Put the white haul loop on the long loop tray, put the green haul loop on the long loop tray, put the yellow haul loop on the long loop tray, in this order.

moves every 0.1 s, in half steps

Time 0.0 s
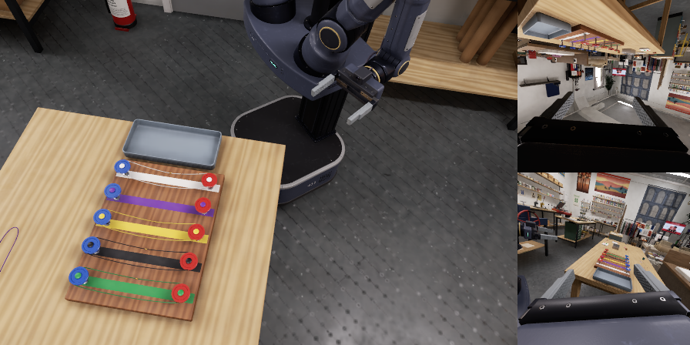C559 R478656491504510401406467493110e507587583 L552674401425507435565496424110e589592438

hold
B502499503
B506497511
B513494522
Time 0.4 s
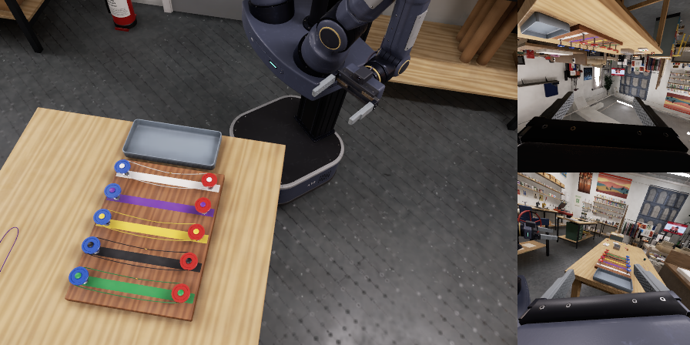C559 R477656489506510401406467491110e505587582 L554674401426507433567496426110e589592438

R497500500 B520491533
B526488543
B531487552
L499498502 B536485562
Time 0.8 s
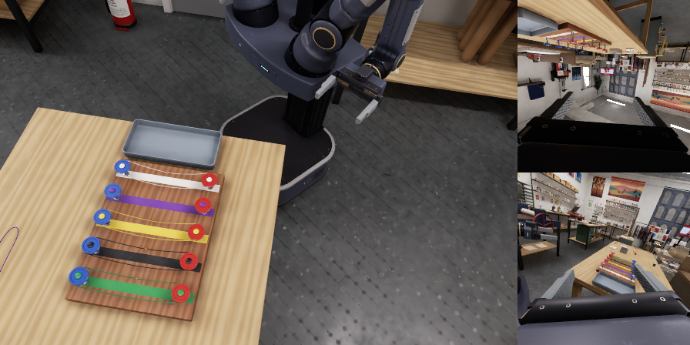C559 R469656477520510402408467478110e486587574 L557674401436507423576496436110e587592441

B540483568
B544482573
B546481577
B546481577
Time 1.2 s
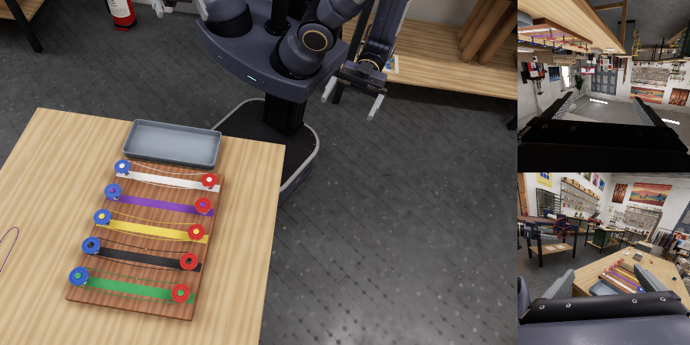C559 R460656455541510409415467458110e456587555 L563673400455507411589496454110e584592447

B546481577
B547481578
B545482576
B541483570
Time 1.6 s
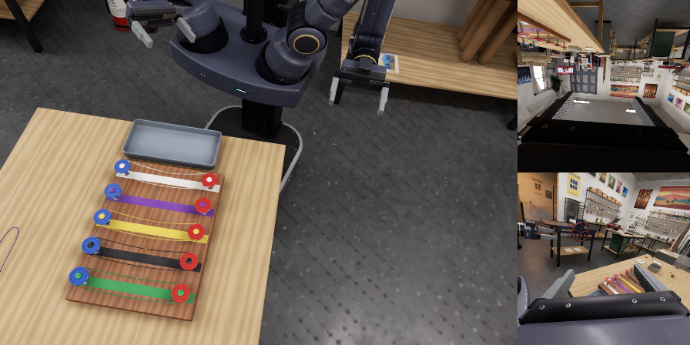C559 R456656431561510421427467440110e429587527 L569673401476507403597496476110e579592452

B537484563
B534485558
B529487549
B523490539
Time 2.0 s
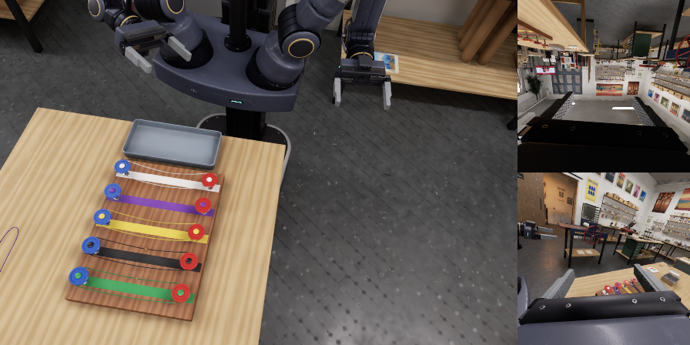C559 R457656414573510432438467429110e414587503 L573673403493507401600496492110e574592455

B516493527
B510495517
hold
hold
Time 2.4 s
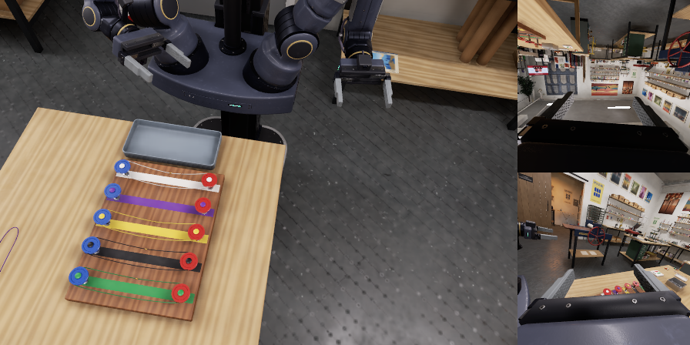C559 R458656410576510435441467426110e410587494 L574673404497507400600496497110e572592456

hold
hold
hold
R497502497496500505460 L496500499505502491460
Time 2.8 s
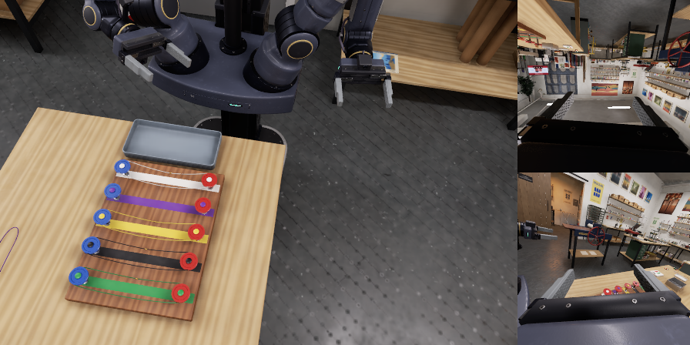C559 R458656410576510435441467426110e410587494 L574674404497507400600496496110e572592456

R495508496491500513460 L493502499510504479460
R491514492484500528460 L485506495517510462460
R488520487477498538460 L481510491525516447500
R483530480469496548460 L471514488531526434500
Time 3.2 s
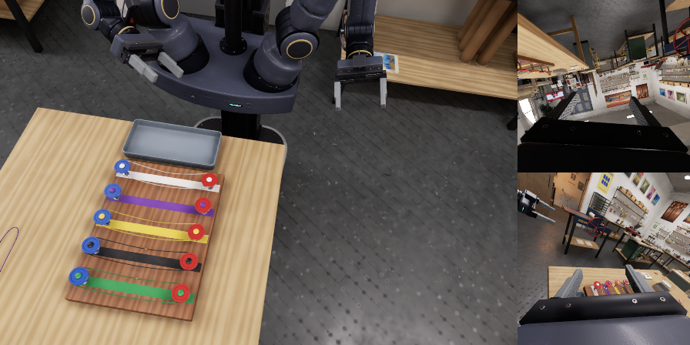C559 R456660407573518434452444432072e410587494 L571675403492523403592465484089e560587454

R480538475467494553460 L465516486532532427460
R477542469466490558460 L462518483531540424460
R475544471469488558460 L462520483532544427460e382492501
R474546469469488558460 L462520483530550428460e393500505
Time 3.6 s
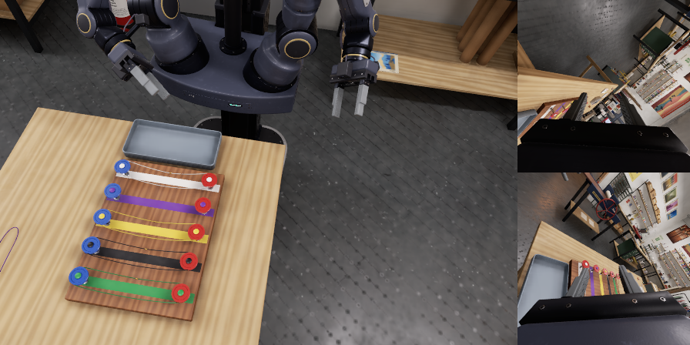C559 R451669401567533433488416447048e407588488 L563680399485551416550430449053e535583454

R475546468470486559464 L465520483529556433460e413504512
R475546468472482557500 L465520483527560439473e437506517
R475546468473480559500 L462520483527566441500e452506516
R474546469474480557500 L461518484523568449500e471504512
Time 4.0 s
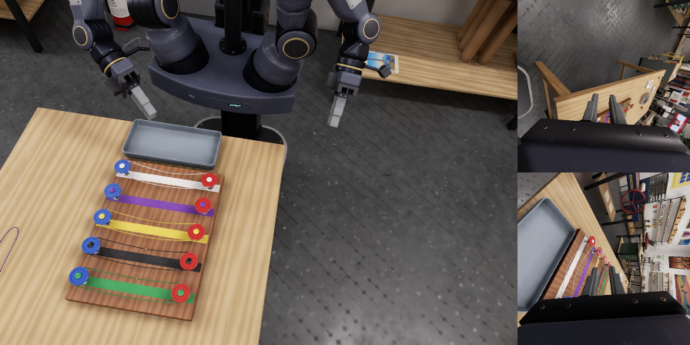C559 R445680393559547434533412467019e404589479 L554684395479575437485434426019e520584457

R475544471474476557500 L458518485522572453500e486502507
R477544469477474557500 L452518485521576457500e497500500
R477546469478472555500 L449518485517578462500e507498495
R475544471480470554500 L445518487509576468500e517498499
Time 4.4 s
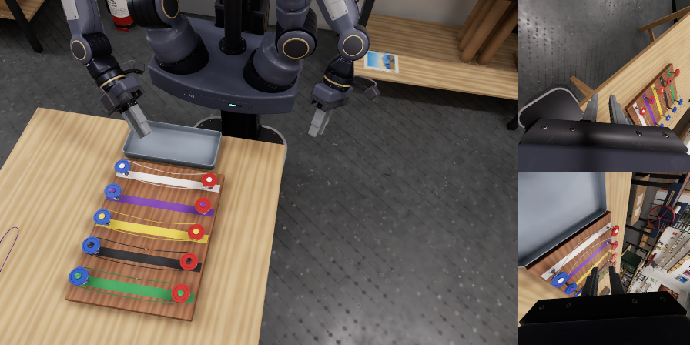C559 R439690387550559436572431492019e401591469 L543689391476589462428457445019e518584458

R474546469480468557500 L440518487501578472500e524496503
R475544471483468557500 L435516486491576474500e530496508
R477542472484466555500 L432516486484574473500e535494509
R478538476487464555500 L427518487481574473500e536494505
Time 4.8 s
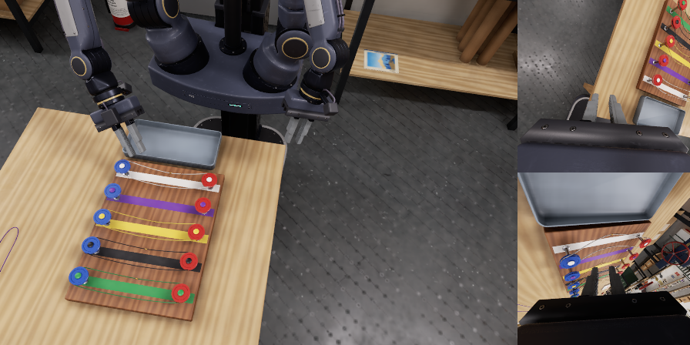C559 R434700380539570440592467520019e400594460 L529693388476592469403474497019e524583459

R481534479488460553500 L423518489480576475500e534496495
R487524484490460552500 L420516489481574476500
R491516489491460553500 L418516487481572476500
R494510495494458550500 L415516488481572476500
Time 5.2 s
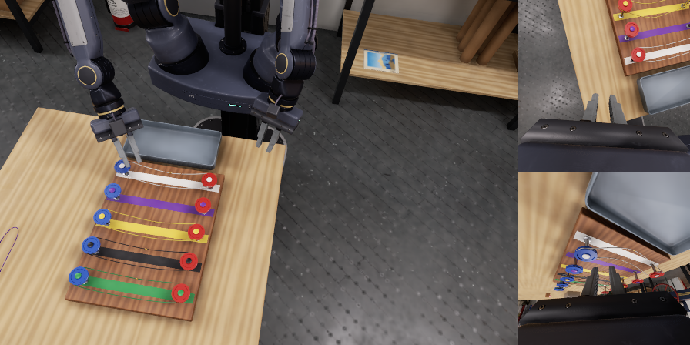C559 R431705376527579445587505550019e403595453 L511697385476592469415496552019e529583455

R497504497496456550500 L411516489480574475500
R499500502498454548500 L411516489480576475500
R499500504499454547500 L414518489481576476500
R497500503502452547500 L415518488481576476500
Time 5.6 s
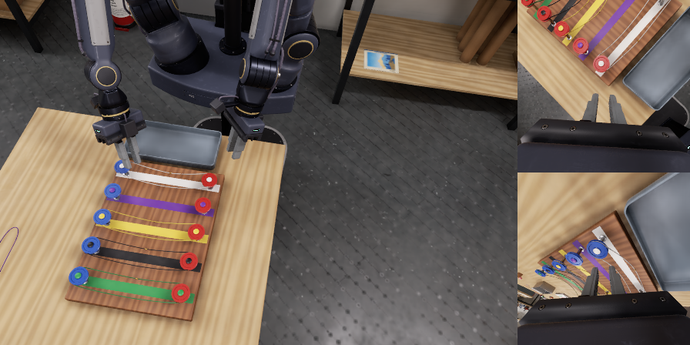C559 R430705376515586452557532576019e420591450 L491701383476592469459520589019e522584448

R499500502503454545500 L423516489481572476500e447514475
R500500503504456541500 L430514489481566479500e437518485
R500498503505462534500 L437514490484556481500e438520492
R500498503506472524500 L450512491491540487500e450518494
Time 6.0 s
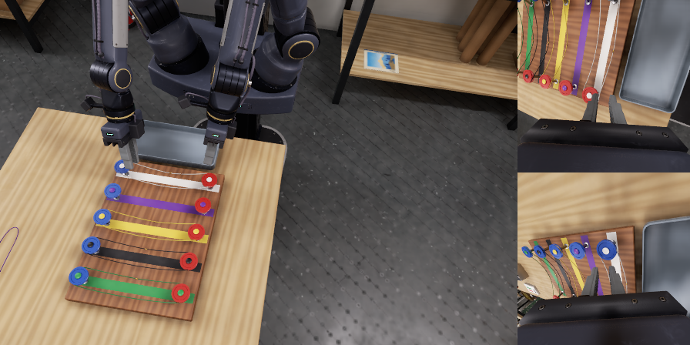C559 R430705376504591459521540589019e435590448 L476704380476592468506534594019e509588444

R502500501504484514500 L464510493494524492500e460516497
R502500501502492507500 L477506496497512497500e472510499
R500500503500498503500 L486502498
R502498501
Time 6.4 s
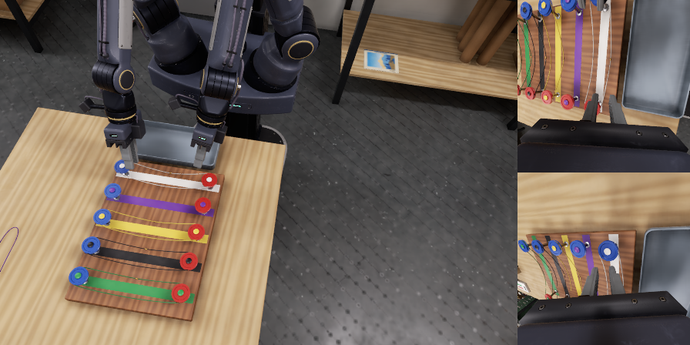C559 R430706376502592460514540591019e438590448 L472706379476592469515535592019e502591444

hold
hold
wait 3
R502498504
L500498503
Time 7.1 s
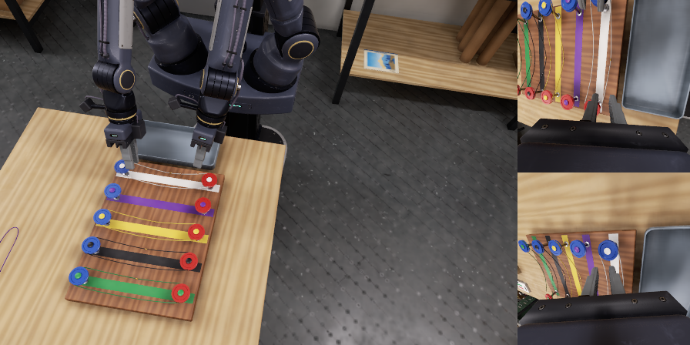C559 R430706376502592460514540591019e439590448 L472706379476592469514535592019e502591444

hold
R502498501 L503498503
hold
L502498501
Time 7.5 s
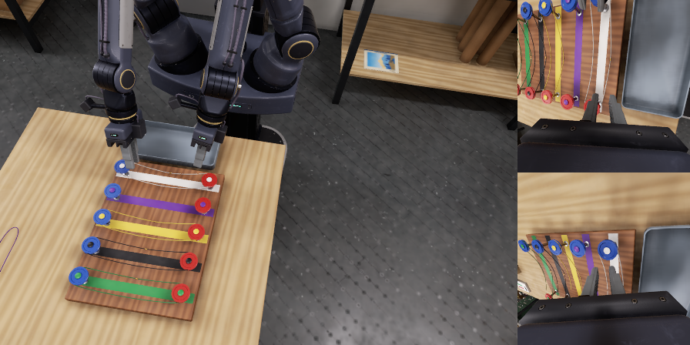C559 R430705377502592460514540591019e439590448 L472705379476592469514535592019e502590444

R502502501 L500502500
R503508497 L500508500e490506494
R505518491 L498518496e483510486
R506528487500498500500 L497530492e481516473
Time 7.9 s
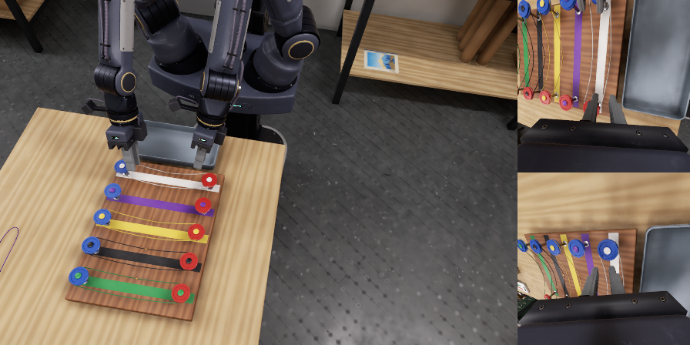C559 R431708375502592460514540591019e438591445 L471708379476592469515535592019e500592443

R506538484 L495538488500498500500e479520463
R503538484 L492538488e480522462
R503532487498500499481 L492532491498500499481e483518467
R502522491 L495522493e488514477
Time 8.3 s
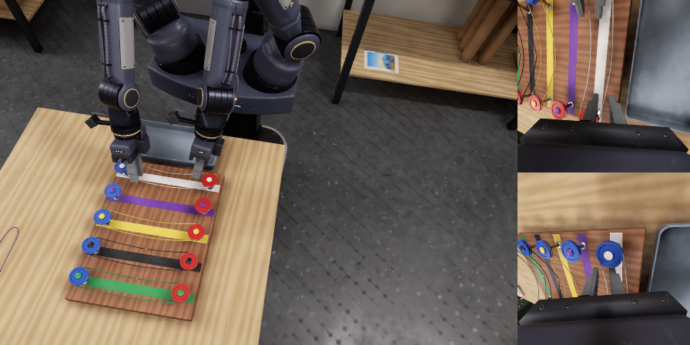C559 R431716372502592460514539591019e436596437 L470716376476592468514535592019e496596436

R501512498 L497510497e493508486
R502502501 L500502500e498504496
Le500502497
hold
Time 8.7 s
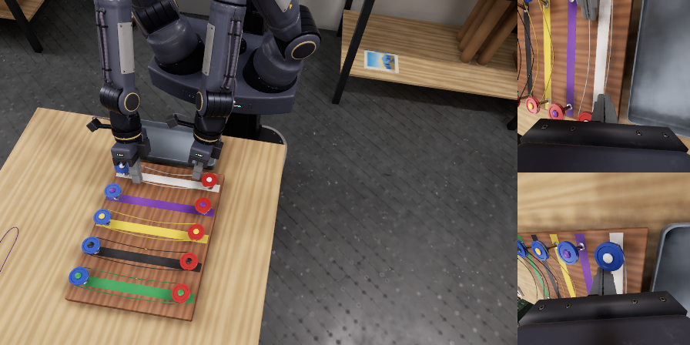C559 R431717371503591460514540591000e435597436 L469717375477592468514536592000e495597434

hold
hold
hold
R502490501 L500488503e493500515
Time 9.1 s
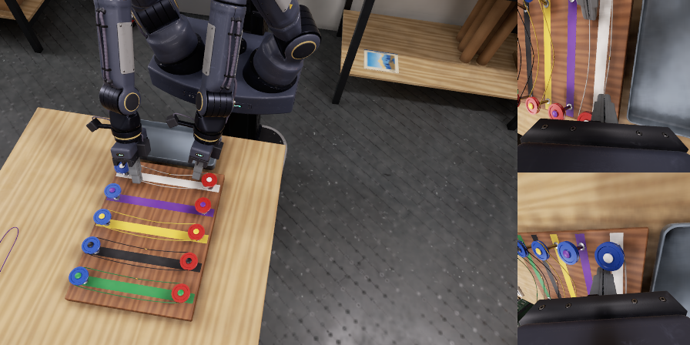C559 R431717371503591460514540591000e435597436 L469717375476592468514536592000e495597434

R502476501 L502476501e482498532
R500458503 L502462501e473498553
R497450503 L503450500e469500563
R492456509 L507456495e482500545
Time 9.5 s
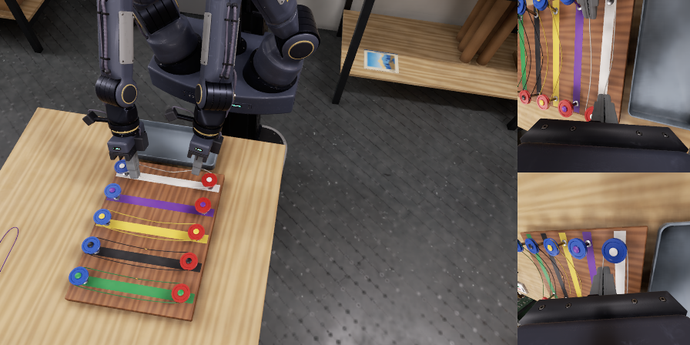C559 R431710371503591460514540591000e438593441 L470710375476592468514536592000e491596444

R487468515 L515470486e498498514
R479486524 L524484476e509498487
R471492533 L526488470e514498475
R471482533 L525480471e513496482
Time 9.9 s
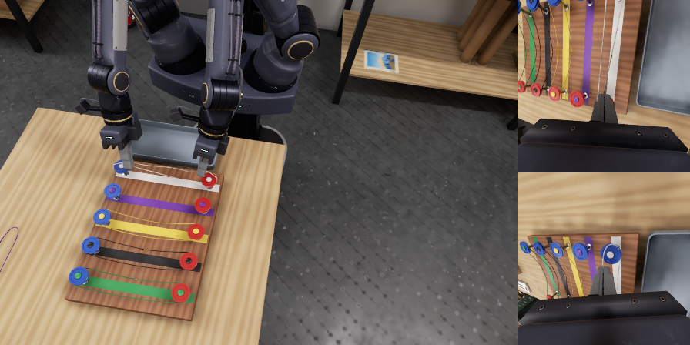C559 R427706376503591459514540591000e435590447 L474706370476592468514536592000e492596444

R479470527 L521470479e510496498
R487454518 L516454485e508494515
R495446509502500501500 L508446494e505492528
R500456503 L503456500e502494525
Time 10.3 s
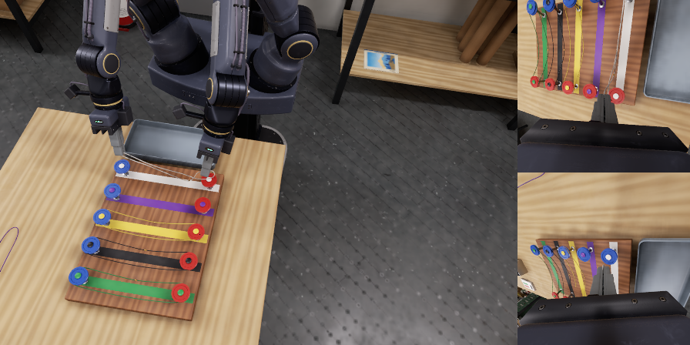C559 R424697380503591460514540591000e435587457 L477697367476592468514536592000e494594447

R502472501 L502472501e500496516
R500486500 L502486501
hold
hold
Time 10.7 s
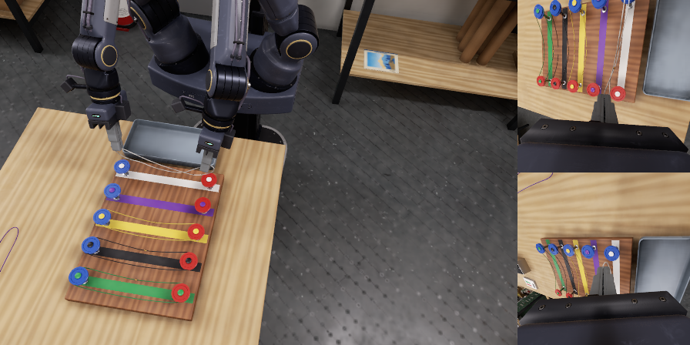C559 R424693380502592460514539591000e436586459 L477693367476592468514536592000e494593449

hold
hold
hold
R500498506 L500500506
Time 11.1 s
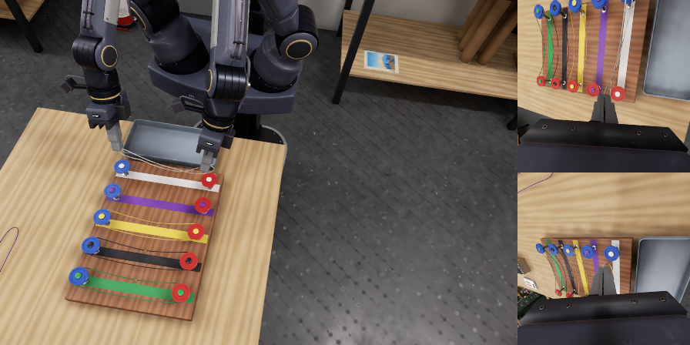C559 R424693380502592460514539591000e436586459 L477693367476592468514536592000e494593449

R501498511 L500500513
R501500520e502498513 L499500526502500501500
R502500528e500496518 L498500536
R500500540e493494526 L499500547502500501500
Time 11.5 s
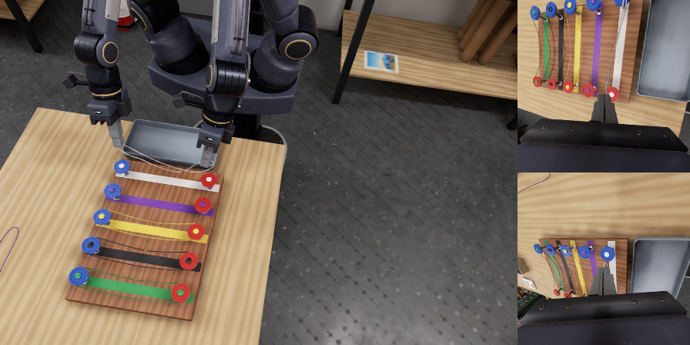C559 R424693384502592460514539591000e436585462 L477693371476592469514535593000e495593453

R501500548503498500500 L497500558
R501502557 L495502570502500501500
R500502561 L495502575503500503500
R499500560502500501500 L497502574
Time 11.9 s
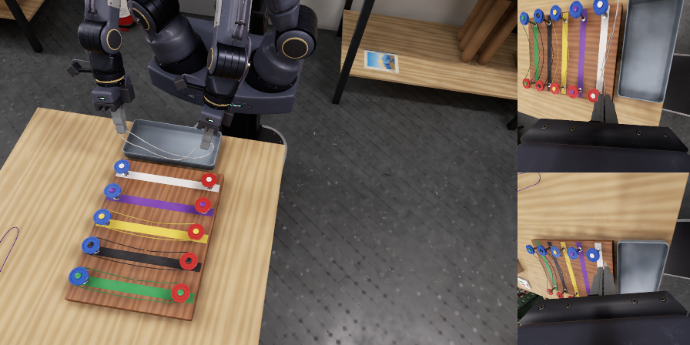C559 R424694395503592461513538592000e433583471 L476694386475592470514534593000e499590463

R500500552503500500500 L498502564
R500502543 L498502551503500500500
R500502534 L499500541
R502500523 L499500528
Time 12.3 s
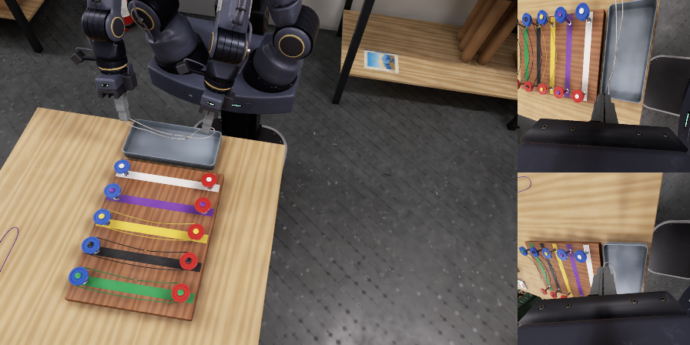C559 R423694405503593462513537592000e430583480 L476694397475592471513533594000e503589473

R501498514502500501500 L498500517502500501500
R502498507 L502500507
hold
R502500501
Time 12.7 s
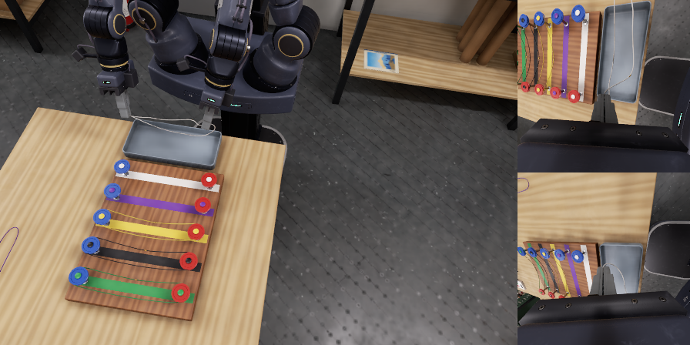C559 R424694406503593463513537592000e430583481 L476694399474592472513532594000e504589474

hold
hold
hold
hold
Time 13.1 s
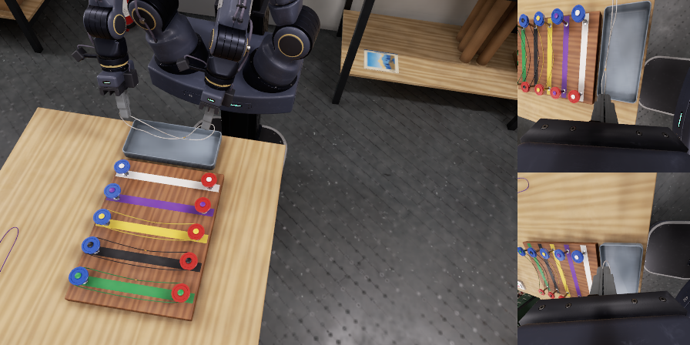C559 R424694406503593463513537592000e430583481 L475694399474592472513532594000e504589474

hold
hold
hold
hold
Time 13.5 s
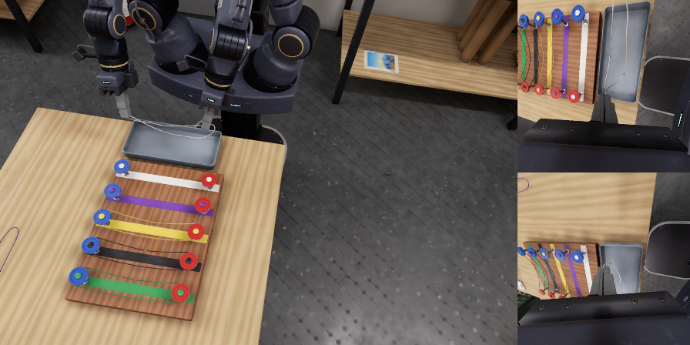C559 R424694406503593463513537592000e430583481 L475694399474592472513532594000e504589474

hold
hold
hold
hold
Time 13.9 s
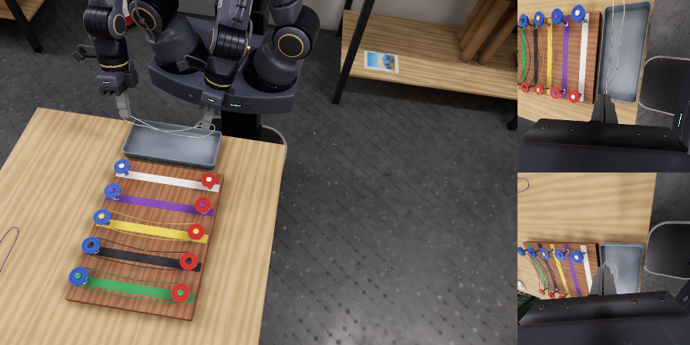C559 R424694406503593463513537592000e430583481 L475694399474592472513532594000e504589474

hold
hold
hold
hold
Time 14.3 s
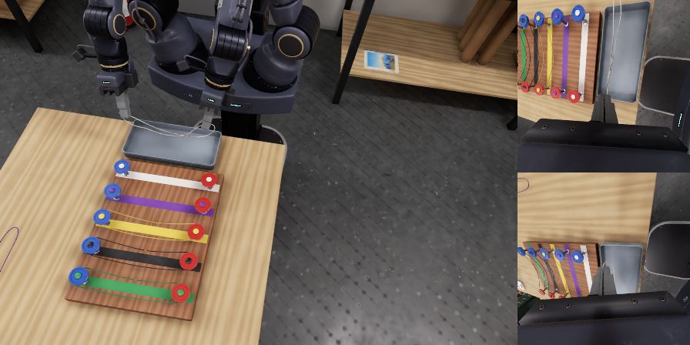C559 R424694406503593463513537592000e430583481 L475694399474592472513532594000e504589474

hold
hold
hold
hold
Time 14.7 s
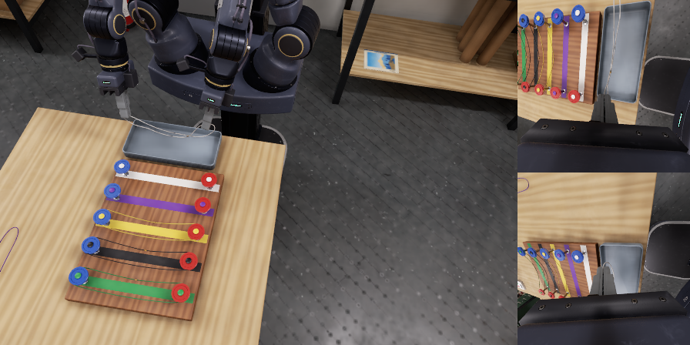C559 R424694406503593463513537592000e430583481 L475694399474592472513532594000e504589474

hold
hold
hold
hold
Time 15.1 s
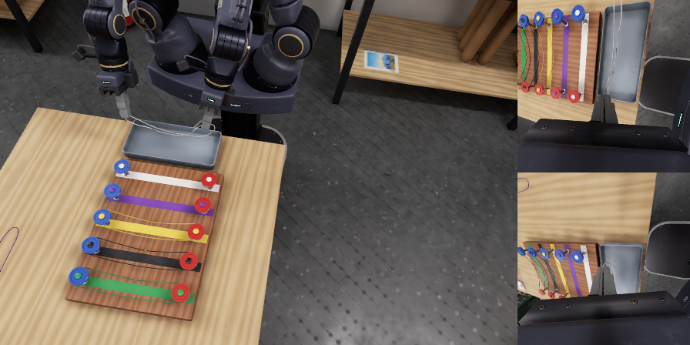C559 R424694406503593463513537592000e430583481 L475694399474592472513532594000e504589474

hold
hold
hold
hold
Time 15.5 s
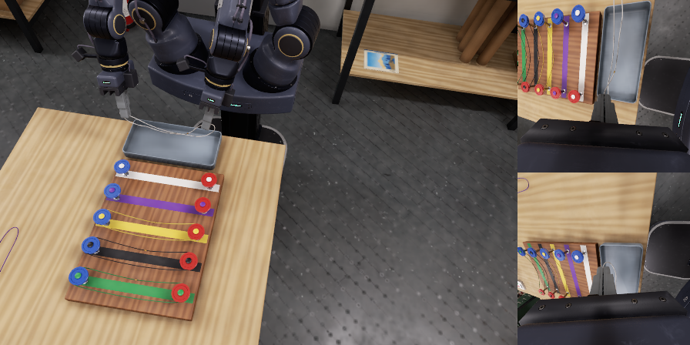C559 R424694406503593463513537592000e430583481 L475694399474592472513532594000e504589474

hold
hold
hold
hold
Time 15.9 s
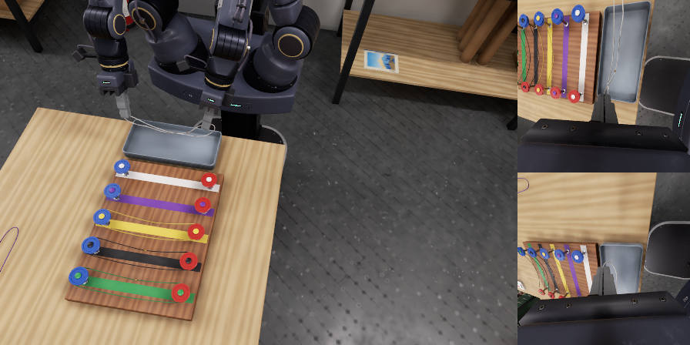C559 R424694406503593463513537592000e430583481 L475694399474592472513532594000e504589474

hold
hold
hold
hold
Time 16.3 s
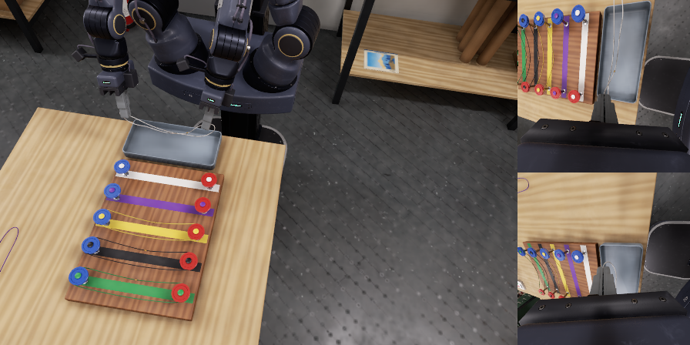C559 R424694406503593463513537592000e430583481 L475694399474592472513532594000e504589474

hold
hold
hold
hold
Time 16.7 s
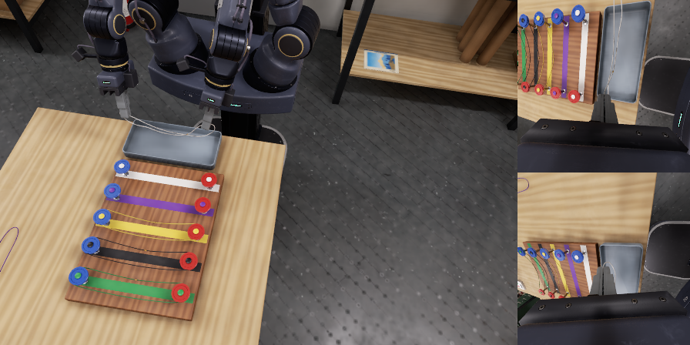C559 R424694406503593463513537592000e430583481 L475694399474592472513532594000e504589474

hold
hold
hold
hold
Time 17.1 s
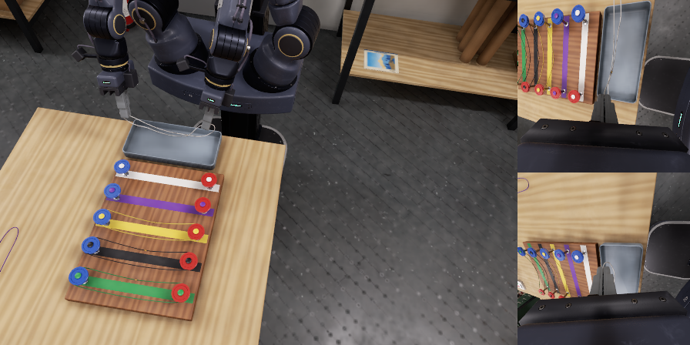C559 R424694406503593463513537592000e430583481 L475694399474592472513532594000e504589474

hold
hold
hold
R506508502 L497508503
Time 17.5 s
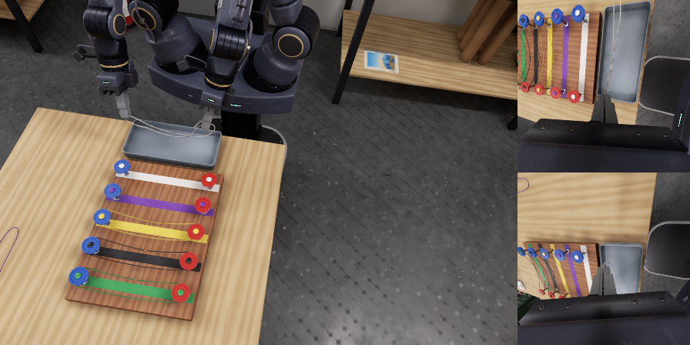C559 R424694406503593463513537592000e430583481 L475694399474592472513532594000e504589474

R513518503 L492520506504500498500
R523536504500502500500 L485538508510500498500
R527552505 L482552508511502499500
R523564504 L486562507508502499500
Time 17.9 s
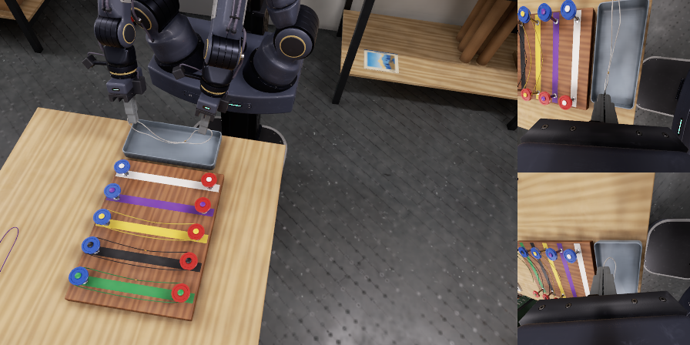C559 R428702407502593463514536592000e432583473 L472702401475594477514527595000e498591467

R517566502 L490566505506502500500
R513566503 L493566505e473516434
R506562502 L499562504503500500500e465524446
R502552504501500498519 L502552504503500500519e463526460
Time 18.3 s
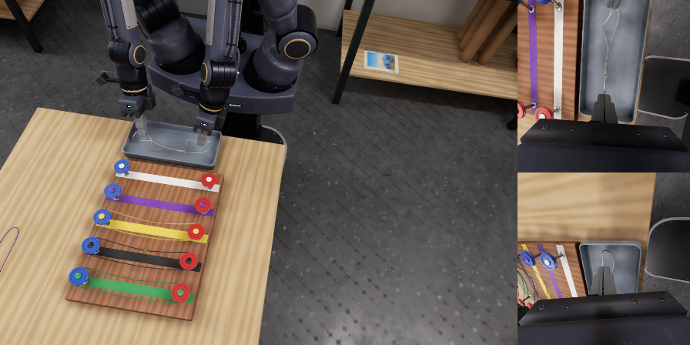C559 R430717407502593463514536592000e425588454 L471717401476595480515524596000e491594454

R502534501e466524454 L500534503500500500500e471520478
R503518503e475516473 L502518504e482514490
Re489506491 L503506503
R503500503
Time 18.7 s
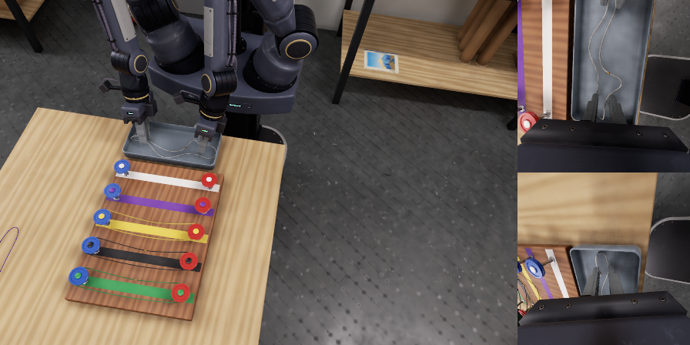C559 R430722407503593463514536592019e420592447 L471722401476595480515523596019e487597451

hold
hold
hold
hold
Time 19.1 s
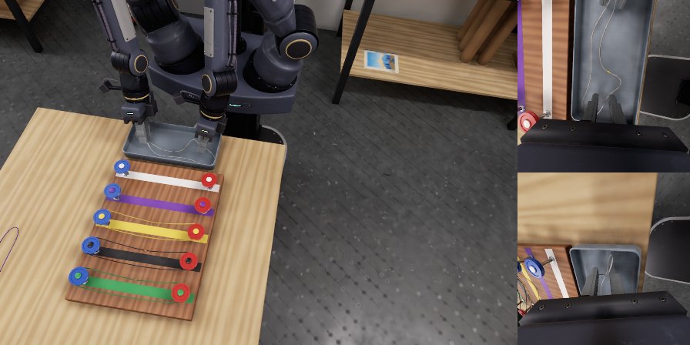C559 R430722407503593463514536592019e420592447 L471722401476595480515523596019e487597450

R502496501 L500498500
R502486501 L500488500e496502520
R502474501 L500472503e495500543
R500454503 L500452503e507492556
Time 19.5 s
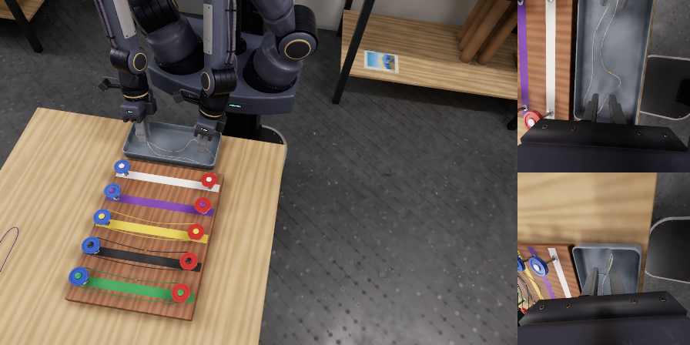C559 R430719407503593464514536592019e422590451 L471719401476595481515523596019e487597455

R500438500 L502440501e518486558
R500430500 L507432501e526484559
R493428502e533478590 L511428499e532482554
R487436502e509486582 L514436499e542478537
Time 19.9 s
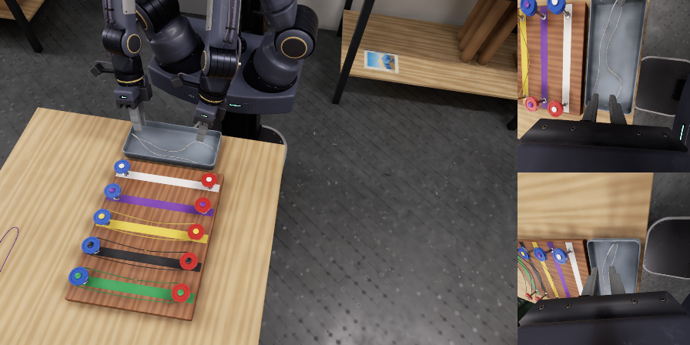C559 R429705407503593463514536592019e432583470 L472705401476595481515523596019e493594468

R486456504499502502500 L513456500e540482518
R490472502 L510472498
L506488500
R500496500
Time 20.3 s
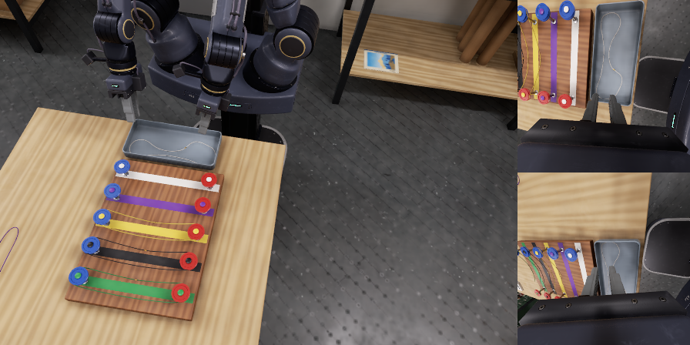C559 R427698408503593463514536592019e432583478 L474698401476595481515523596019e498591471

hold
hold
hold
L502498501
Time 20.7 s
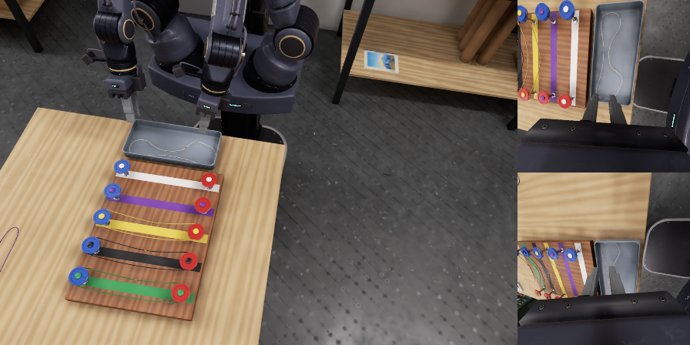C559 R427698408502593463515536592019e432583478 L474698401476595481515523596019e498591471

L500494503
L497486503499502502500
L493474505497504503500e528488508
L491460508498504506500e545482512
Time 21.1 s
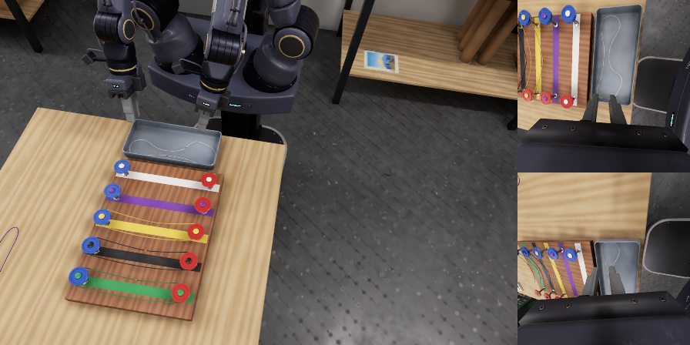C559 R427698408502593463514536592019e432583478 L473695401475595480516524596019e501590472

L491448511496506507500e555482519
L492440512496506507500e568482522
L495434512496506507500e579482518
L499428510496506507500e592484513
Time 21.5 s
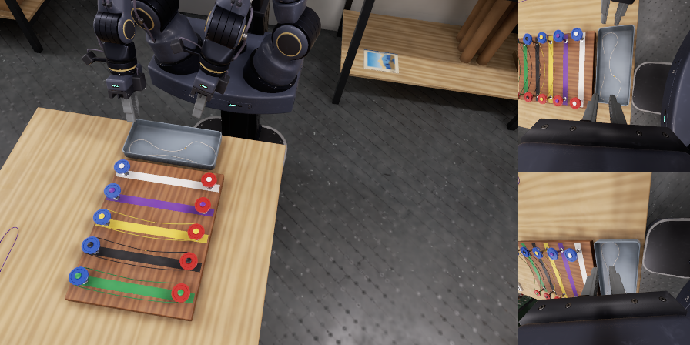C559 R427698408502593463514536592019e432583478 L471683403468592479519528594019e516586476

L505430510496506507500e598486503
L512430508496504507500e607488492
L517436504498502506500e608494480
L520446496499502504500e605502464
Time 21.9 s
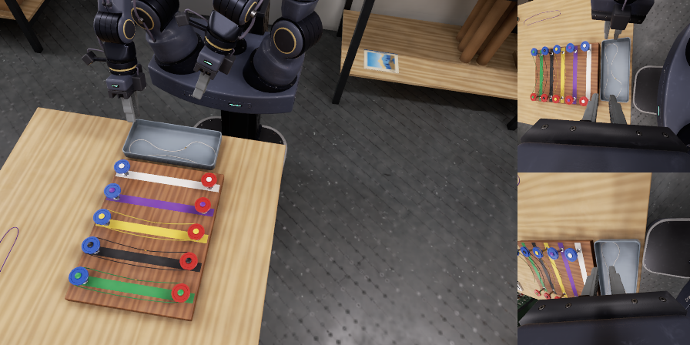C559 R427698408502593463514536592019e432582478 L473668405463590478520531593019e539584474

L523458488500500503500e600508449
L524466478e594512434
L522480471500496500500e582516420
L516494463500494497500e564520410
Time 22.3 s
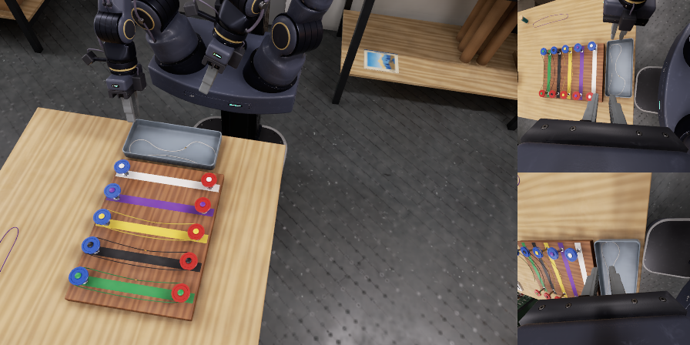C559 R427698408502593463514536592019e432583478 L478660400461590478519531593019e559586460

L508506460500494494500e547524403
L501516459500494494500
L494522458498494493500
L486528461497494492500
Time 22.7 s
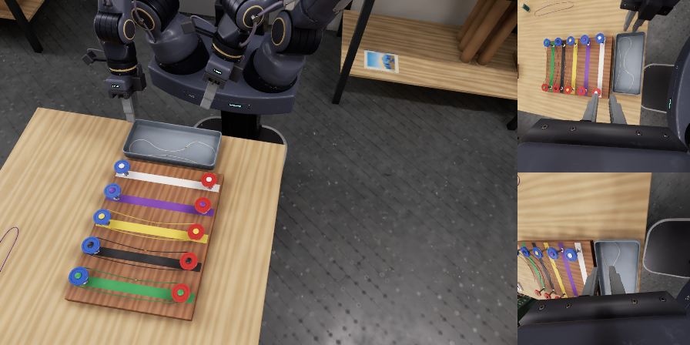C559 R427698408502593463514536592019e432583478 L478664391466591476516530594019e566592439

L482530466497494492500
L481530470495494493500e481520430
L480530475494496492500e480520438
L480526480494498495500e477516451
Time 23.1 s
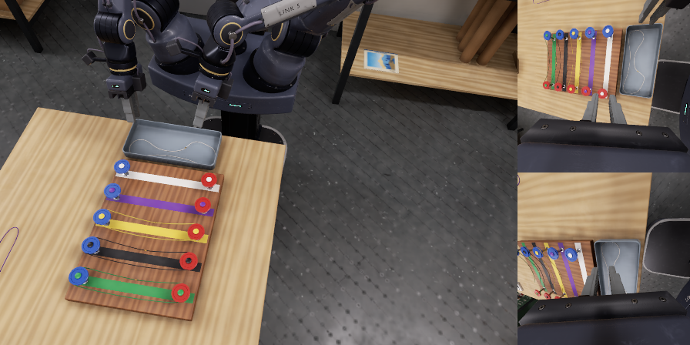C559 R427698408502593463514536592019e432583478 L474671384473592472514532594019e562596423

L482520484495498496500e479512463
L488512490495498496500e484508476
L493508496
hold
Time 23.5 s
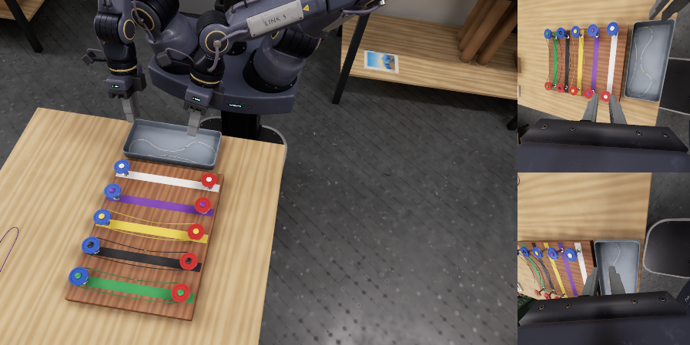C559 R427698408502593463514536592019e432583478 L471674381476592470514534593019e558598417

hold
hold
R499498489 L500502494
R498498475 L499506483
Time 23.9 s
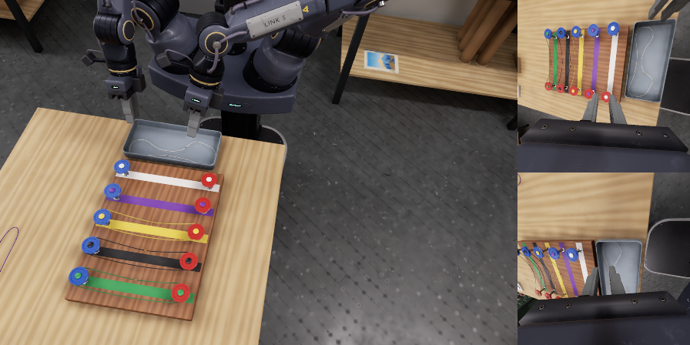C559 R427698406502593463514537592019e432583477 L471675380476592470514534593019e558599416

R498500451497500500500 L496512465497500500500
R496502428 L494518449496500499500
R496502404497500500500 L494524434496500499500
R495500387497498500500 L492528421496498499500
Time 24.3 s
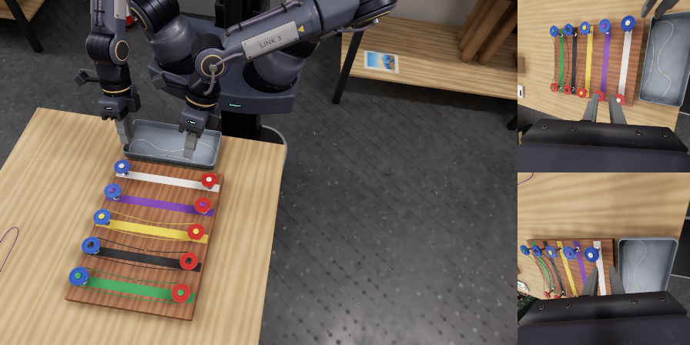C559 R426699388502592462514538591019e434585463 L469680367476591467514537592019e555603410

R494500381494498500500e515528410 L491530418496498499500e481538449
R494500378494500500500 L490530417496500499500e481542449
R496500380494500500500 L493530417496500499500e480542453
R494500378494500500500 L491530416493498499500e475542455
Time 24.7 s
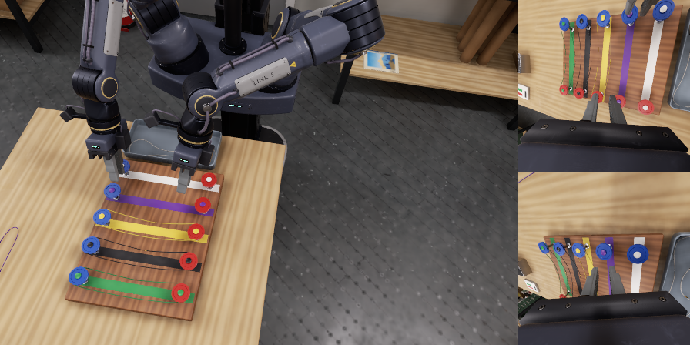C559 R424700361502591459514541590019e437592444 L467687348477591465514539591019e550611399

R493500380494500500500 L490528417493498499500
R494500381493500502500 L491528418
R494500381493500502500 L491528418496500499500
R494498378494500500500 L491530416493500499500
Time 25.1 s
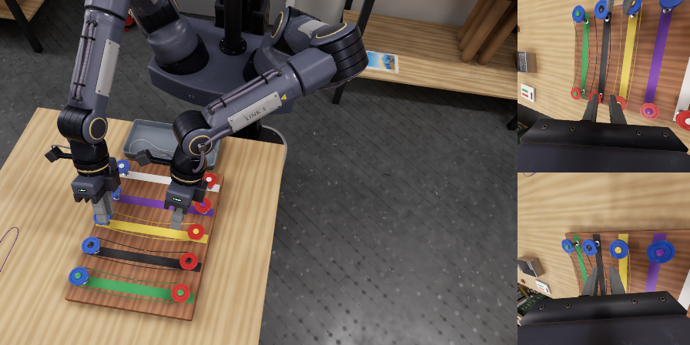C559 R423700334501590456513543589019e439604427 L464694329478590462514542590019e544621390

R493498380494500500500e503578426 L490528417493498499500
R495498387494500500500e502584430 L492528421
R496500404494500500500e499582441 L491524434496500499500
R495504427494498500500 L495522451496500499500
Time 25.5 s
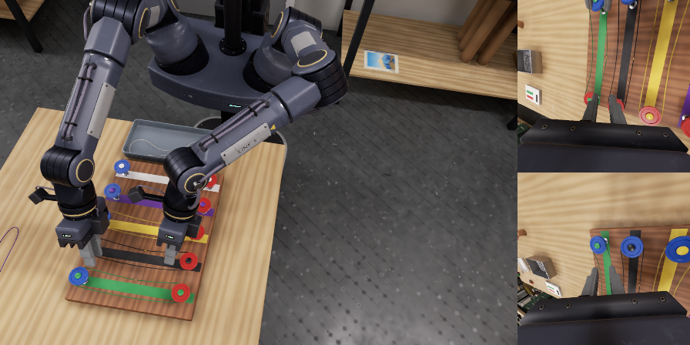C559 R421701311501589454513546588019e438621412 L462700313479589459514544589019e537631384

R497510455 L496522470
R500516479 L497522485497500500500
R502514491 L498518496
R500510497 L500512500
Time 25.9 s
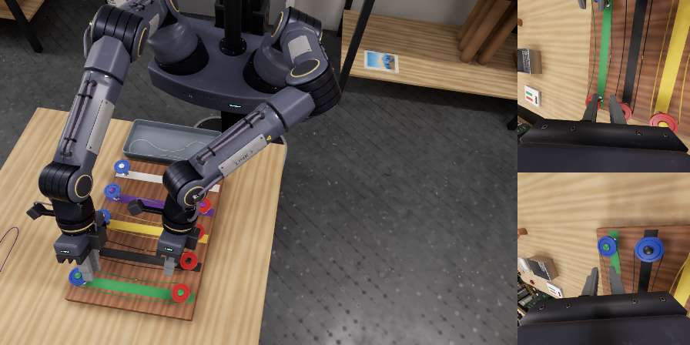C559 R421705306502588453513547588019e437629407 L462705310480588458514545588019e534636382

L500504503
R500500503499500502500 L500500503
hold
hold
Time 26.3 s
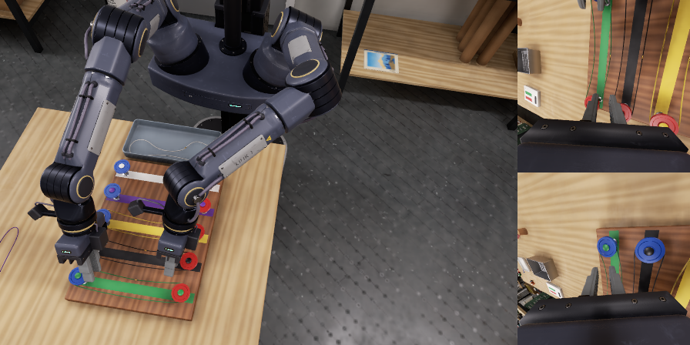C559 R421705306501588452512547587019e437629407 L462705310480588458513545588019e534636382

R500504500 L497504500
R498512496 L495512496
R498524490 L492524491
R497534485498502499500 L489534485500498500500
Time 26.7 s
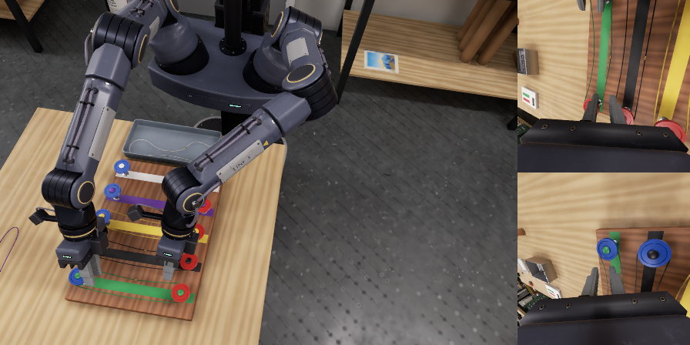C559 R420709304501588452512547587019e436632406 L460709308480588458513545588019e532638381

R500540482 L487540484e479542487
R500536482500500500481 L490538484499500502481
R502526486 L496528489
R498516493 L498516493
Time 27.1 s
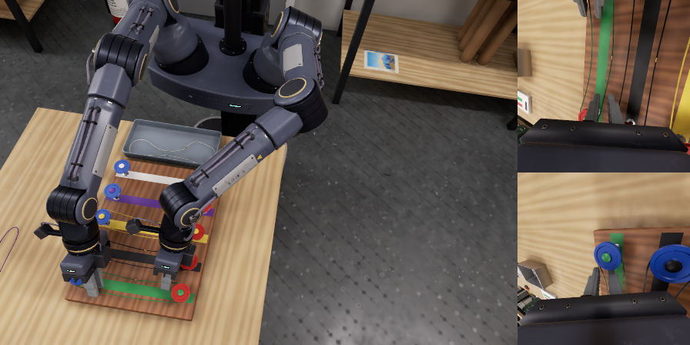C559 R420717300501588453513547587007e435641402 L458717304479588458513545588007e529645379

R500504500
R500500503 L499500502
hold
hold
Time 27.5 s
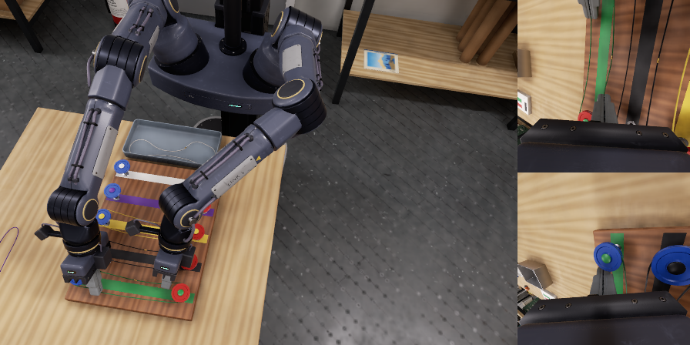C559 R420717300501588452513547587000e435642402 L458717304479588458513545588000e528646379

hold
hold
hold
R500496503 L502496501
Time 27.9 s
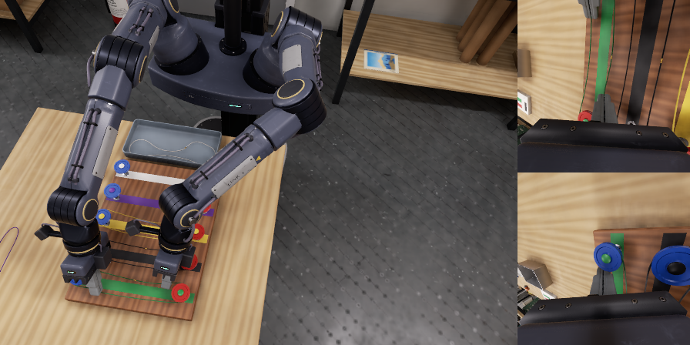C559 R420717300501588452513547587000e435642402 L458717304479588458513545588000e528646379

R500488503 L502488501
R500476503 L500476503
R500458503 L500460503
R497448503 L502450501
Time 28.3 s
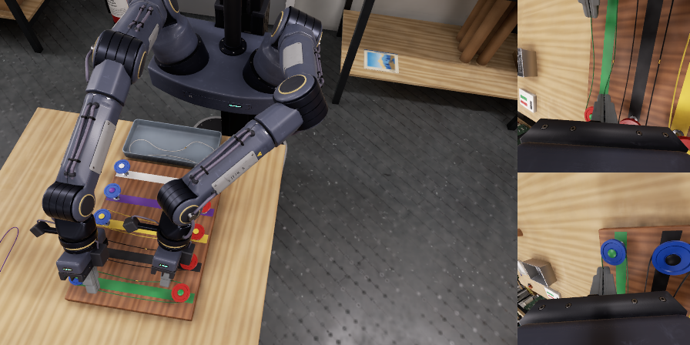C559 R420711300501588452513547587000e435640403 L458711304479588457513546588000e529644379

R494456510 L508456494
R487470518 L513470488
R476484527 L521482479
R470490532 L528488471500500500500
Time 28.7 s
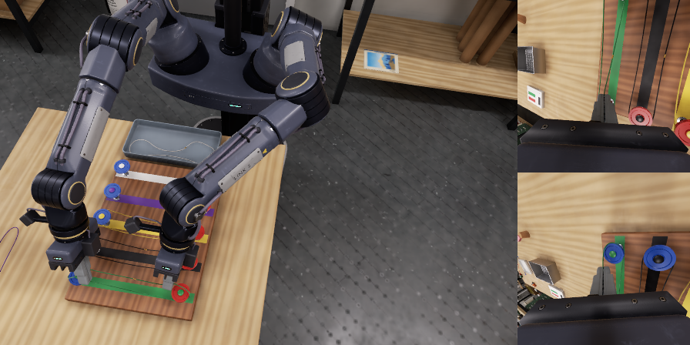C559 R416705304501588452513547587000e434633405 L462705300479588458513545588000e529642380

R473482532e494468516 L529484472
R479468527e497470516 L524470478
R487454518e497476513 L513454488
R494446510e498482511 L507444495
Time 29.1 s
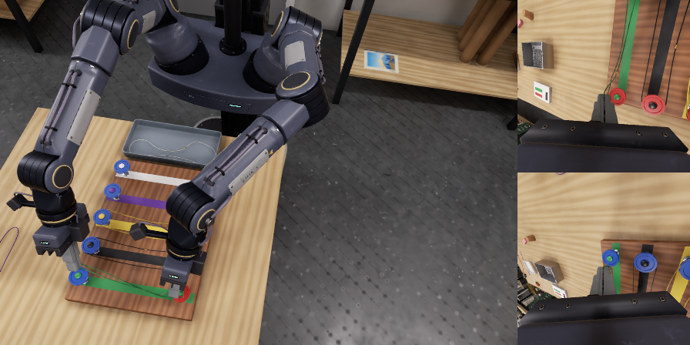C559 R412698309501588452513547587000e433625409 L466698295479588458513545588000e530642380

R499452504 L503452500
R500470503 L502468501
R499486502 L500486503
hold
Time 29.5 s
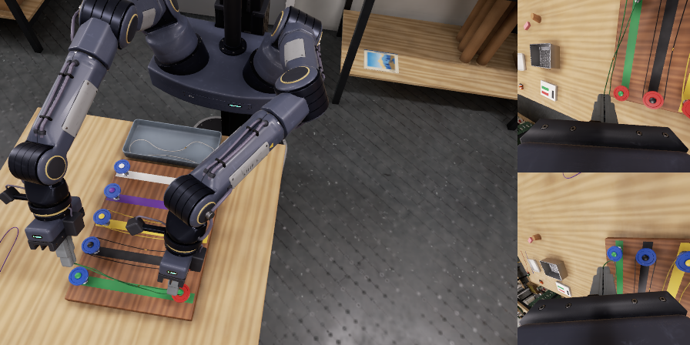C559 R412692309501588452513547587000e433623411 L466693295479588458513545588000e529639381

hold
L500498503
hold
hold
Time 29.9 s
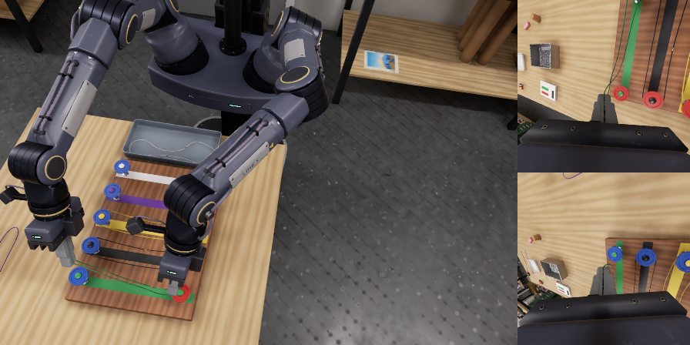C559 R412693309501588452513547587000e433623411 L466693295479588458513545588000e529639381

hold
R501498508 L501498508
R503498515 L501498514
R505498525 L503498527
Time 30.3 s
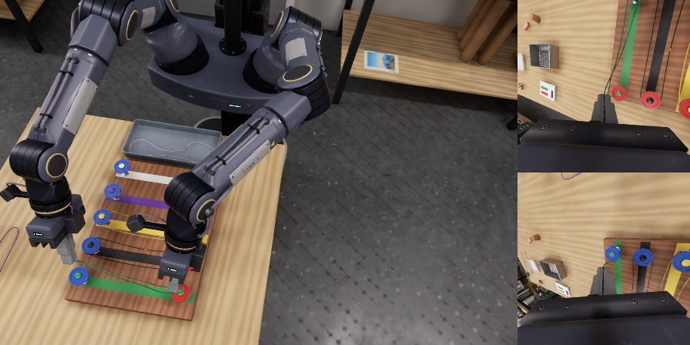C559 R413693310501588452513547587000e433621412 L466693297479588458513545588000e530638381

R505498536500500500500 L504500538503500500500
R505498549 L505500552e536480510
R506498561503500500500 L506498563502500501500e543476511
R508500573 L505498576503502503500
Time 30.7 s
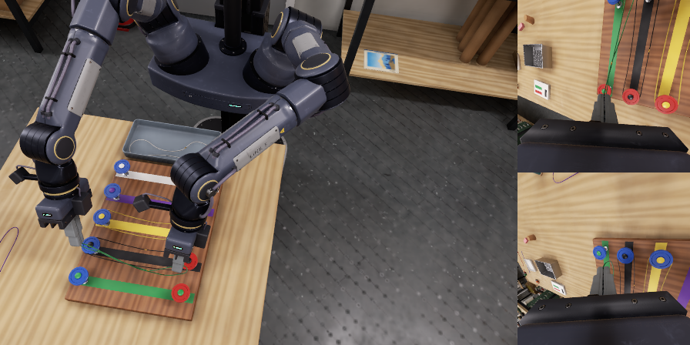C559 R414693321501588453513546588000e434613418 L468693309479589459512544589000e538633383

R510500586503500500500 L506498590504502501500
R510500596504500498500e505448555 L509500600504500501500
R510500604506500500500 L508500610504502501500
R511500607 L509500611506502500500
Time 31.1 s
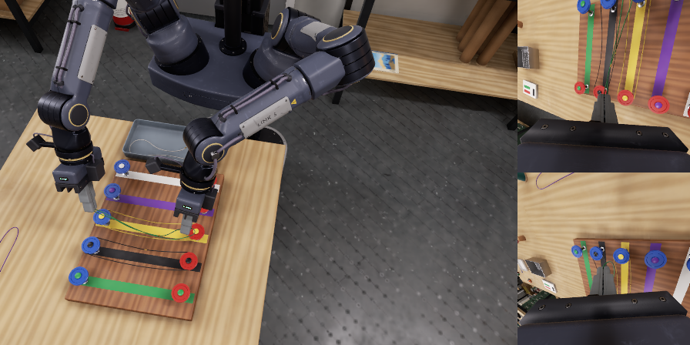C559 R417693342501589455513544589000e435600431 L470693331477590462513542590000e548622390

R511500607504502498500 L508500613507502501500
R511500607506502500500 L508500613e530462536
R513500604506500500500 L508500610504500501500
R512500605 L508500613507502501500
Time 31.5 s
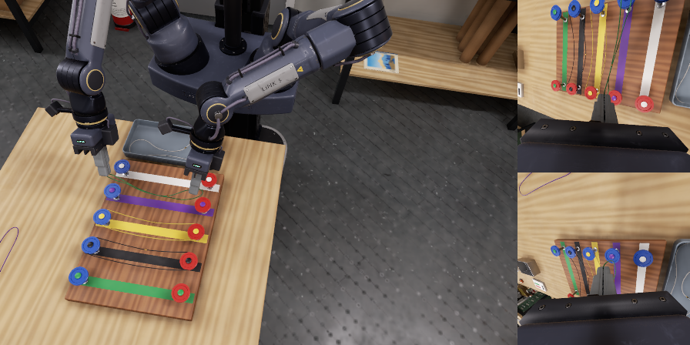C559 R420693365502591458514542590000e434591447 L472693355477591465513539591000e554612399

R510500604504500501500e495472570 L508500610507502501500
R511502607506500500500e498476572 L508500613
R510502604e494480574 L508500610504502501500
R510500596504500498500 L507500602506502502500
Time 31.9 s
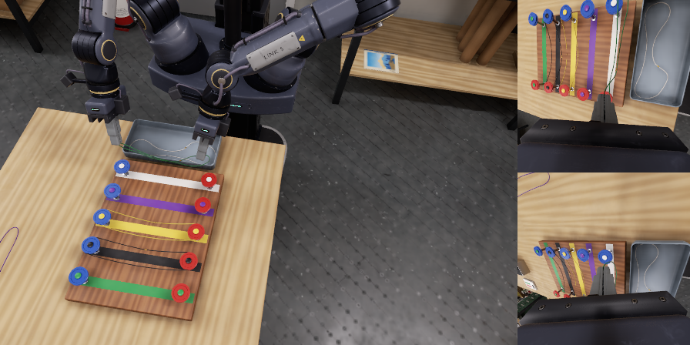C559 R422694388502592460514540591000e432585463 L474694378475592468514536592000e556604409

R511498589506500500500 L508500594
R508500579 L506500582504502501500
R506500566 L504500569
R505500552503500500500 L503500555503500500500e500492513
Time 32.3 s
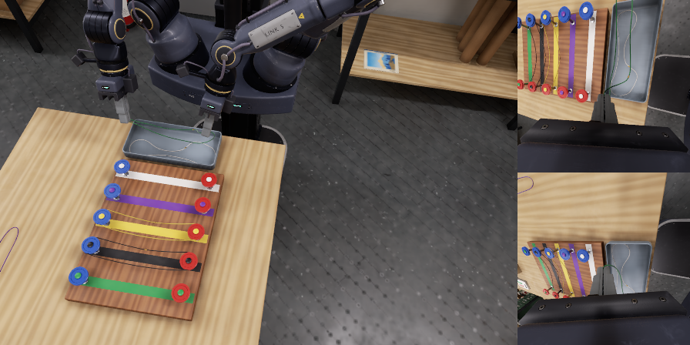C559 R424694403503592461514538591000e429583478 L476694395474592470514534593000e557598417

R504500541 L502500544503500500500
R503500527 L504500530
R503498518 L501500520
hold
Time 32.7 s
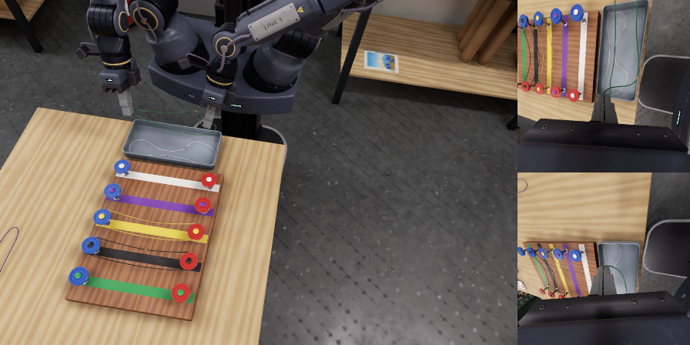C559 R425694408503593462514537592000e428583484 L476694400475592471514533593000e557597418

hold
hold
hold
R500500503
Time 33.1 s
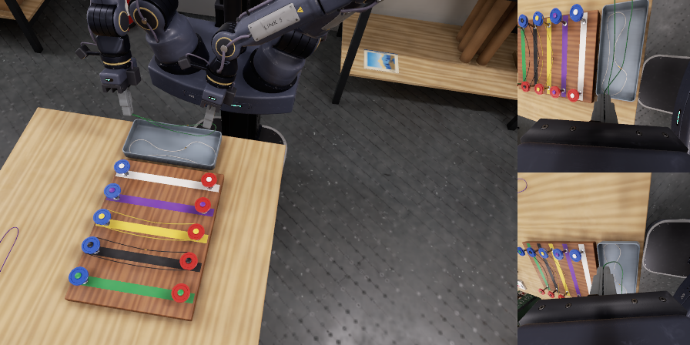C559 R425694408503593463514537592000e428583484 L476694400475592471514533593000e557597418

hold
hold
hold
hold
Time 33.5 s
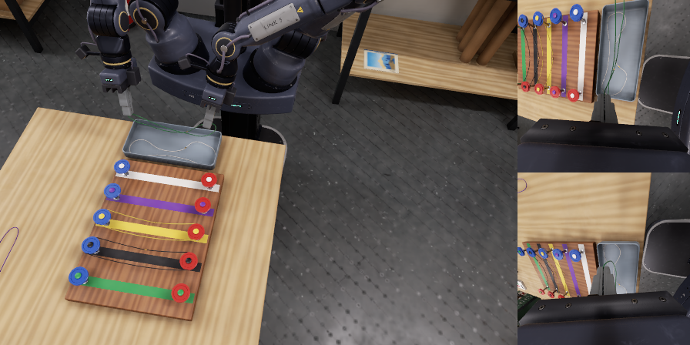C559 R425694408503593463514537592000e428583484 L476694400475592472514533593000e557597418

hold
hold
hold
hold
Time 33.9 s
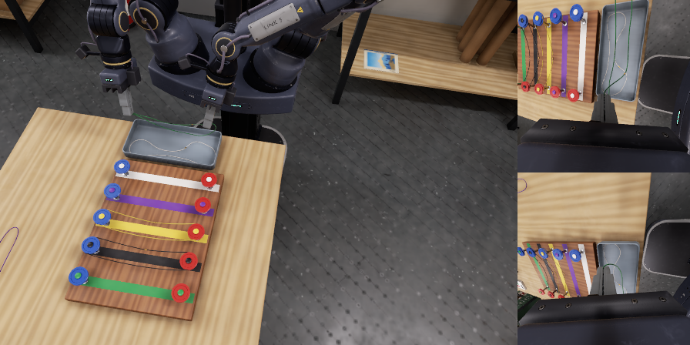C559 R425694408503593463514537592000e428583484 L476694400475592472514533593000e557597418

hold
hold
hold
hold
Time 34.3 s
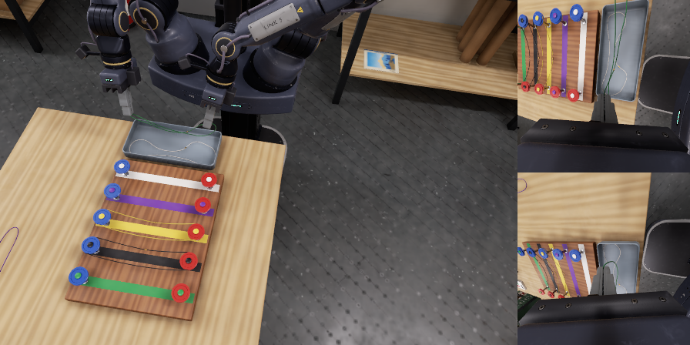C559 R425694408503593463514537592000e428583484 L476694400475592472514533593000e557597418

hold
hold
hold
hold
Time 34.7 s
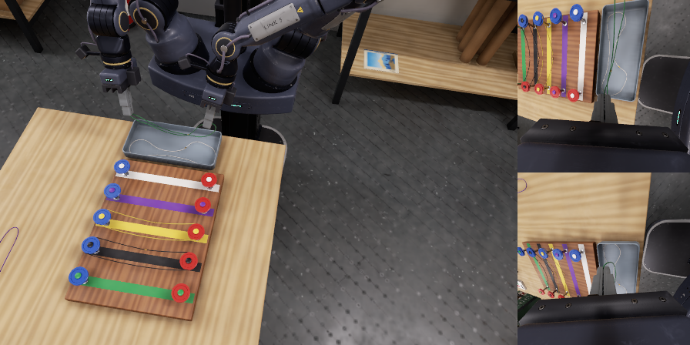C559 R425694408503593463514537592000e428583484 L476694400475592471514533593000e557597418

hold
hold
hold
hold
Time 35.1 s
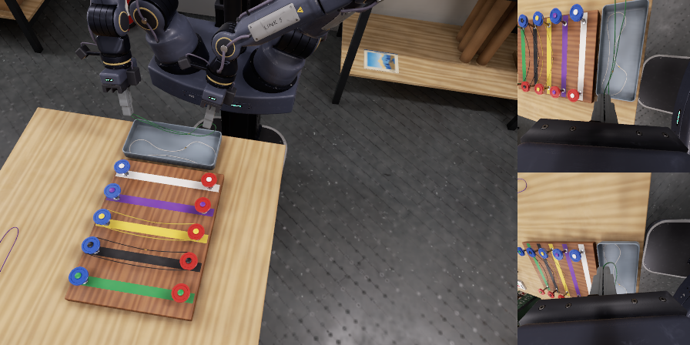C559 R425694408503593463514537592000e428583484 L476694400475592472514533593000e557597418

hold
hold
hold
hold
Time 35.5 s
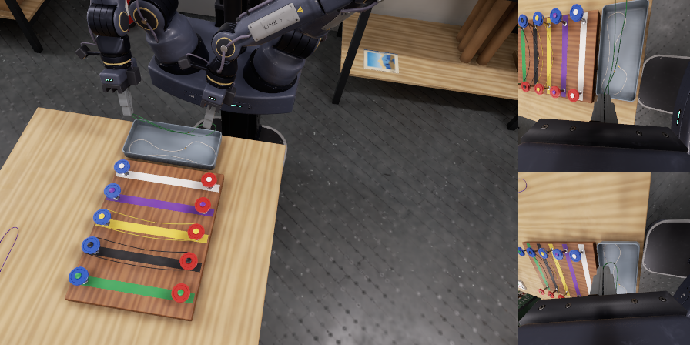C559 R425694408503593463514537592000e428583484 L476694400475592472514533593000e557597418

hold
hold
hold
hold
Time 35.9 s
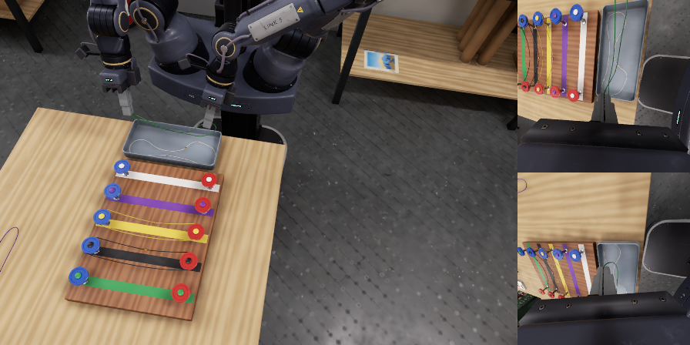C559 R425694408503593463514537592000e428583484 L476694400475592472514533593000e557597418

hold
hold
R504506501 L497506503
R510518501 L490518505
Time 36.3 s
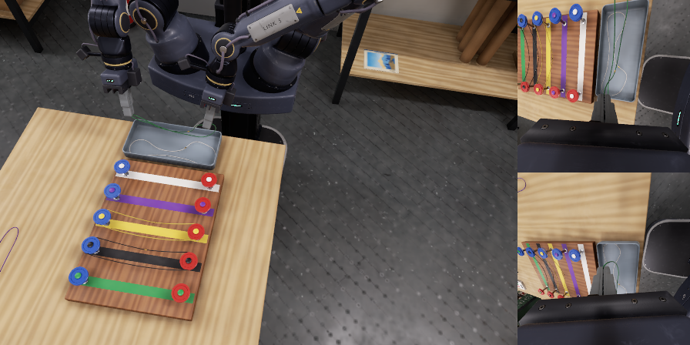C559 R426695408503593463514537592000e428583483 L476695400475592471514533593000e556598418

R517536499502500501500 L482538506502500501500
R522552496 L478552504
R521564497 L480564504
R514570502 L486570504
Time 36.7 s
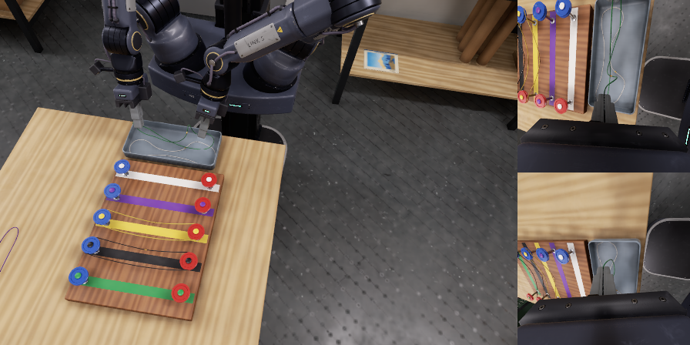C559 R430708407502593463514536592000e431584469 L472708401474593472514532594000e547602407

R509568502 L493566505
R504564501 L497562503e465544449
R503552503501500498519 L500552503500500500519
R502532501 L500534503
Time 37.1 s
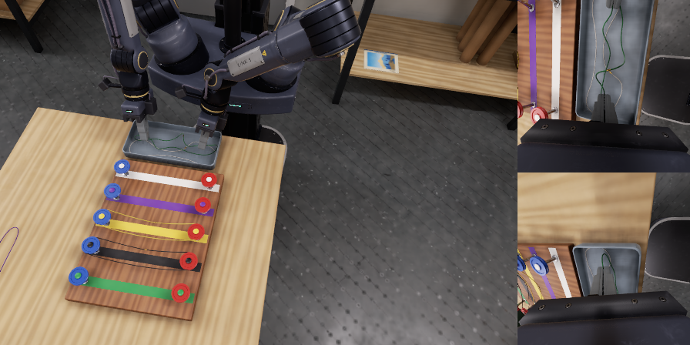C559 R430721407502593464514535592000e425590450 L471720401474593473514532594000e539611397

R500514503e480514480 L500516503
R500506503e485508493
Re494502498
hold
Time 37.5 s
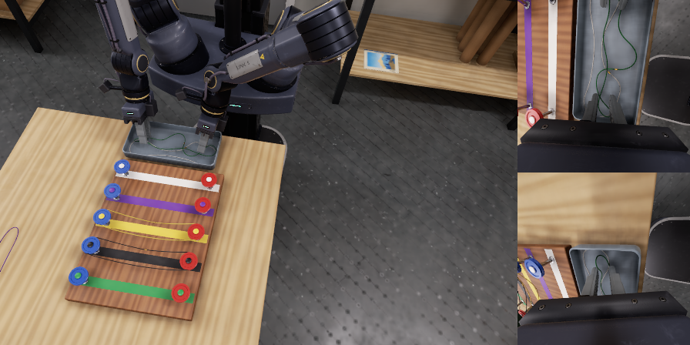C559 R430722407502593464514535592019e422591447 L471722401474593472514532594019e538613395

R502498501
hold
hold
hold
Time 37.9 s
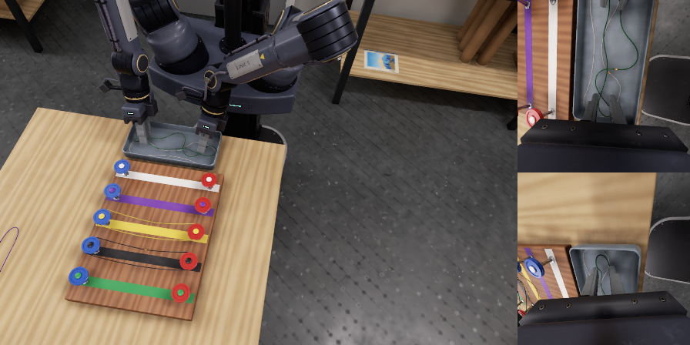C559 R430722407502593464514535592019e423591447 L471722401474593472514532594019e538613395

hold
R499486502 L502486501
R499470502 L502470501
R500448503499500502500 L500450503
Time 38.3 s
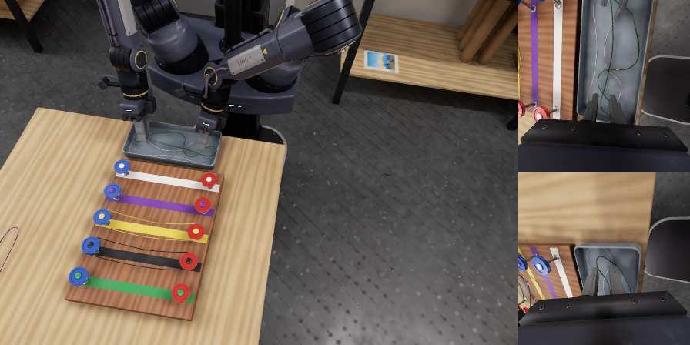C559 R430718407502593464514536592019e424589451 L471717401474593472514532594019e539610398

R502434501 L502436501
R502428489 L499428492
R501434472e524486561 L498434477498500499500
R496450446497500500500e511496518 L497452455
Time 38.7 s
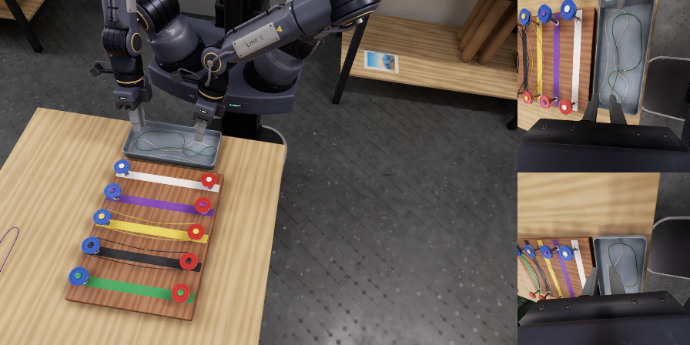C559 R430703403502593463514536592019e432584468 L471703398475592472514533593019e547602408

R492476424e512506468 L495476435497500500500
R493492401497500500500e512514434 L495492414496498499500
R495496387494500500500e510522418 L496498401494498498500
R495498384494500500500e510526418 L494498400494498498500
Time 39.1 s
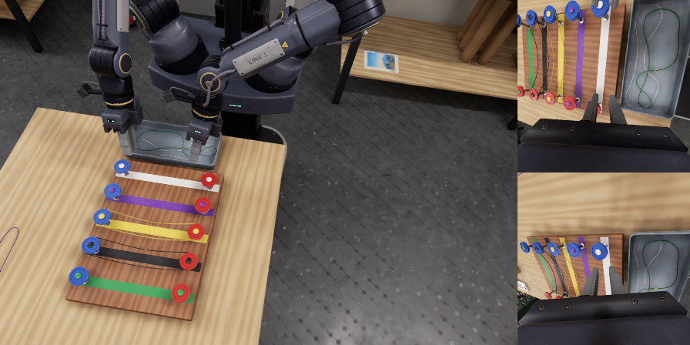C559 R428701380502592461514539591019e435587456 L469701378476592469514535593019e549605404

R494498381494498500500e510534418 L494498400494498498500
R491500382494498500500 L494502400494498498500
R493504380494500500500 L496504398493500499500
R494510394494500500500 L496508410493500499500e493538465
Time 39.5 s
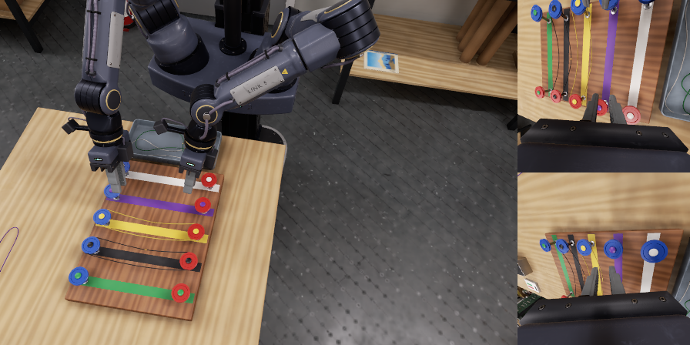C559 R426702354502591458513541590019e436595439 L468702356477591465514538591019e548612397

R495514411494500500500 L496512425e491538468
R496512438 L496512446496498499500e488528477
R497508461 L496508468
R500502482497500500500 L499504486
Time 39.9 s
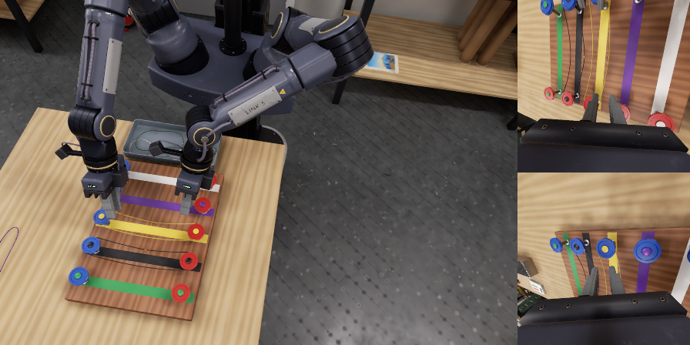C559 R425705342501590457513543589019e437602428 L467705345478591463513540591019e546618392

R500502494497500500500
hold
R500498503
hold
hold
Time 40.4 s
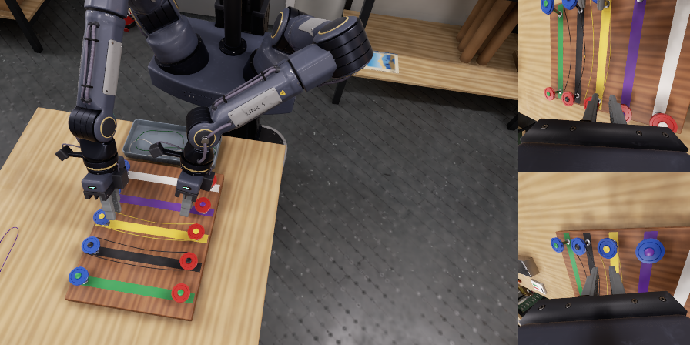C559 R425705342501590456513544589019e437603428 L467705345478590463513540591019e546619392

R500504500 L498504499
R500512494 L495512496
R500526487 L492524491
R502536483 L489534485
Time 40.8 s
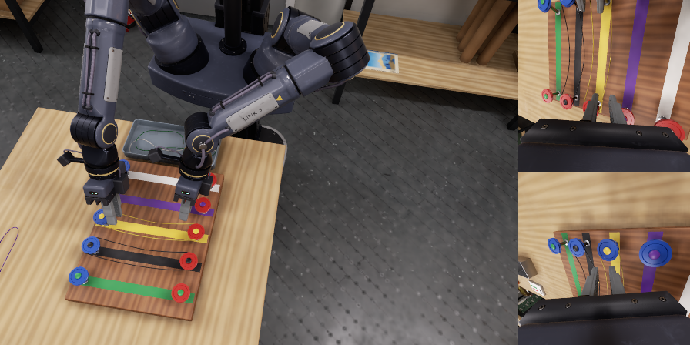C559 R425709339501590456513544589019e436605425 L465709343478590463513540591019e544621390

R500540482 L489540482
R502540483500500500481 L490538484499500502481
R500528487 L494528489
R502516494 L497516495
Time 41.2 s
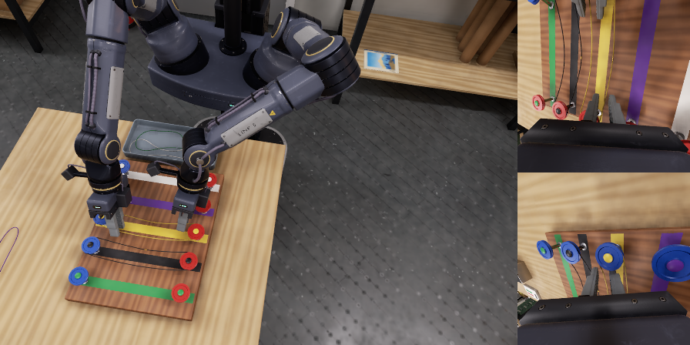C559 R425717336501590456513543589019e436611419 L464717340478590463513540591010e541626387

R501506498 L497506500
hold
hold
hold
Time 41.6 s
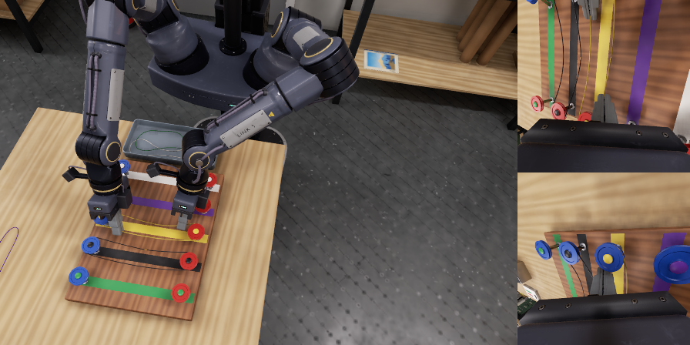C559 R425717335501590456513544589000e436612419 L463717340478590463513541590000e540626387

hold
hold
R500488503 L502488501
R500476503 L502476501
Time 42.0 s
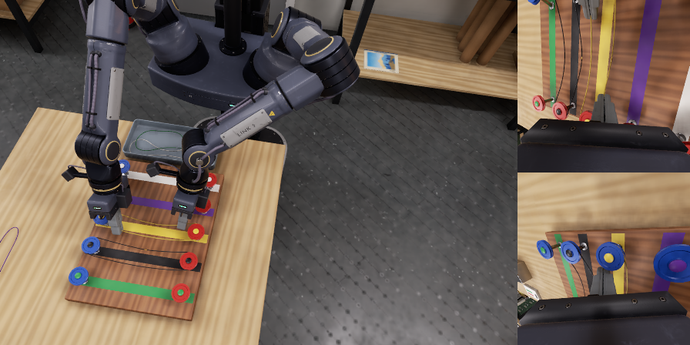C559 R425716335501590456513544589000e436611419 L464716340478590463513540591000e541626387

R500460503 L500460503
R497450503e508482518 L500450500e511488509
R492456509e506480518 L508456494e515492507
R487470518e494482516 L515472486e516498503
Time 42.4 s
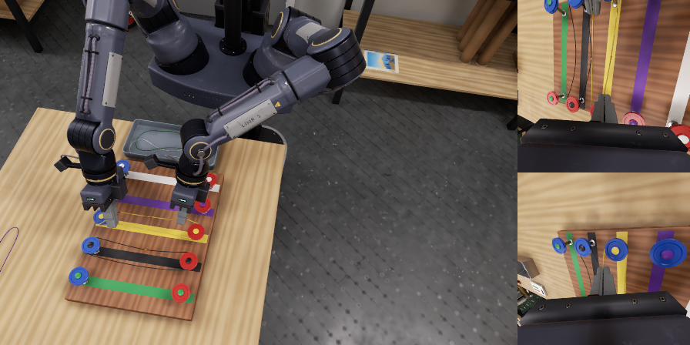C559 R425707337501590456513544589000e437607423 L465707339478590463513540591000e543623389

R476484527e483482517 L524482476
R470490532e477484517 L528488471
R473484532e479482521 L528484471
R479470527e486480525 L522470477
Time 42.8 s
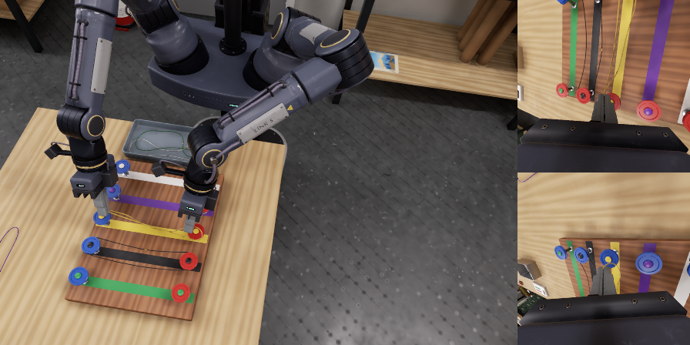C559 R419704343501590456513544589000e433602428 L470703332478590463513540591000e547624389

R487454518e496480526 L515454486
R495446509e503482524 L507446495
R497454503e506488518 L502454501
R499470502e505494510 L500470503
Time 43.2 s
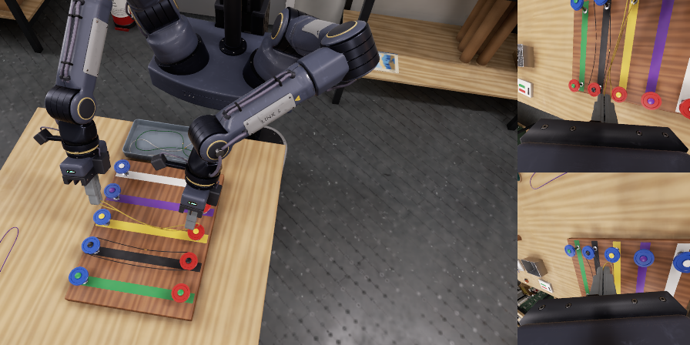C559 R418694344501590456513544589000e433598434 L471694331478590463513540590000e550621391

R499486502 L499486502
hold
hold
R502498501
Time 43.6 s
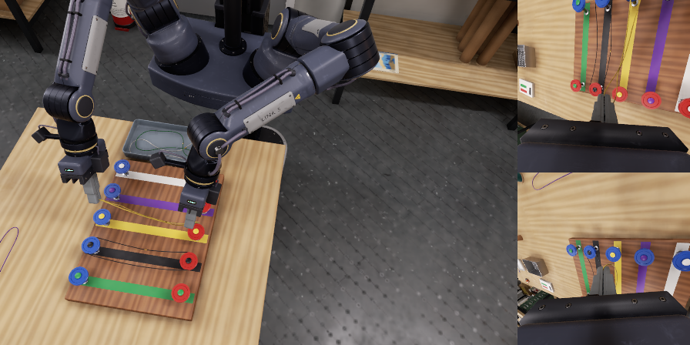C559 R418693344501590456513544589000e433598435 L471693331478590463513541590000e550620392

hold
hold
hold
R501500508 L502498507
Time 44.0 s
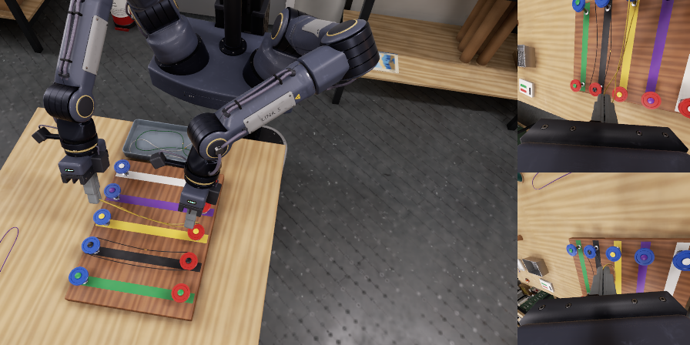C559 R418693344501590456513544589000e433598435 L471693331478590463513540590000e550620392

R501500514 L501498514
R502498525 L502498525
R502498534501500498500 L501500538
R505498546 L502498552503502500500
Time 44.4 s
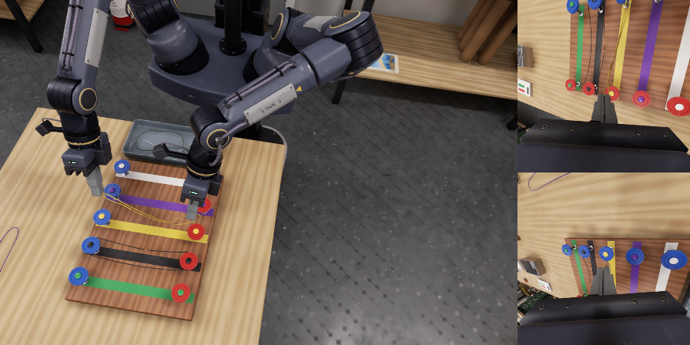C559 R418693350502590456513543589000e432595438 L472693337478590463513540591000e551618394

R506500558503500500500 L503500564
R507500572 L504500578503500500500
R507500583503500500500 L505500589504500501500e516470530
R510500593504500498500 L506500600504502501500e518470534
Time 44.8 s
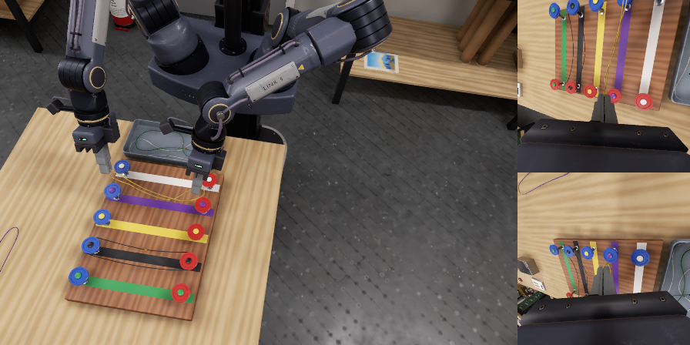C559 R420693366502591458513541590000e431590448 L473693355477591466514538591000e554611400

R510502599 L508500607504502501500e514466539
R509502600503500500500 L507502612504500501500e512466542
R509502603506500500500 L505502613506500502500
R508500594e494484569 L506502603
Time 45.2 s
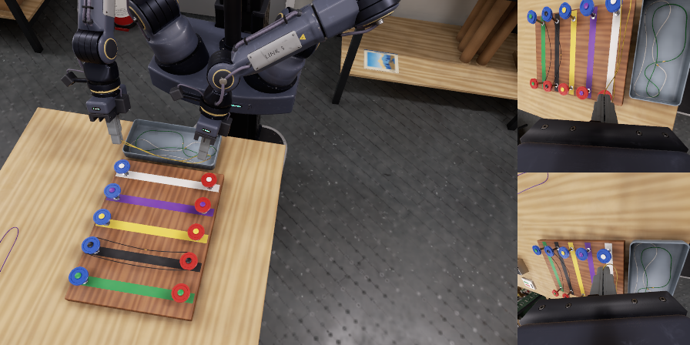C559 R423694388503592460514539591000e428585464 L475694378476592468514536592000e556603410

R509500584504500501500 L504500593504502501500
R508502573 L504500581504502501500
R506502563503500500500 L504502569
R505500552504500498500 L503500555503502500500
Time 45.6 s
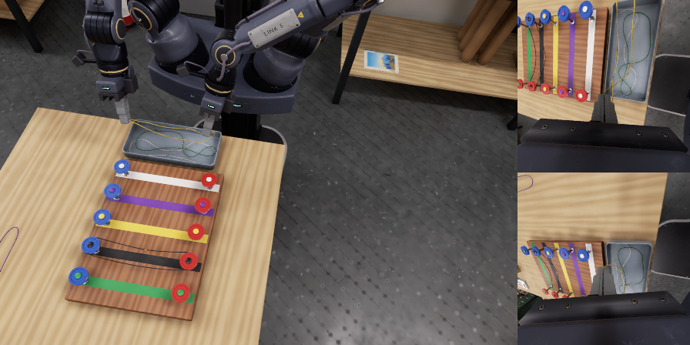C559 R424694403503592462513537592000e426583478 L476694395475592470514534593000e556598417

R503500539 L503500542
R502500528 L502500531503500500500
R503498518 L501500520
L501498508
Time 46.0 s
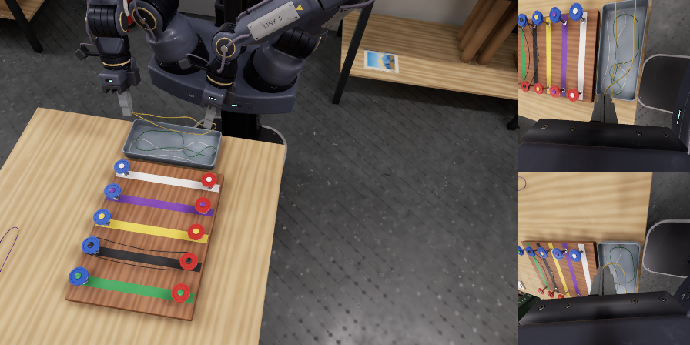C559 R425694408503593463514536592000e423583484 L477694400475593472514533593000e556596420

R500498503
hold
hold
hold
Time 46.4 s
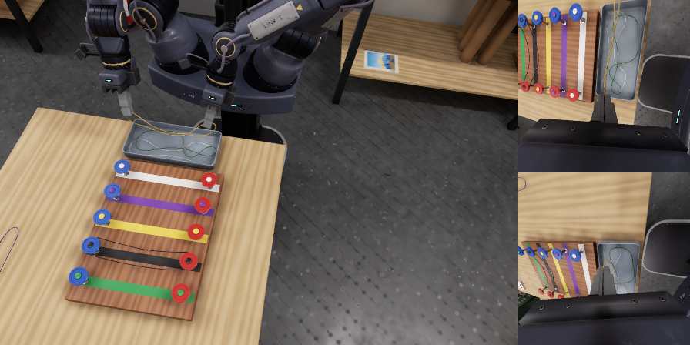C559 R425694408503593463514536592000e423583484 L477694400475593472515533593000e556596420

hold
hold
hold
hold
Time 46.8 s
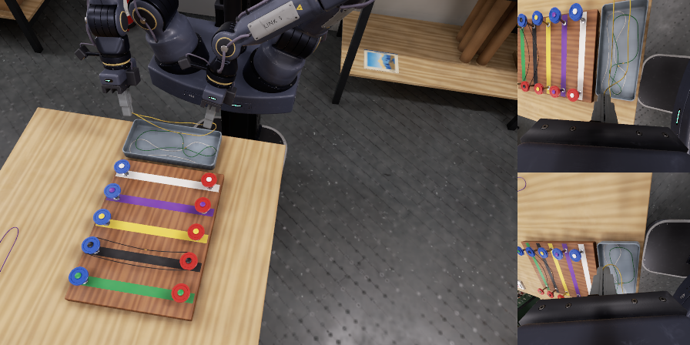C559 R425694408503593463514536592000e423583484 L477694400475593472515532593000e556596420

hold
hold
hold
hold
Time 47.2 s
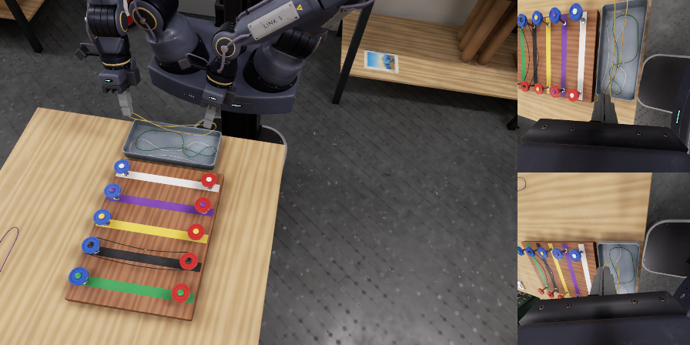C559 R425694408503593463514536592000e423583484 L477694400475593472515532593000e556596420

hold
hold
hold
hold
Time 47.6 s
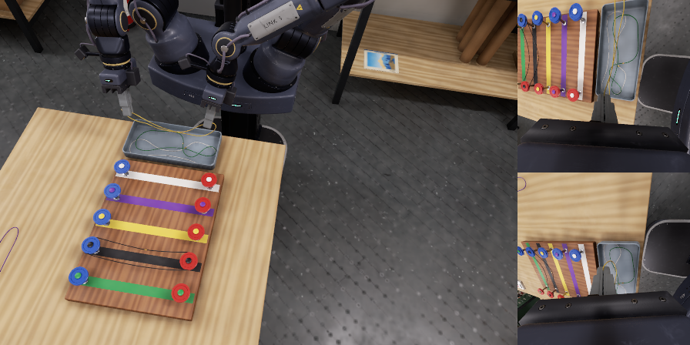C559 R425694408503593463514536592000e423583484 L477694400475593472515532593000e556596420

hold
hold
hold
hold
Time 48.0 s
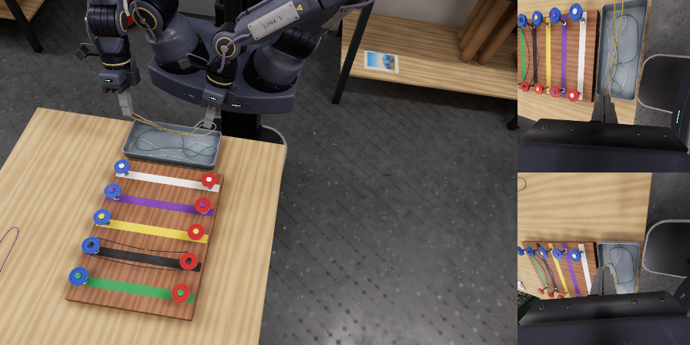C559 R425694408503593463514536592000e423583484 L477694400475593472515532593000e556596420

hold
hold
hold
hold
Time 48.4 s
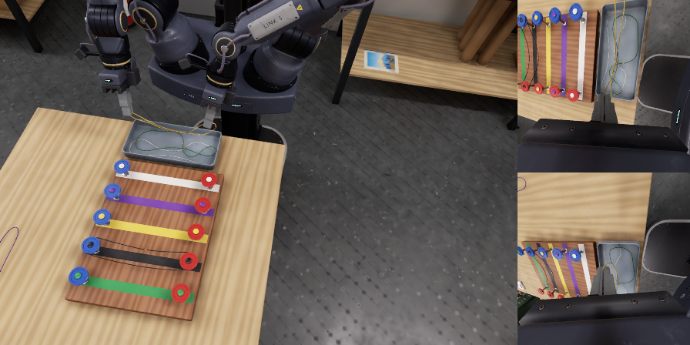C559 R425694408503593463514536592000e423583484 L477694400475593472515532593000e556596420

hold
hold
hold
hold
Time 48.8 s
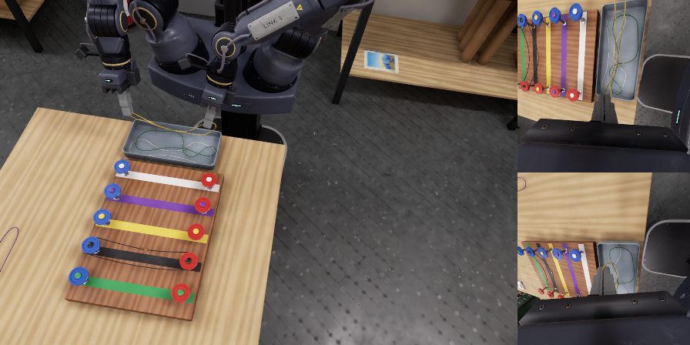C559 R425694408503593463514536592000e423583484 L477694400475593472515532593000e556596420

hold
hold
hold
hold
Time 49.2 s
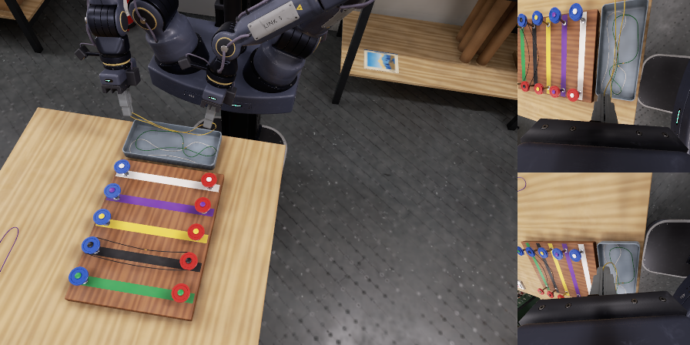C559 R425694408503593463514536592000e423583484 L477694400475593472515532593000e556596420

hold
hold
hold
hold
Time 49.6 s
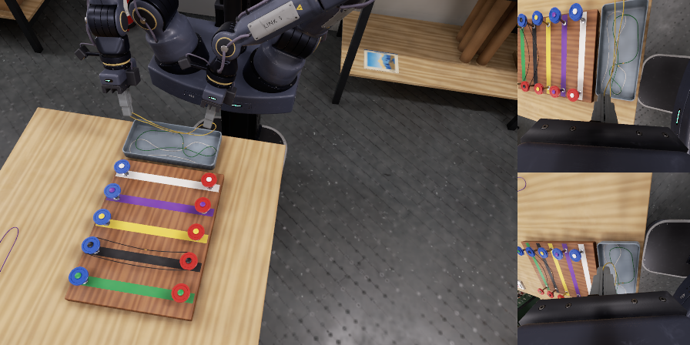C559 R425694408503593463514536592000e423583484 L477694400475593472515532593000e556596420

hold
R504508501 L496508502
R510518501500502500500 L490520505
R518536500 L483538504
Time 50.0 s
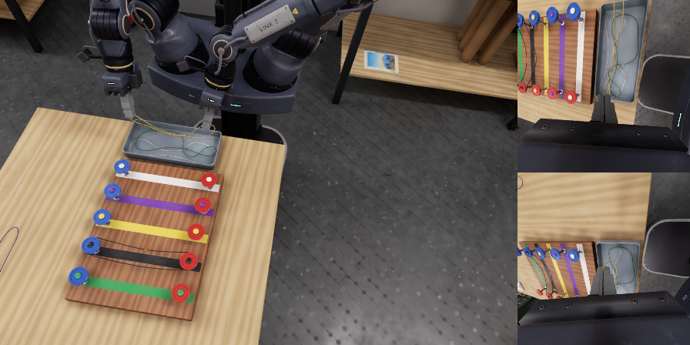C559 R426697408503593463514536592000e425583482 L475697401475593472515532593000e554597417

R524554500500502500500 L478554504500502503500e460530442
R520570501 L479568503
R514574502 L485574503
R509572502500500500500 L490572502
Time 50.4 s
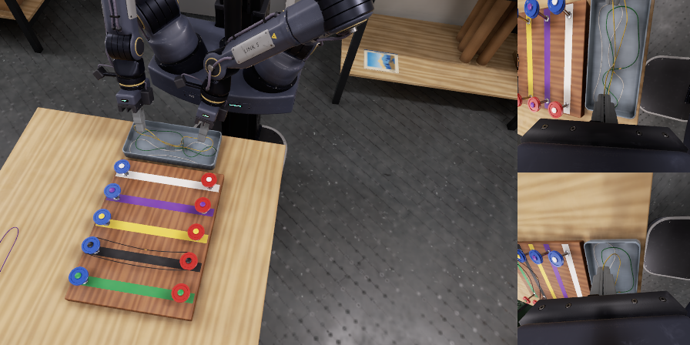C559 R430712407502593463515536592000e428585463 L471712401474592472515532593000e544604405

R505566504500500500519 L496564505500500500519
R503548503 L500548503
R502528501 L500530503
R502512501 L502514501
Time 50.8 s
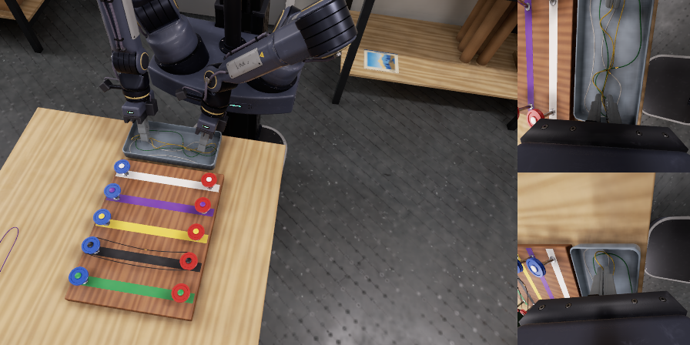C559 R430722407502593464515536592006e425591448 L471722401474593472515532593015e537612397

R500504503
hold
L500498503
hold
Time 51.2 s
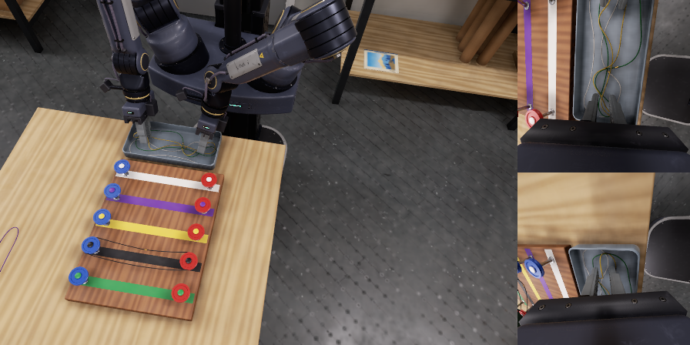C559 R430722408502593463515536592019e425591447 L471722401474592472515532593019e537612396

hold
hold
hold
hold
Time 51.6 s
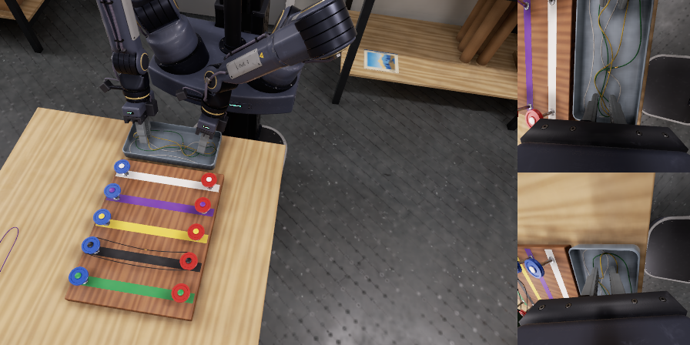C559 R430722408502593463515536592019e425591447 L471722401474592472515532593019e537612396

hold
R502488501 L502488501
R499474502 L502474501
R499452502 L500454503
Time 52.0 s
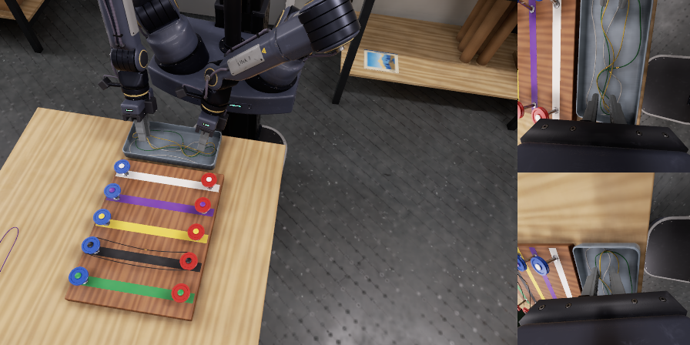C559 R430718408502593464515536592019e426589450 L471718401474593472515532593019e538610398

R499434502 L502436501
R496428505 L509428502e548458555
R488432508 L516432503
R482434508 L519434503
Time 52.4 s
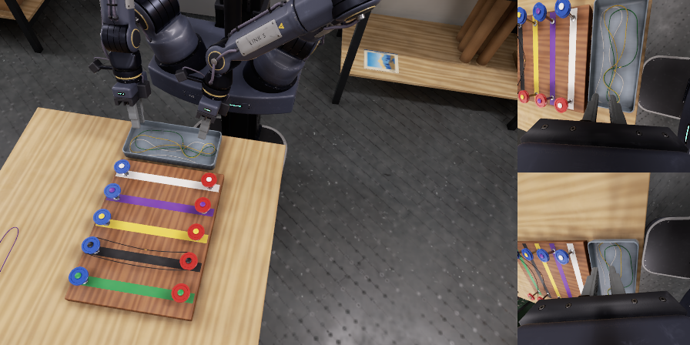C559 R428703408503593463515536592019e429584471 L473703401474592472515532593019e547601409

R479442509e497494577 L521442503
R477454512e490498563 L526454504
R474458512e487502558 L529458504
R475462510 L526462504
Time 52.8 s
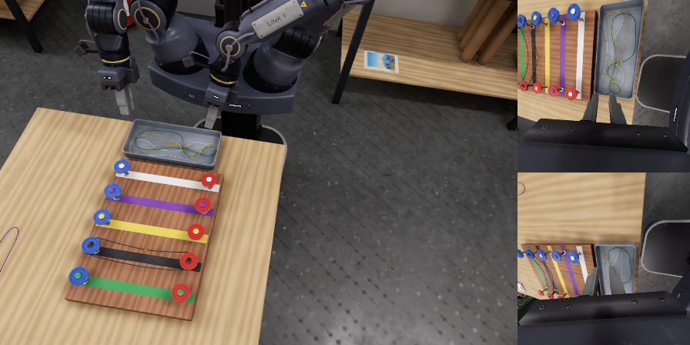C559 R423693411503593463515536592019e426583486 L479693402474592472515532593019e557595422

R481468510 L520470504
R488478508 L514478502
R495490503
R497496500 L502498501
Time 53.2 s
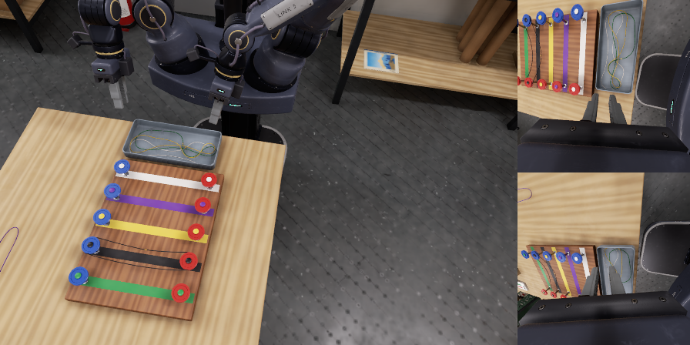C559 R421689412502593463515536592019e427583492 L481689402474592472515532593019e561593430

hold
hold
hold
hold
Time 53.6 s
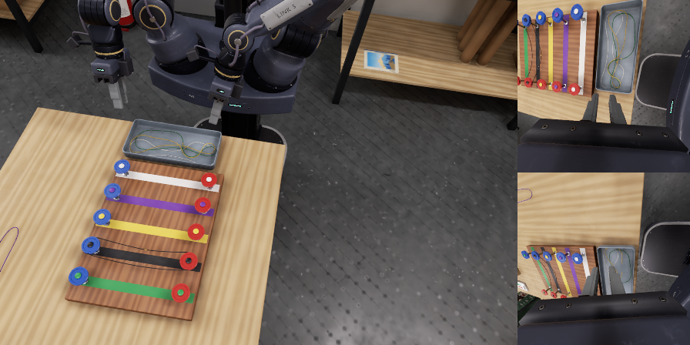C559 R421689412502593463515536592019e427583492 L481690402474592472515532593019e561593430

hold
hold
hold
hold
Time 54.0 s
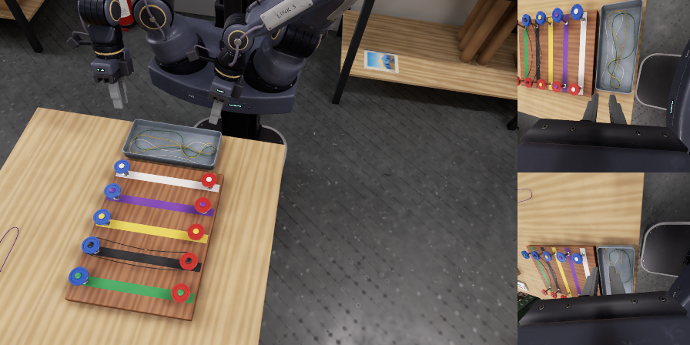C559 R421689412502593463515536592019e427583492 L481690402474592472515532593019e561593430

hold
hold
hold
hold
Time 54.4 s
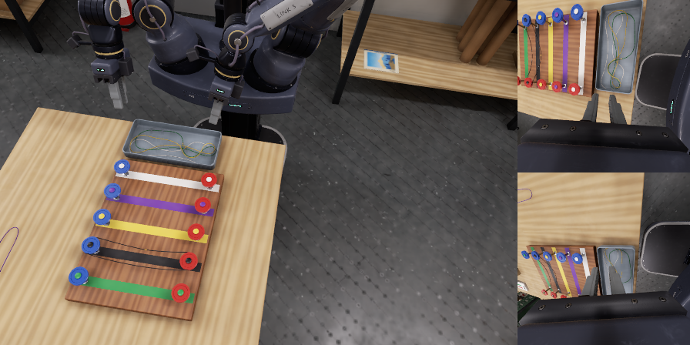C559 R421689412502593463515536592019e427583492 L481690402474592472515532593019e561593430

done
